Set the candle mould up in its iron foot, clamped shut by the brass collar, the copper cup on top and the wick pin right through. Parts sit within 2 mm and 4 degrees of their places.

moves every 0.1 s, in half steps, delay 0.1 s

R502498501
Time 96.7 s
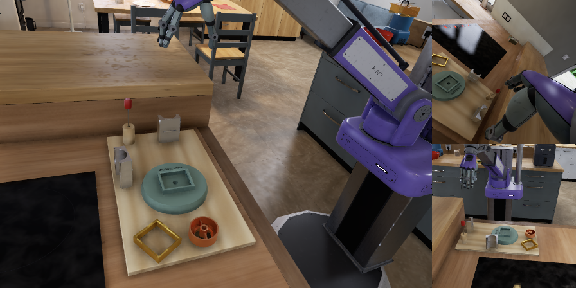C534 R495551425500600500408500461093t515490622i521603619m504605623r487605619l472601598e540513444

hold
Ri501500500r500493502l500498501
Ri502500500m501500500r500464501l501481507
Rm502500500r501442485l504457503
Rm502500500r503438464l509439482
Ri501500500r504460461l509451468
Rr503483471l507473470
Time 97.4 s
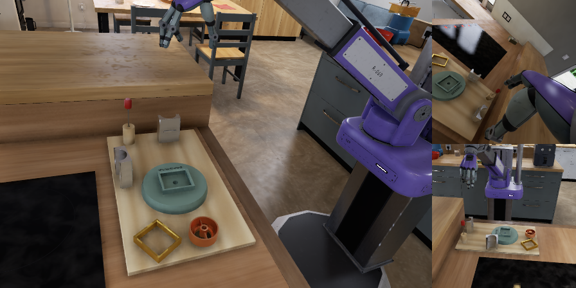C534 R495551425500600500408500461093t515490622i523603619m506605623r488549608l475560603e540513444

hold
hold
R501492503t500504500i500497501m500496500r500499497l501499497
R498484504t500507500i500494502m500493500l501500498
R494500503t500510500i500491503m500490500r500500499
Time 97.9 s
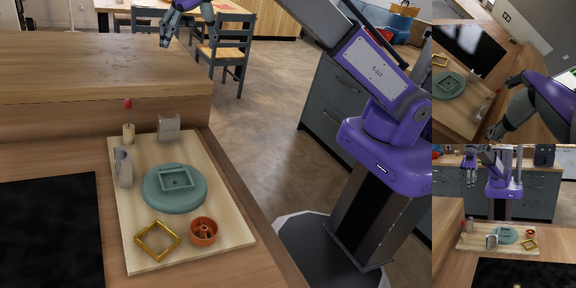C534 R495550425500600500408500461093t515491622i524603619m506604623r491532579l481532572e540513444

R488538505t500511500i500492502m500489500
R483582507t500505500i500496501m500495500
R477610508t500505500i500496501m500495500
R476622510t500503500i500496501
R476626510t500508500i500492501m500496500r500499498l501500499
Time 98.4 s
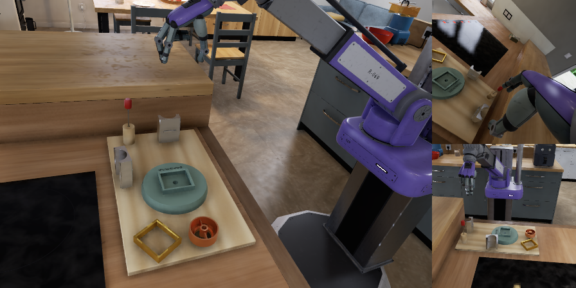C534 R491562426500600500408500461075t515503622i524593622m506593623r491531578l481532571e537523445

R479618509t500499500i500499500m500499500r500500499l501500500
R480604507t500502500i500498500m500497500
R486580506t500498500i500502500m501500500
R491554504
R496530503m500501500
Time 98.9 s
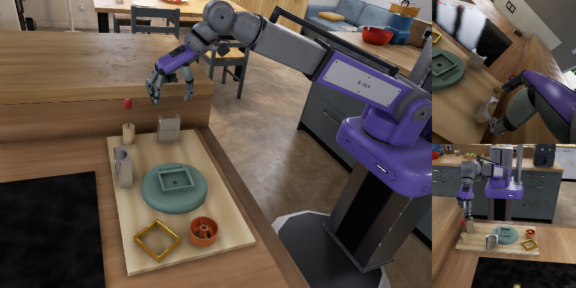C534 R486590427501600500408501461067t515506622i524588623m506589623r492531578l482532570e534546446

hold
hold
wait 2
R502498501
R504496502
hold
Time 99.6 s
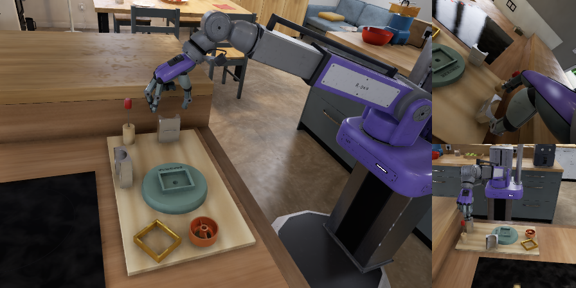C534 R485594428500600500408500461069t515505622i524589623m506589623r492531578l482532570e533550446

hold
hold
R502510501
R502526501499498502500
R500538500
R500542500
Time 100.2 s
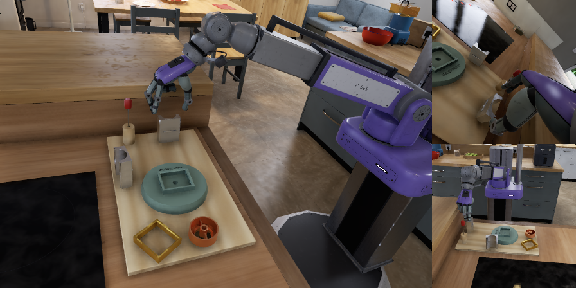C534 R485596428500600500408500461069t515505622i524589623m506589623r492531578l482532570e534552446

R502538501
R502528501
R502516501
hold
hold
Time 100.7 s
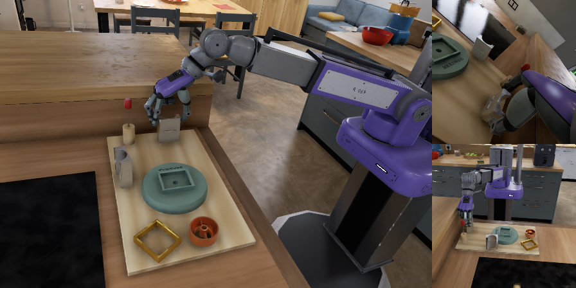C534 R485604428500600500408499461069t515505622i524589623m506589623r492531578l482532570e534559447

hold
Rt500504500i500498500m500497500
Rt500505500i500497500m500495500
Rt500505500i500496500
Ri500495500m500495500
Rt500502500i500494500m500495500
Rt500502500i500495500m500495500
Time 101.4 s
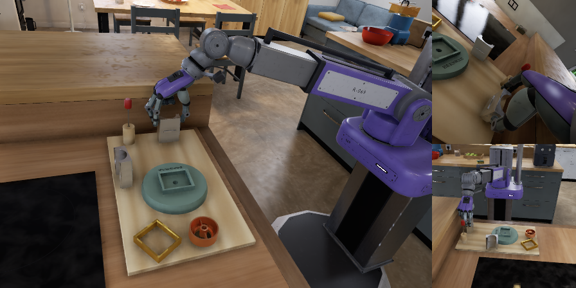C534 R485604427499600500408499461059t515510622i524585623m506584623r492531578l482532570e534559446

Rt500498500i500495500m500495500
Rt500503499i500498500m500498499
Rt500514498i499494500m500494499r500499497l501500498
Rt501524496i499491500m500491498r500499496l501499496
R504490497t501525495i499488499m500488497r500499496l502499496
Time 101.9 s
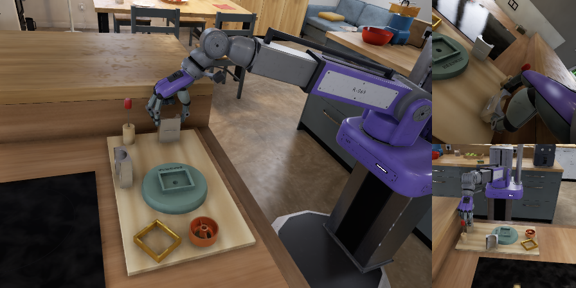C534 R485604427499600500408499461054t515511622i524581623m506580623r492531578l482532570e534559446

R505476491t502525495i499485499m500486497r500499496l502499496
R509464466r500499496l502500496
R517460430500502500500r500499496l501499496
R525460395r500499496l501499496
R529460375500502500500r500499496l501499496
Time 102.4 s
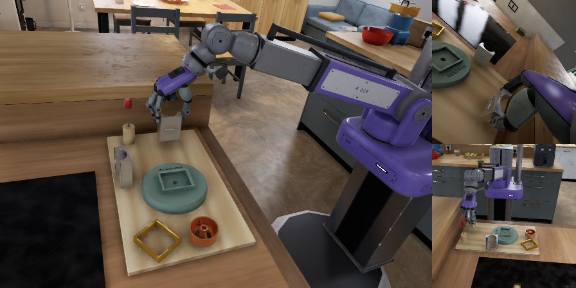C534 R487599421499600500408499461052t515512622i524580623m506580623r492530572l483531563e535554441

R531464367498502499500
R532470365498502499500r500499496l500500498
R532476369498502499500
R527482383r500500496l500501499
R521494409499502502500
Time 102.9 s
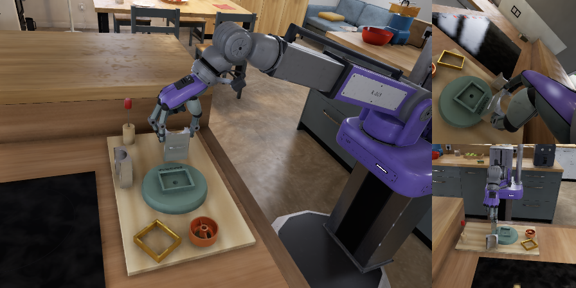C534 R494591390500600500407500463052t515512622i524580623m507580623r492528567l483530559e541548414

R514508440
R510512469r500500497l500501499
R504506488
hold
hold
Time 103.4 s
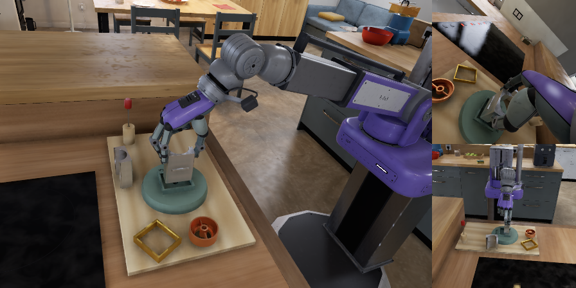C534 R497593375499600500407499464052t515512622i524580623m507580623r492529564l483531556e543549401

hold
hold
hold
R502498505
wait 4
R499500502497500496500
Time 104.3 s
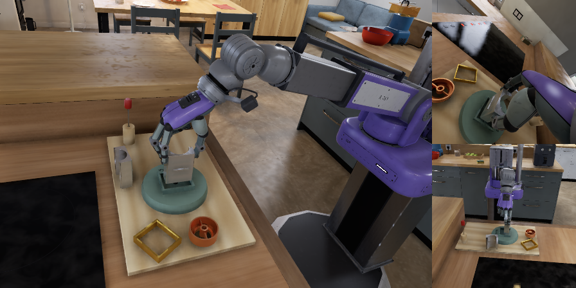C534 R497593376499600500407499464052t515512622i524580623m507580623r492528564l483531556e543549402

R499504502496502495500
R499508502
R501508503
R501508503
R501508503
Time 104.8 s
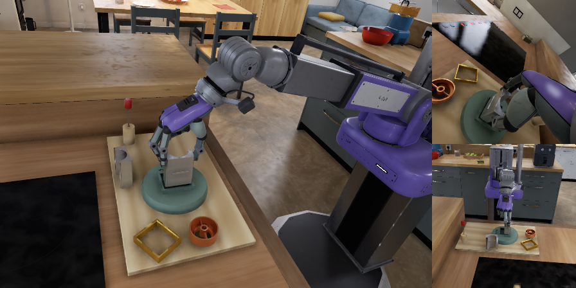C534 R497595375501600498407501464052t515512622i524580623m507580623r492528564l483531556e542550402

R501508503
R501508503
R501508503
R501508503
hold
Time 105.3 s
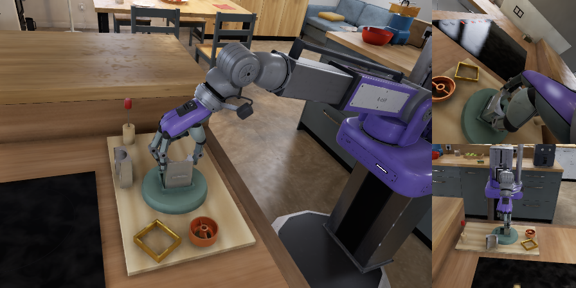C534 R497597375501600498407501464052t515512622i524580623m507580623r492528564l483531556e542553402

R503500504
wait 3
Rt501513498i500493500m499494499
Rt501500500i500499500m500499500r500499500
Rt500499500i500501500m500501500r500500499
Rr500501500
Rt500499500i500501500m500501500r500501500
Ri500501500m500501500r500500501l500500501
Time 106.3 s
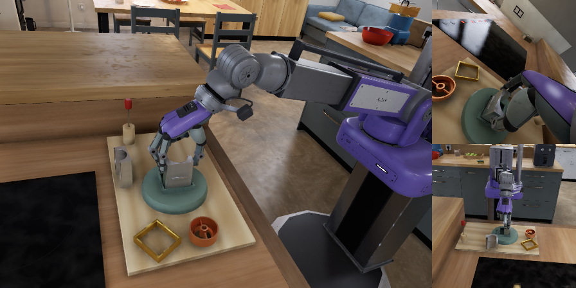C534 R497598375501600498407501464057t515510623i524582623m506582623r492529564l483531556e542554402

Rt500495500i500505500m500506500r500500501
Rt500494499i500507500m500508500r499501507l500499505
Rt500496500r499501506l500499508
Rt500499500m500503500l500500506
Rr500501503l500500506
Rr500501503l500502507
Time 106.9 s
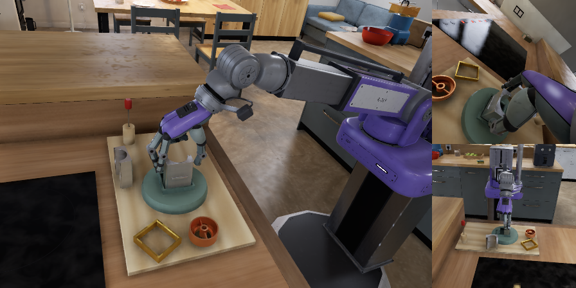C534 R497598375501600498407501464069t515505622i524589623m506590623r492530571l482531563e542554402

R501488503498502499500r500501503
R499470502498504499500r500501503l500502505
R490458506494516499500r500501503
R474454511489536499500
R460464515486556497500
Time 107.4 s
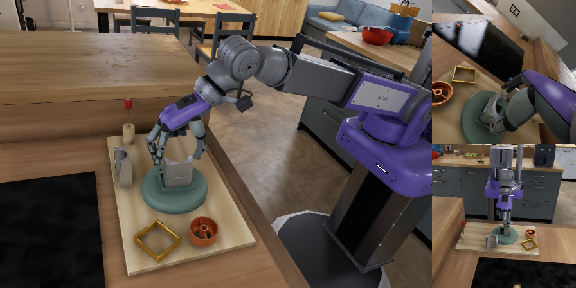C534 R496594375502600496405501468069t515505622i524589623m506590623r492531577l482532570e542550402

R450474516485566499500
R450486516484570500500
R452492517482570504500
R453496516483572507500
R456498515485572508500
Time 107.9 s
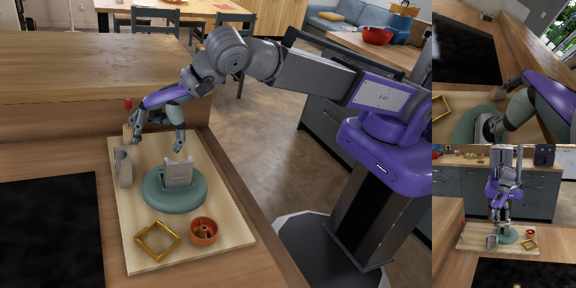C534 R484589379496598481403501525069t515505622i524589623m506590623r492532578l482532570e536546397

R455500512485572510500
R454504514487570511500
R454508514489568512500
R454512514489560512500
R463516510493548510500
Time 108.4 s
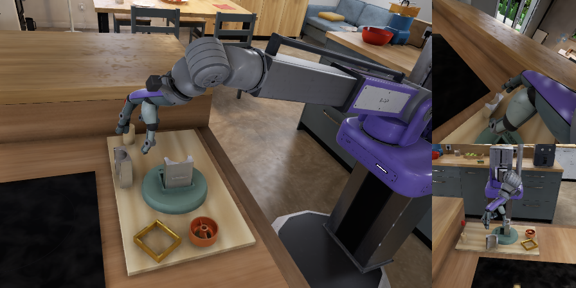C534 R472590381476594478433500574069t515505622i524589623m506590623r492532578l482532570e527548388

R476522507496534507500
R490518506500520504500
hold
R501500503499502502500
hold
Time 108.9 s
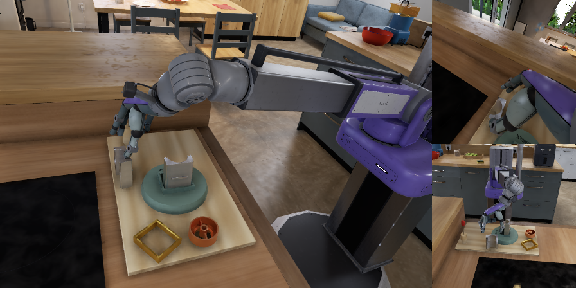C534 R467593383467593481450500587069t515505622i524589623m506590623r492532578l482532570e521553383

hold
R501512503
R501526503501502498500
R501538503
R501540503
R503534504
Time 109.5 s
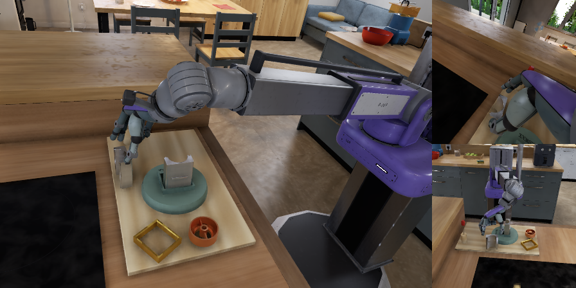C534 R467598382467593482451500587069t515505622i524589623m506590623r492532578l482532570e521557382

R503528504
R501516503
hold
hold
hold
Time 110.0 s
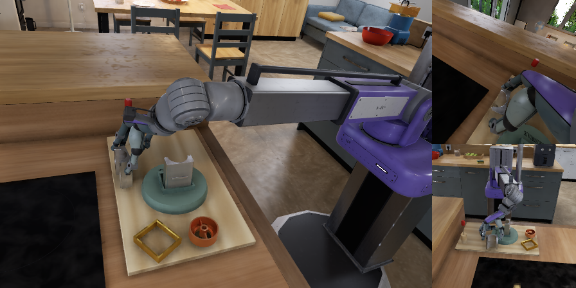C534 R467604383467593482451500587069t515505622i524589623m506590623r492532578l482532570e521562383

Rt500504499i500498500m500497500
Rt500505499i500497500m500495500
Ri500496500
Rt499503500i500495500m500495500
Ri500494500m500495500
Rt500502500i500495500m500495500
Rt500503500i500495500m500495500
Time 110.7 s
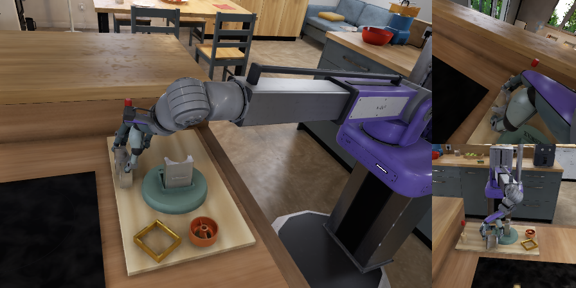C534 R467604383467593482451500587057t515511622i524583623m506583623r492532578l482532570e521562382

Rt500504500i500498500m500498499
Rt501513499i499494500m500494499r500499497l501499497
Rt501522496i499489499m499489497r500499496
R502486501500496500500t502524495i499488499m499488497r500499496l502499496
R504466502500490500500t502525495i499485499m500486497r500499496l502500496
R504444505500476500500m500486497r500499496l502500496
R508426506500456500500r500499496l501499496
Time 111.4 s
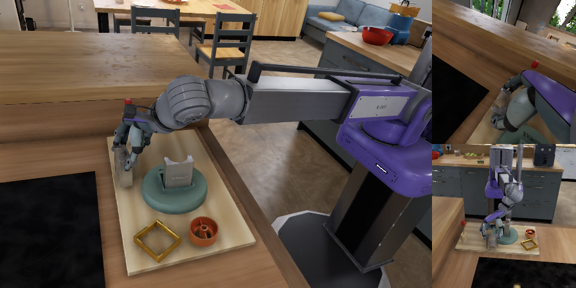C534 R467602382468593481448500586052t515513622i524580623m506580623r492531574l483531566e522560383

R512422507500442500500t502526494r500499496l501499496
R520424506497434501500i499487499r500499496l501499496
R527434505497432501500r500499496
R534442505499430502500r500499496l500500498
R541450504499430502500t502525494r500499496l500501498
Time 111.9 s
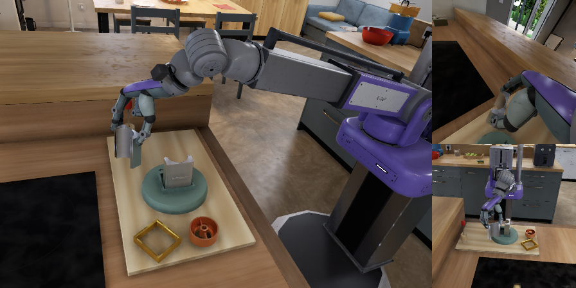C534 R471586382480593469416500554052t515513622i524580623m506580623r492529568l484530560e527546398

R546458504498432499500
R553466503498432499500
R560472503498432499500r499501498l501500499
R565478501497434501500
R564484503498440499500
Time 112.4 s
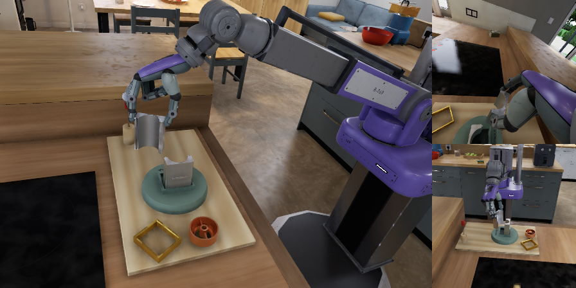C534 R483576382500593463400500500052t515513622i524580623m506580623r492528565l483531557e533539414

R556494501498452499500
R540508501498466499500
R524514502498480499500
hold
hold
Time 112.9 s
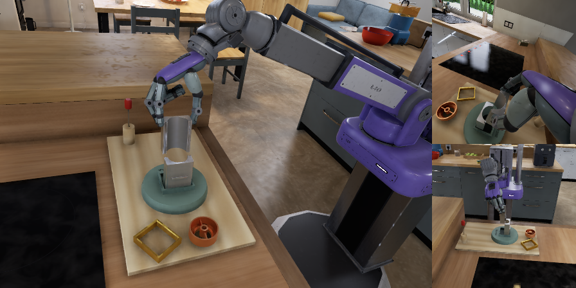C534 R494577382512593465406499465052t515513622i524580623m506580623r492529564l483531556e535540422

hold
R502498501505500503500
R502502501508500506500
R504508502508500506500
R505514503
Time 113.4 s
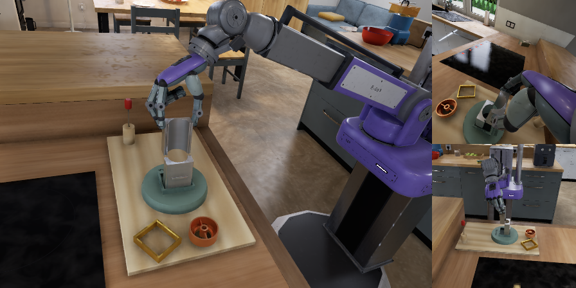C534 R494578382511594468407498464052t515513622i524580623m506580623r492529564l483531556e536540421

R505518498
R505516496
R502514496
R501512498
R499510502
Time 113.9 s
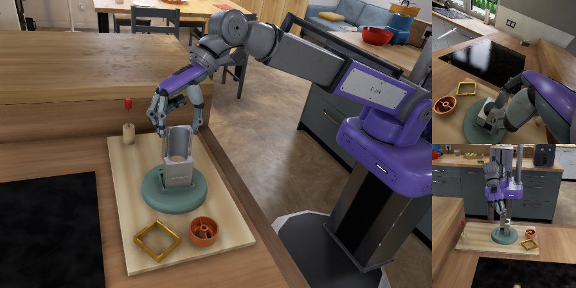C534 R495582382510594469407498464052t515513622i524580623m506580623r492529564l483531556e537543420

R497510501
R497512501
R497516501499500502500
R499520502
R501524503
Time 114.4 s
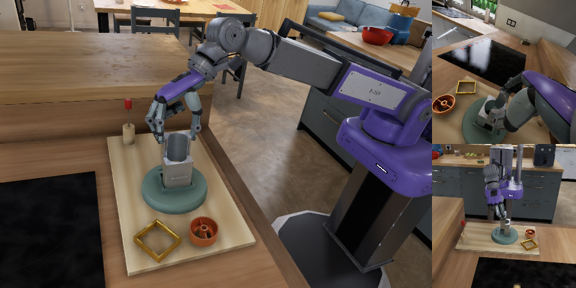C534 R494586381510594469407498464052t515513622i524580623m506580623r492529564l483531556e537546419

R503526504
R503524504
R501520503
R502516501t500525494m500487498r500500498l500500501
R502508501
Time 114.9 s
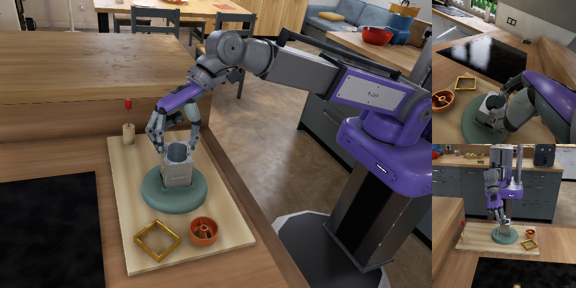C534 R495592382510594469407498464052t515513622i524580623m506580623r492529564l483531556e537552420

hold
hold
R501498503
R501500503503502499500
R502502501
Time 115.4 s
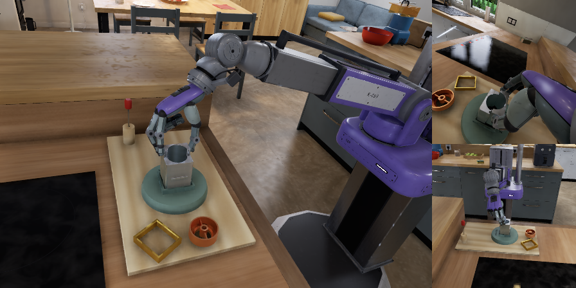C534 R495593382510594469407498464052t514513622i524580623m507581623r492529564l483530557e537553420

R500504500503502499500t503525494m499486497
R502506501
R501508503
R501510503
R501510503
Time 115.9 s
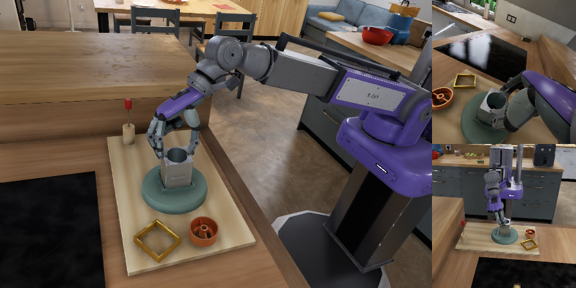C534 R495595381510595470406499466052t515513622i524580623m506580623r492529564l483530557e537554419

R502508501
R502504501
hold
R501500503
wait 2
Rt501513498i499493500m500493499r500500499
Rt499500500i499500500m499500500r500500499l501500500
Rt500499500i500501500m500501500r499500500l499500500
Rt500499500r499500500l499500500
Rt500499500i500501500m500501500r500501500l500500501
Ri500501500m500501500r501500500l501500500
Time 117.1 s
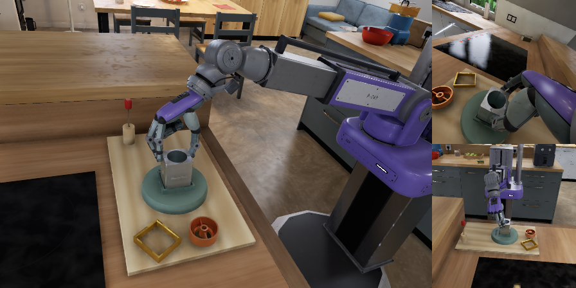C534 R495597381510595470406499465056t515511623i524582623m506582623r492529564l482530556e537556419

Rt500495500i500505500m500505500r500500501l501500501
Rt500492499i500508499m500508499r500500507l501500506
Rt500494499i500506499r499501506l500500505
Rt500498500i500503500l500501509
Rt500501500m500501500r500501503l500501505
Rr500501503
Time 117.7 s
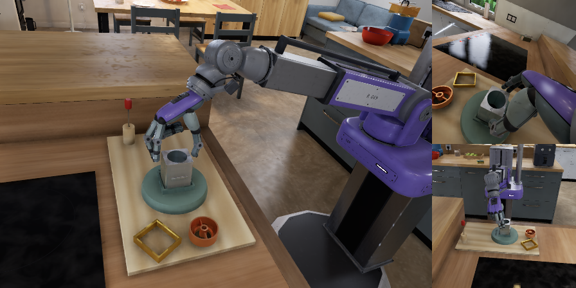C534 R495597381510595470406499465071t515504622i524590622m506590623r492530570l482530562e537556419

R502488501r500501503l500501502
R500470500500498500500r499501503l500501502
R500460484502492501500r499501503l500501502
R498462453506484501500l500501502
R495476420510472503500r500500502l500501502
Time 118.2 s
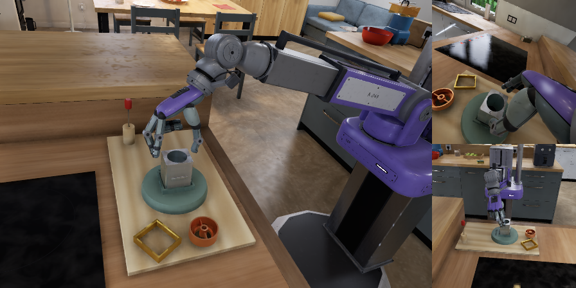C534 R494593380510595471407499464070t515505622i524590623m506591623r491531575l482532567e537552418

R494494392512462507500l500501502
R494512381513454509500r500500501
R493524378513450509500l501500502
R494534388511452508500
R496544407509460509500
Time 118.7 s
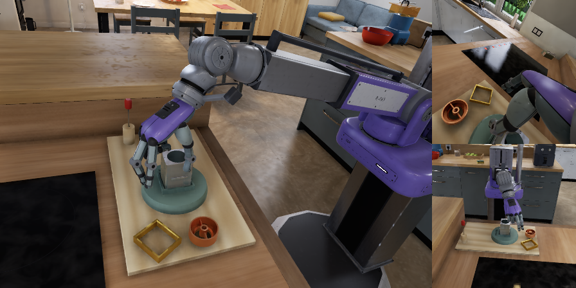C534 R493592359512598483420500440070t515505622i524590623m506591623r491531578l481533569e528550396

R499548434505470507500l500500501
R499542463503480506500
R500530487501490503500
R501514498
hold
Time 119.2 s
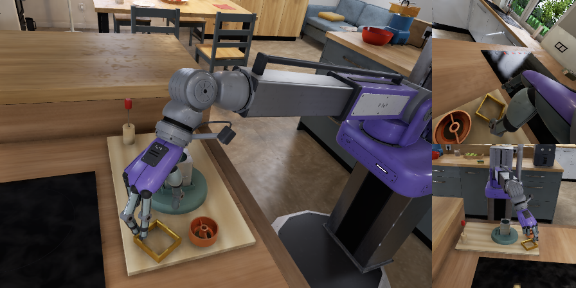C534 R492603342510599493440500420070t515505622i524590623m506591623r491532578l482532570e523558383

hold
R501512503
R501530503
R501544503
R503546504
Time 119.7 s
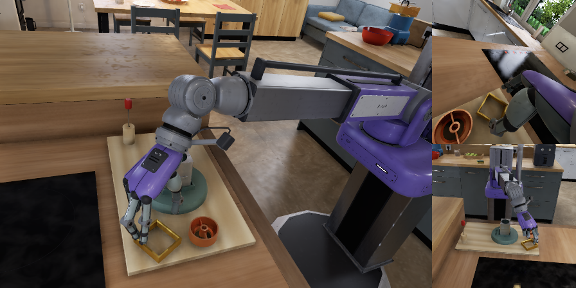C534 R492605341510599493440500420070t515505622i524590623m506591623r491532578l482532570e522561383

R503542504
R501534503
R501518503
hold
hold
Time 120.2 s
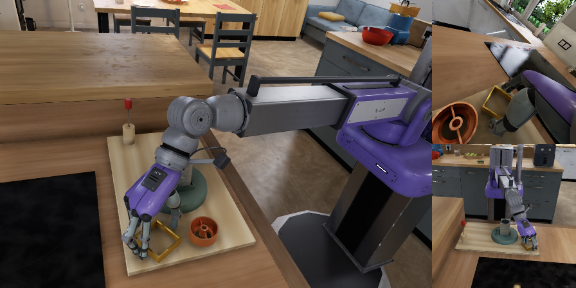C534 R492616341510599493440500420070t515505622i524590623m506591623r491532578l482532570e523569383

R501498503
hold
Rt500503500i500498500m500496500
Rt500505500i500496500m500495500
Ri500495500m500495500
Ri500495500m500495500
Rt500502500i500494500m500495500
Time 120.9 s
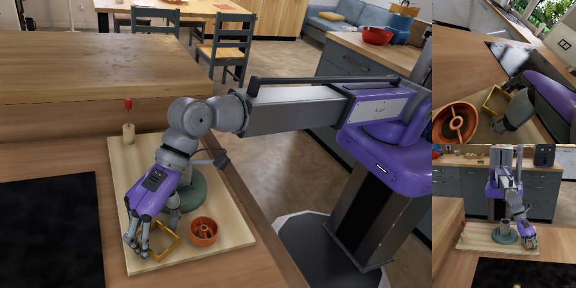C534 R492616342510599493440500420062t515509622i524586623m506586623r491532578l482532570e523569383

Rt500502500i500494500m500495500
Rt500503500i500494500m500495500
Rt500499500i500499500m501500500
Rt500508499i499496500m500497499r500499498l501500500
Rt501517498i499492500m500493499r500499496l501499496
Rt501523496i499489499m499489498l502499496
Rt501521496i499488499r500499496l502499496
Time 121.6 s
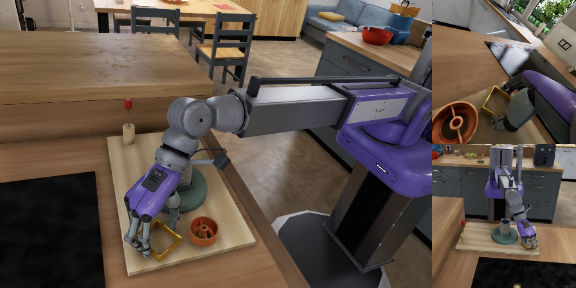C534 R492616342510599493440500420055t515511622i524581623m506581623r491531577l482532569e523569383

R501488503499502502500t501522496i499486499m499487498r500499496l502500496
R501472503499508502500r500499496l501499496
R502452505500522500500r500499496l501499496
R503440506500538500500m500488497r500499496l500499496
R503434511500552500500i499487499r500499496
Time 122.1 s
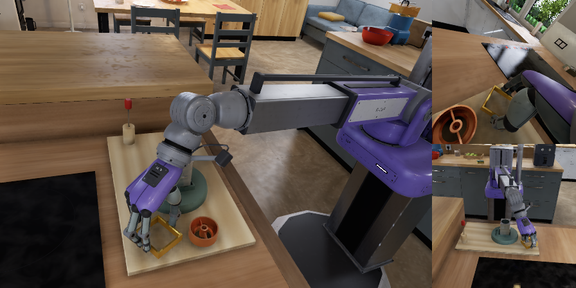C534 R492612342509599492435500424053t515512622i524580623m506580623r491530572l484530562e524566383

R504436514500560500500r500499496l500500498
R502442517500564500500m500489498r500500496l501501498
R505448521500564500500r500500496
R505452525501564503500
R505456528502564501500r500500496
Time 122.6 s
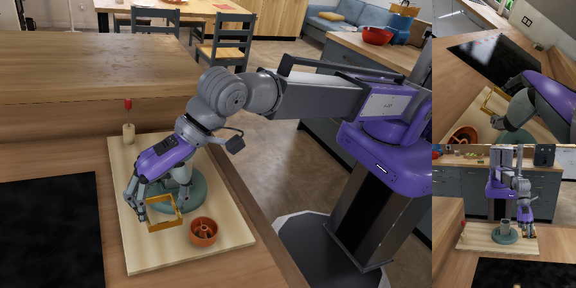C534 R493599345505599488407500463054t515512622i524580623m506580623r492529567l484531557e535554379

R505462532502564501500
R505470537500562500500
R506474540500562500500
R506478544502564501500
R508482545503564499500
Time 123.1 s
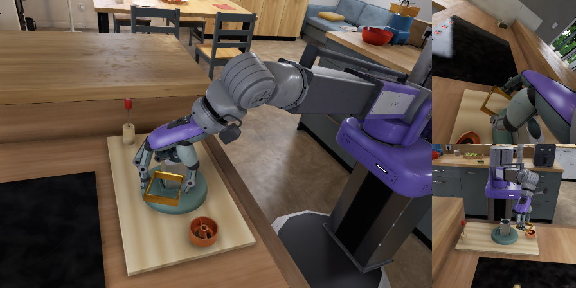C534 R493591352498599487401500514053t515512622i524580623m506580623r492529565l484531556e542547374

R507488547503564499500
R506492548501564498500
R507496551500564500500
R507496554500564500500
R508498557503564499500
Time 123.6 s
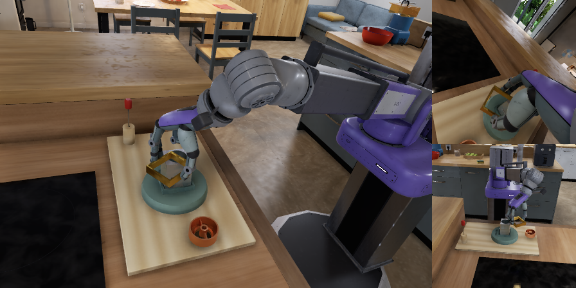C534 R494588363492599490422500563053t515512622i524580623m506580623r492529565l484531556e541545369

R507498558503560499500
R507500558501552498500
R507502549501540498500
R506504540501530498500
R505504525501518498500
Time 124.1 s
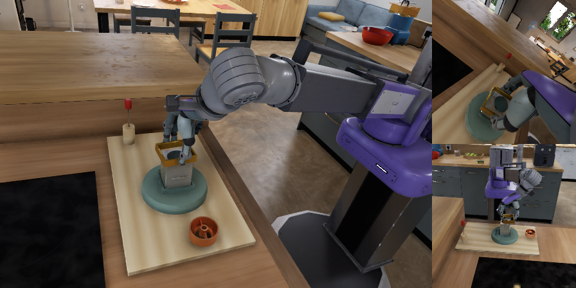C534 R496588375488599495457500590054t515512622i524580623m506580623r492529565l484531556e536545370

R501500514
hold
hold
hold
R503500504
R503504506
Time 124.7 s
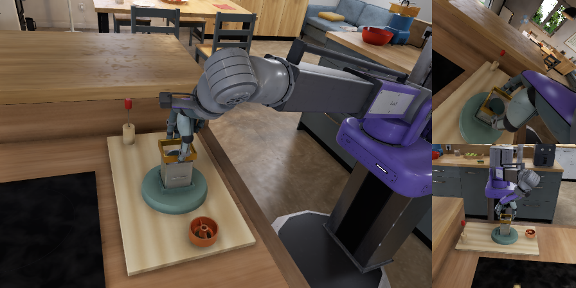C534 R496589378489599496465500594054t515512622i524580623m506580623r492529565l484531556e534546371

R503508506499500497500
R502508505
R500508504
R501508503
R503508504
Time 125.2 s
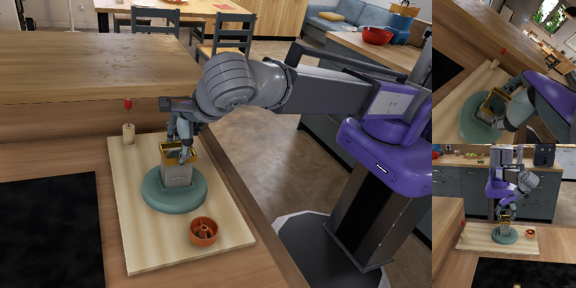C534 R496591379490599496465500594054t515512622i524580623m506580623r492529565l484531556e534547371

R503508504
R503508504
R501508503
R501508503
R501508503
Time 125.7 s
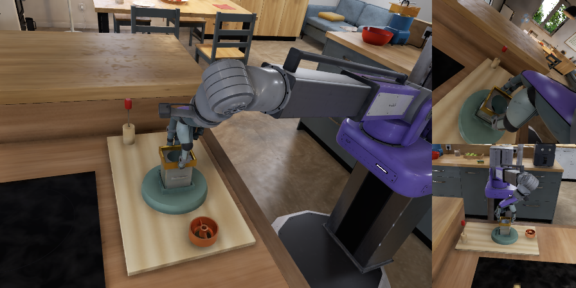C534 R496594379490599496465500594054t515512622i524580623m506580623r492529565l484531556e534550371

R501510503
R501510503
R503508504
R503506504
R503508504
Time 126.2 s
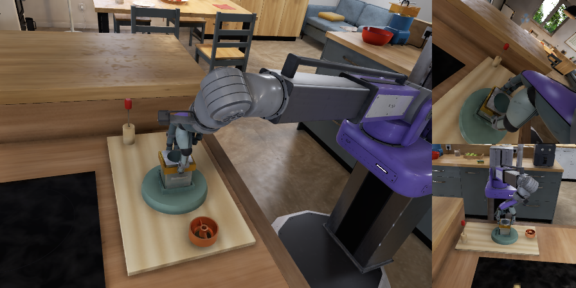C534 R496597379490599496465500594054t515512622i524580623m506580623r492529565l484531556e534552371

R501508503
R501508503
R501508503
R503508504
hold
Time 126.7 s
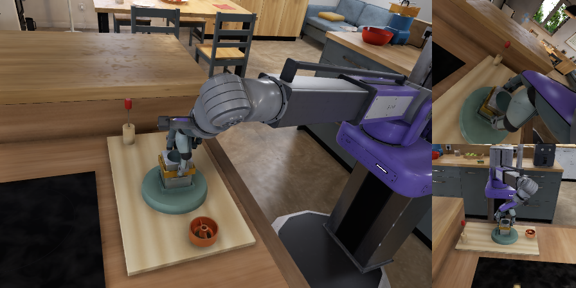C534 R496600379490599496465500594054t515512622i524580623m506580623r492529565l484531556e534555371

R501500503
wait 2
Rt501517497i500491499m499491498r500500498
Rt500506500i500497500m500497500r500500499l500500501
Rt500499500i500501500m500501500r499500500l499500500
Rr499500500l501500500
Rt500499500i500501500m500501500r500500499l501500500
Rm500501500r501500500l501500500
Rt500497500i500503500m500503500
Rt500494499i500507500m500507500r500500503l499500504
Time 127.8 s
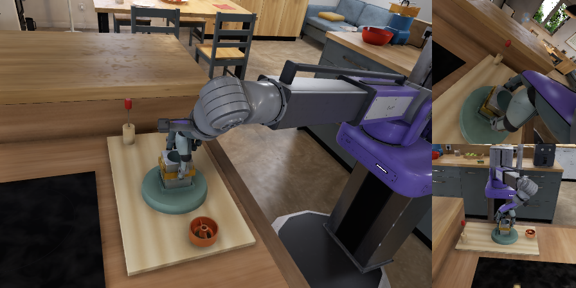C534 R496601379490599496465500594058t515509623i524582623m506583623r492529566l484531556e534555372

Rr499501505l499500505
Rt500498500r499501505l499500510
R504494502t500501500l500500505
R504478502t500502500r500501503l500500506
R503456499498498499500r500501503l500500505
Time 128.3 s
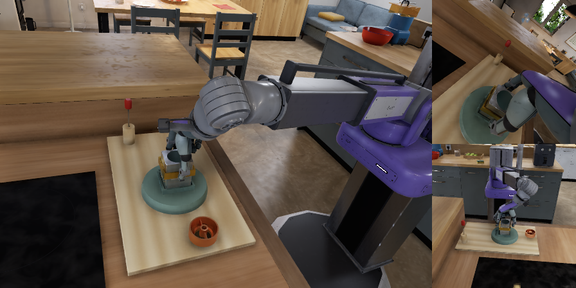C534 R496600379490599496465500594069t515505622i524589623m506589623r491530572l482531564e534555371

R510436485499492497500r500501503
R521430466502484496500r500501503l500501502
R538452434503476495500r500501503l500501502
R550486411504470493500
R559520395505466491500l500501502
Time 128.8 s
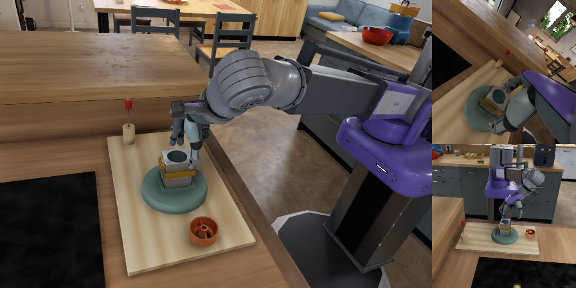C534 R500588372493600496456501590068t515506622i524589623m506589623r492531577l482531568e538545367

R558540397506466494500l500501502
R547554412503470495500
R538558434503476495500
R523554462502484496500
R511540483501492498500
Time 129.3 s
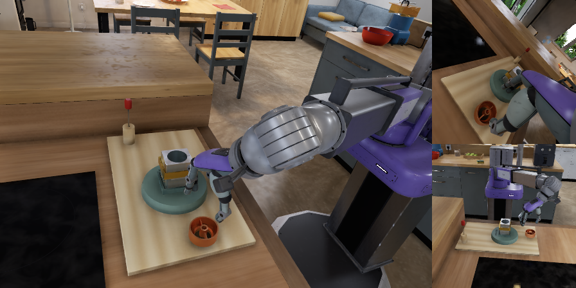C534 R513600349499600500434500575068t515506622i524589623m506589623r491532578l482532570e551553350

R505524496498496499500
hold
hold
hold
R500510504500500500500
R500522504
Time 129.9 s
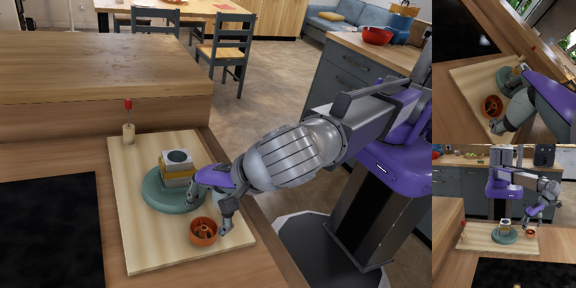C534 R514604347500600499432500573068t515506622i524589623m506589623r491532578l482532570e552558348

R500536504502500501500
R501538503
R501536503
R501526503
R501514503
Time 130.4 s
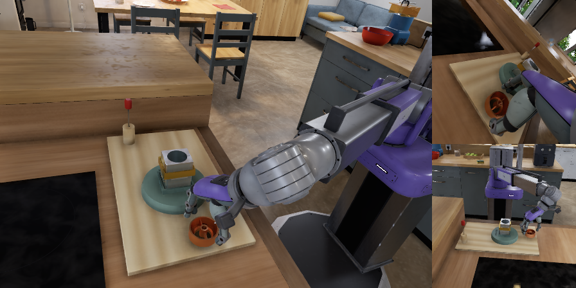C534 R514612347499600500432499573068t515506622i524589623m506589623r491532578l482532570e552565348

hold
hold
Rt500502500m500499500
Rt500505500i500497500m500495500
hold
Rt500504500i500496500m500495500
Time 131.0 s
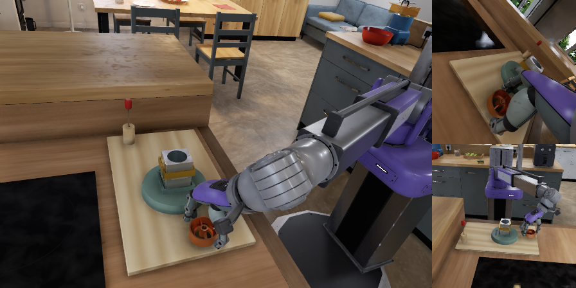C534 R514614347499600500432499573064t515508622i524588623m506587623r491532578l482532570e552567348

Ri500495500m500495500
Ri500495500m500495500
Rt500502500i500495500m500494500
Rt500503500i500495500m500494500
Rt500502500i500495500m500499500
R501498503t500499500i500499500
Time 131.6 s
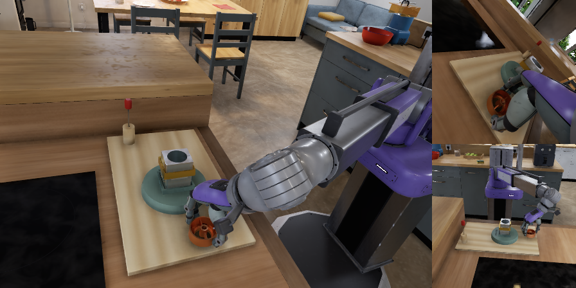C534 R514614347499600500432499573053t515512622i524580623m506579623r491532578l482532570e552567348

Rt500507499i499497500m500495499r500499498l501500500
Rt501514498i499494500m500491498r500499496l501499497
R501494503500498500500t501520496i499491499m500489497l502499496
R500478504500494500500r500499496
R498458508500486500500t501519496i499490499m500488497r500499496l502500496
R493438517500468500500i499489499r500499496l501499496
R488430527500450500500r500499496l501499496
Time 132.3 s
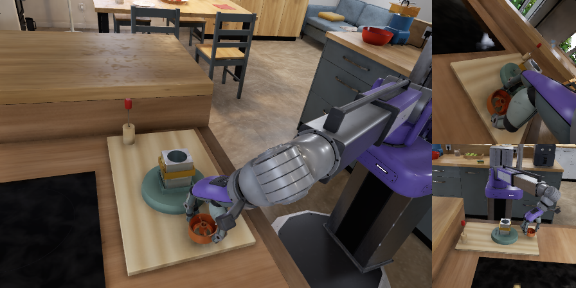C534 R513611348500600500429499570050t515514622i524579623m506579623r492530574l483531566e553564349

R482432538500438500500r500499496l501499496
R479440543500434500500r500499496
R478450545498434499500r500499496l501500498
R477454547497434501500r500499496l500501498
R477458547499434502500
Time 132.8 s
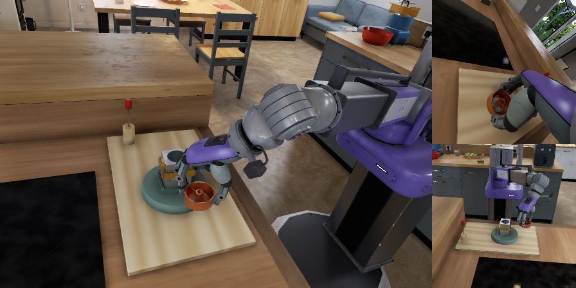C534 R509597355500600501404500529050t515514622i524579623m507579623r492529569l484530560e554552368

R478460545499432502500r500500496l500501499
R477462547499432502500
R474462548498434499500
R473462554498434499500
R471464555498434499500r500500497l500500499
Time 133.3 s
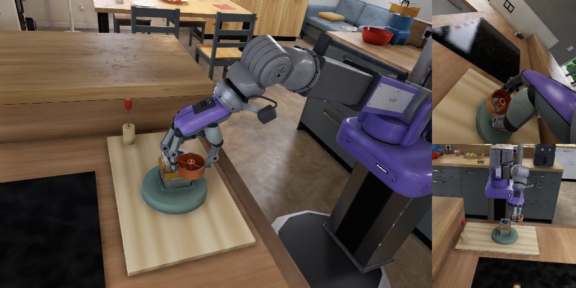C534 R503588366500600500404500474050t515514622i524579623m507579623r492528566l483531557e549545391

R471476557497440501500
R472494553497450501500
R482514538500464500500
R490522522500476500500
R498516508500488500500
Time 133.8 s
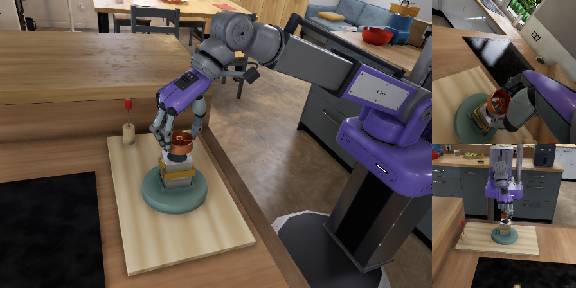C534 R496585377500600500425499434050t515514622i524579623m507579623r492528564l483531556e537542409

hold
hold
hold
R504500502
R503504504501498498500
R504508505499496497500
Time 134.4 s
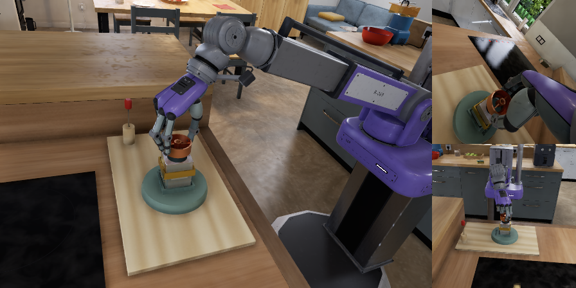C534 R496588378500600500429500430050t515514622i524579623m507579623r492528564l483531556e535544411

R503508504
R503508504
R502508501
R502508501
R502506501
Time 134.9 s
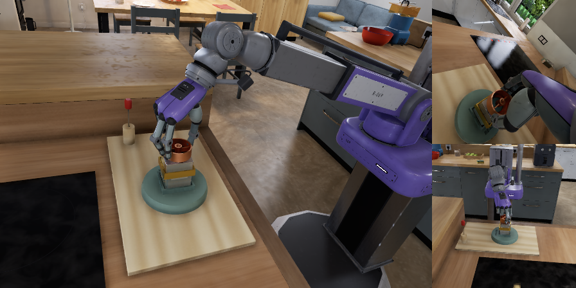C534 R496590378501600499430500429050t515514622i524579623m507579623r492528564l483531556e535546411

R503506504
hold
hold
R501498503
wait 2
Rt500509499i500495500m500494499
Rt499500500i499500500m500501500r500500501
Rt500499500i500501500r500500499
Rr500500499
Rt500499500i500501500m500501500r500500499
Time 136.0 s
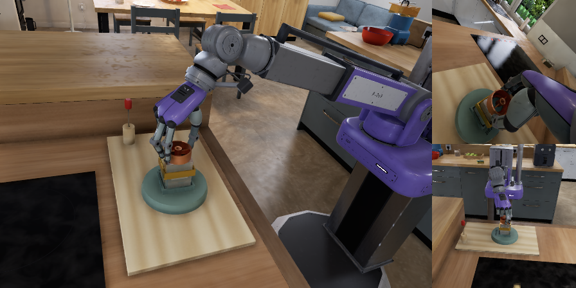C534 R496592378501600499430500429052t515513622i524580623m507580623r492528564l483531556e535548411

Rt500499500i500501500
Rt500495500i500505500m500505500r500500501l500500501
Rt500494500i500506500m500507500r500500503l500500505
Rt500496500r499501509
Rt500499500r499501507l500501510
Rr499501505l500500505
Rr499502505l499501505
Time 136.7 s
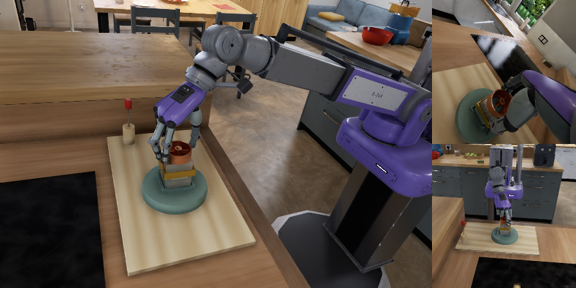C534 R496592378501600499430500429066t515507622i524587623m507588623r492529571l483531562e535548411

R501490503r500502505l499502504
R497474505r500501503
R482462525502502501500r500501502l500501504
R458460552502506501500
R436468581501510503500
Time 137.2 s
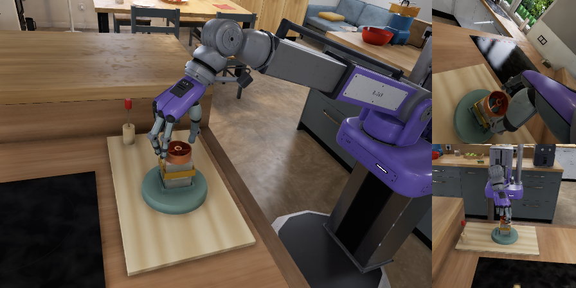C534 R495588379501600500430500429065t515507622i524587623m507588623r491531577l481533568e534545412

R418470601499514502500
R411474611501516503500
R404476614501516503500
R411480607503516504500
R420484598501514503500
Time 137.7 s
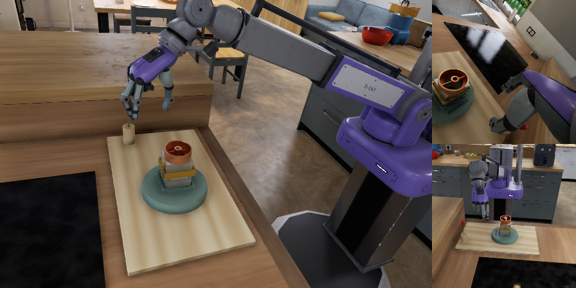C534 R475582402499600500423500437065t515507622i524587623m507588623r491531578l482532570e518539429

R437488580501510503500l501500501
R454496559502506501500
R475498534
R490500515502502501500
R500498504
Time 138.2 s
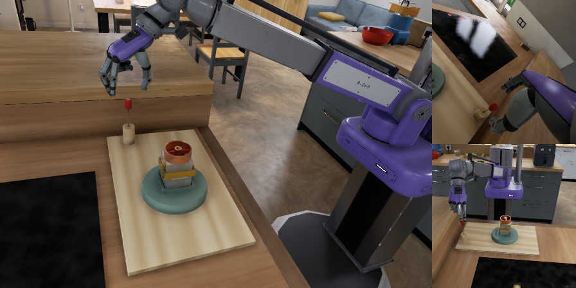C534 R461580419499600501418500443065t515507622i524587623m507588623r491532578l482532570e506537442

hold
hold
hold
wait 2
R503496499
hold
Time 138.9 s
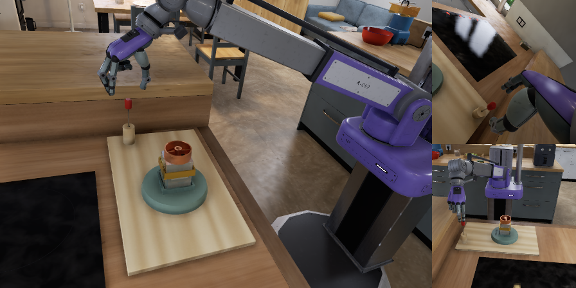C534 R460580419498600502418500443065t515507622i524587623m507588623r491532578l482532570e506537442

hold
R502498501
hold
R502500501t500502500i500497500m500498500
R502510501t500506500i500494500m500495500
R504522502499500502500t500509500i500491500m500492500
R504534502t500511500i500489500m500490500
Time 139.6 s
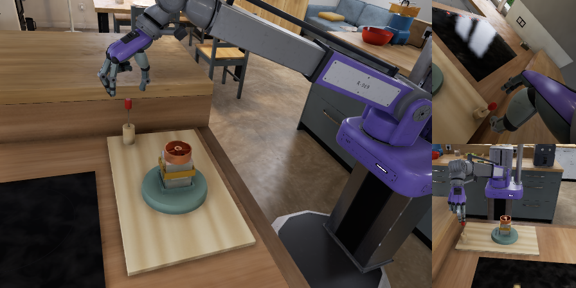C534 R460581419498600502418500443059t515510622i524583623m507585623r491532578l482532570e506537442

R504540502i500489500m500489500
R502536501t500506500i500495500m500494500
R502526501t500504500i500495500m500494500
R502514501t500505500m500496500
Rt500496499i500498500m500497499
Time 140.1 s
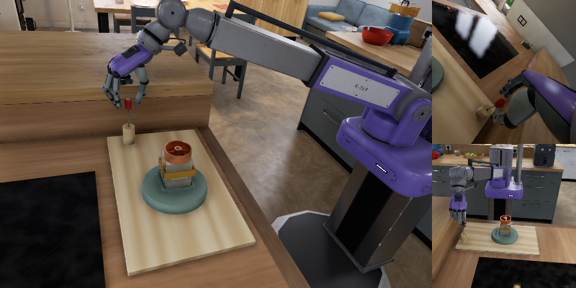C534 R460589419498600501418499443036t516521622i524572623m507573623r491532578l482532570e506545442

Rt500505498i499495499m500494498r500499498l501500499
Rt499503500i499500500m500499500r500499500l500500501
Rt500507499i500498500m500498500r500500499l501500500
Rt500499501m500500501r500501500l500500501
Rt500502500i501497500m500496500
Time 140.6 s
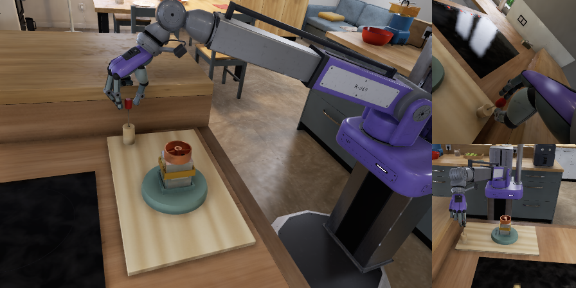C534 R460590419498600501418499443028t515525622i523569623m507569623r491531578l482532570e506546442

Rt500503500i500496500m500496500
Rt500505500i500496500m500495500
Rt500504500i500496500m500496500r500499500
Rt500504500i500496499m500496500
Rt500504500i500496499m500495500
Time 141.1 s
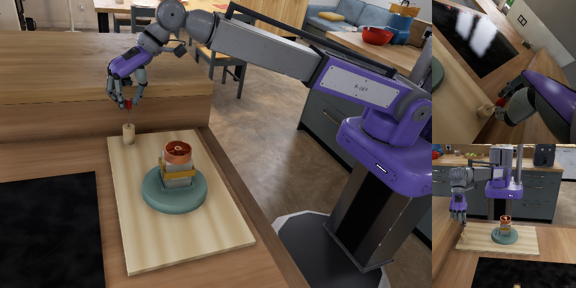C534 R460590419498600501418499443018t515530622i524563623m507562623r491532578l482532570e506546442

Rt500504500i500497499m500495500
Rt500504500i500499500m500495500
Rt500499500m500501500
hold
hold
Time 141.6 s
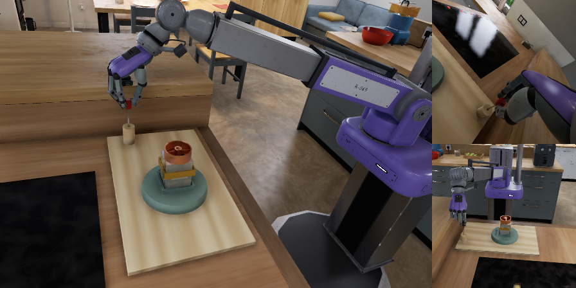C534 R460590419498600501418499443014t515531622i524560622m507560623r491531578l482532570e506546442

Ri500499500
hold
hold
Ri500498500
Ri500496499
Ri500496499
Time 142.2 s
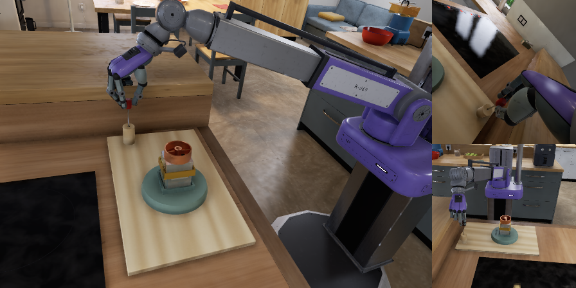C534 R460590419498600501418499443014t515530622i524560622m507560623r491531578l482532570e506546442

Rt500502500i499500500m500499500
Rt500507498i499499500m499497499r500500498l501500500
Rt501509497i499498499m499496498r500499496l501500497
Ri499496499l502499496
R504486502t501508498i499495499m500495498r500499496
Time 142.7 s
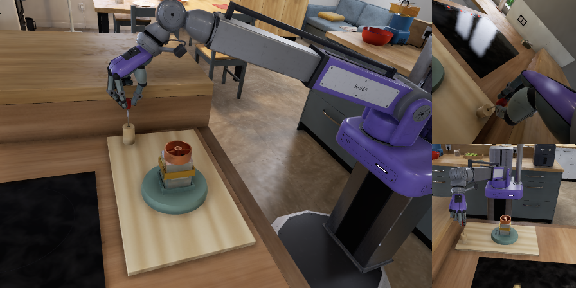C534 R460590419498600501418499443011t515533621i524558622m506560623r491531576l482532568e506546442

R504468502t500509497r500499496l502500496
R502446501r500499496l501499496
R502432501t500510497i499495499m500495498r500499496l501499496
R507428495t501510497r500499496l501499496
R518436483m500494498r500499496l501500497
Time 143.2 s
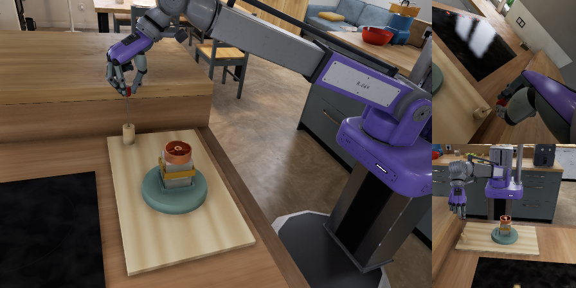C534 R461580419498600501418499443010t515533622i523557622m506559623r492529571l483530562e506539442

R537442461r500499496l501500497
R558444434498500499500r500499496
R576442414498502499500
R583446404t501512496r500500496l500501499
R586448403499504497500t501514495i499494498m499493497
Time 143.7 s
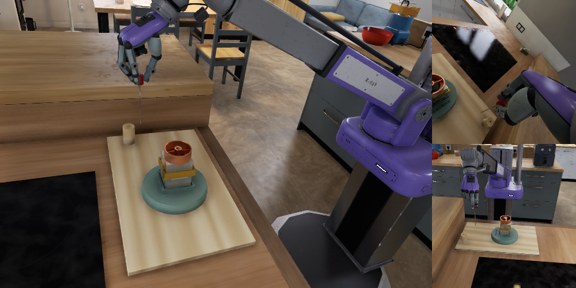C534 R470567407498600501417499444010t515532622i523557622m506559623r492528567l484530558e515526432

R588450400t501515495l500501499
R584456407497502496500r500501497
R576468414
R560484435498502499500i499493498m500492496
R542500455
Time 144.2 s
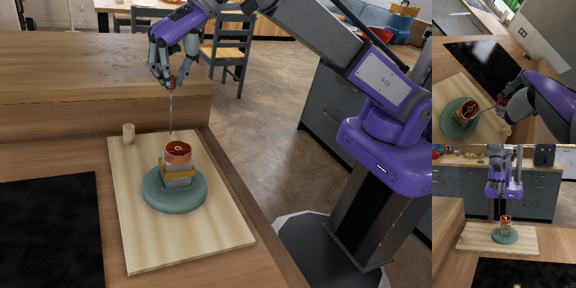C534 R492557383499600500416500446009t515533622i523557622m506559623r492529564l483531556e533518412

R524506477
hold
R503500499
hold
hold
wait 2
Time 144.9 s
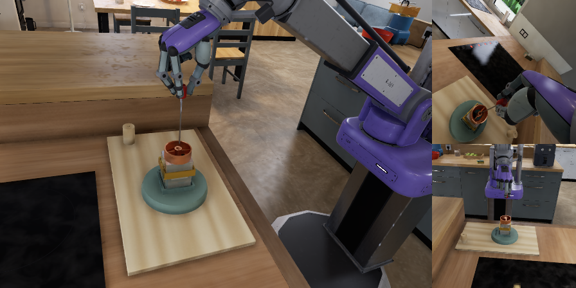C534 R496558378499600500416499446009t515533622i524556622m506559623r492529564l483531556e538518407

R502498505
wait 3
R501498503
R502502501501500503500
R504506500502500505500
R505510498
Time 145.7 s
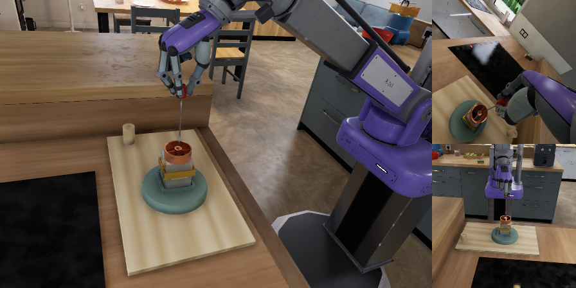C534 R496558378499600500416499446009t515533622i524556622m506559623r492529564l483531556e538519407

R504510500501500503500
R501510503
R501510503
R501512503
R503512504
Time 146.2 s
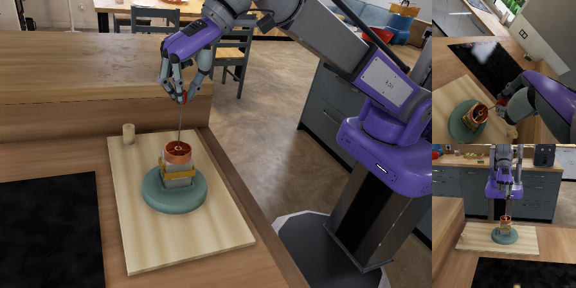C534 R497561378497600501416498446009t515533622i524556622m506559623r492529564l483531556e540521406

R503510504
hold
hold
hold
R501508503
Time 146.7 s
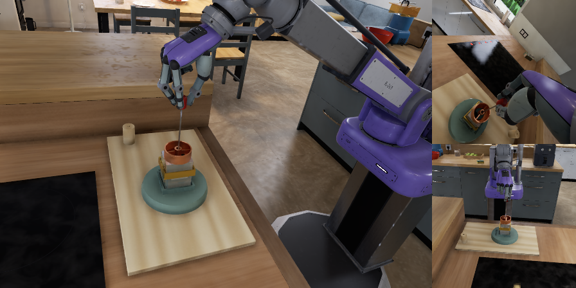C534 R497563378497600501416498446009t515533622i524556622m506559623r492529564l483531556e540524406

R501520503
R501536503502500501500
R501548503
R502558501
R502558501
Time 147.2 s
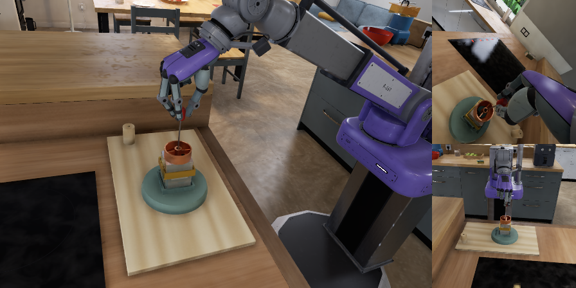C534 R497569378497600502416498446009t515533622i524556622m506559623r492529564l483531556e540529406

R501554503
R501546503
R501538503
R502526501
R501520503
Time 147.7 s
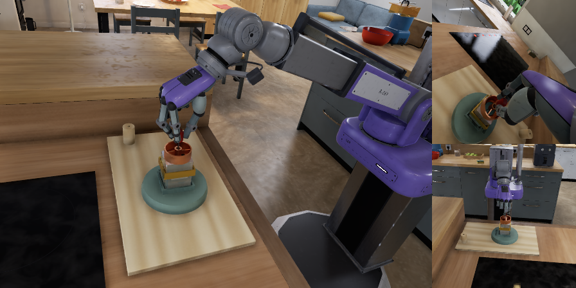C534 R497583378497600502416498446009t515533622i524556622m506559623r492529564l483531556e541540406

R503516504
R503512504
R502508501
R501504503
hold
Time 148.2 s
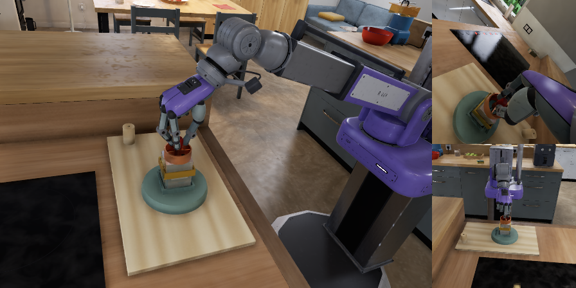C534 R497587378497600502416498446009t515533622i524556622m506559623r492529564l483531556e541544406

R501498503
hold
hold
hold
Rt500510497i499495499m500494498
Rt500503499i500498499m500498499r500500499
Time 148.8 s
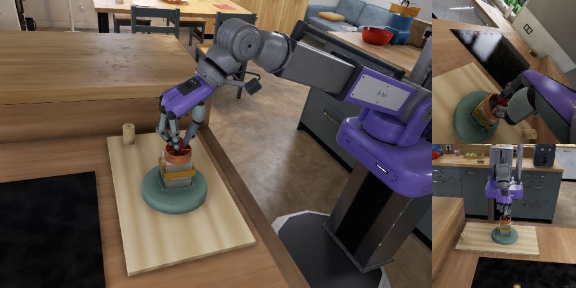C534 R497587378497600502416498446009t515533622i524556622m506559623r492529564l483531556e541544406

Rt500499500i500501500m500501500r500500501
Rr499500500
Rm500501500r500500499
Rt500499500i500501501m500501500r500500499
Rt500497500i500503501m500503500
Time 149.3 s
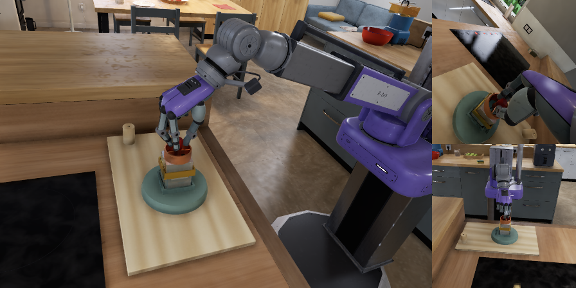C534 R497587378497600502416498446013t515531622i524557622m506561623r492529565l483531556e541544406

Rt500493499i500510501m500507499r500500503l500499503
Rt501491500i500513501m500509500r499501507l499500505
Rt501495500i500510500r499501505l499501510
Rr499500503l500501506
Rt500501500r500501503
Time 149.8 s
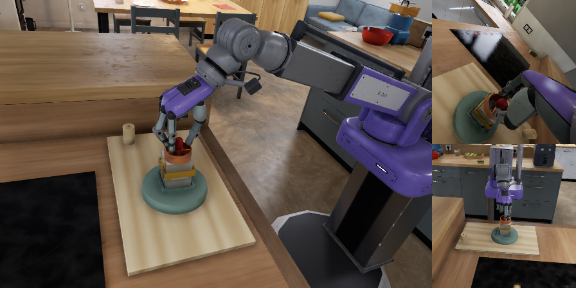C534 R497587378497600502416498446031t515523622i524569624m506570623r492529570l482531561e541544406

R501496503i500501500m500501500r500501503l500501502
R501482503r500501503l500501502
R503462504r500501503l500501502
R508432506r500501503l500501502
R516414509r500501503l500500505
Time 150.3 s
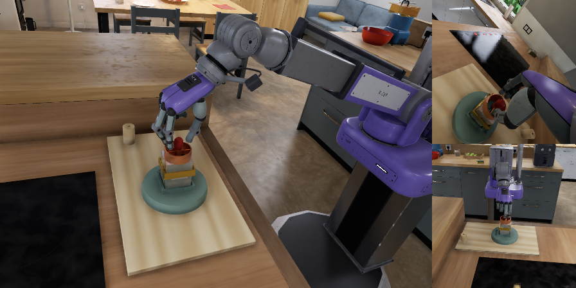C534 R497584378496600502416498446032t515524622i524571623m506571623r492531575l482532566e541542406

R519408510
R521420511l500500503
R517440511
R511462508
R506480506
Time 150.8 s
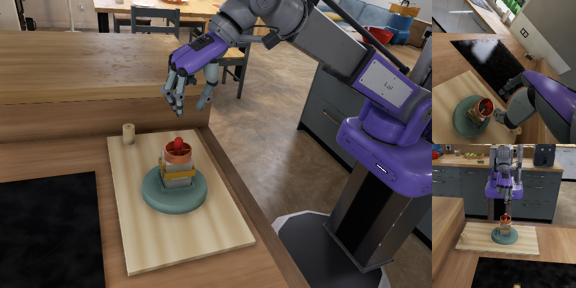C534 R500565380496600502416498446032t515524622i524571623m506571623r492532578l482532570e544526408

hold
hold
hold
hold
hold
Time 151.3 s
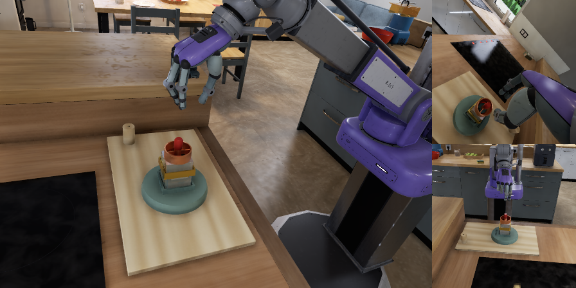C534 R501563380497600502416498446032t515524622i524571623m506571623r492532578l482532570e544524408

hold
hold
hold
hold
hold
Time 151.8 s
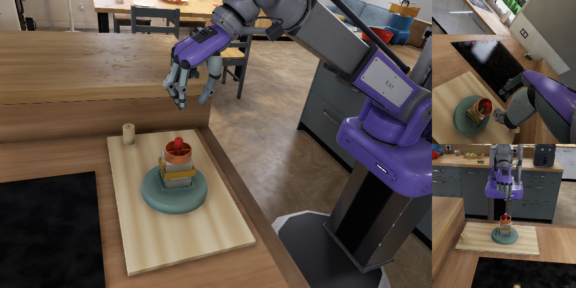C534 R501563380497600502416498446032t515524622i524571623m506571623r492532578l482532570e544524408

done
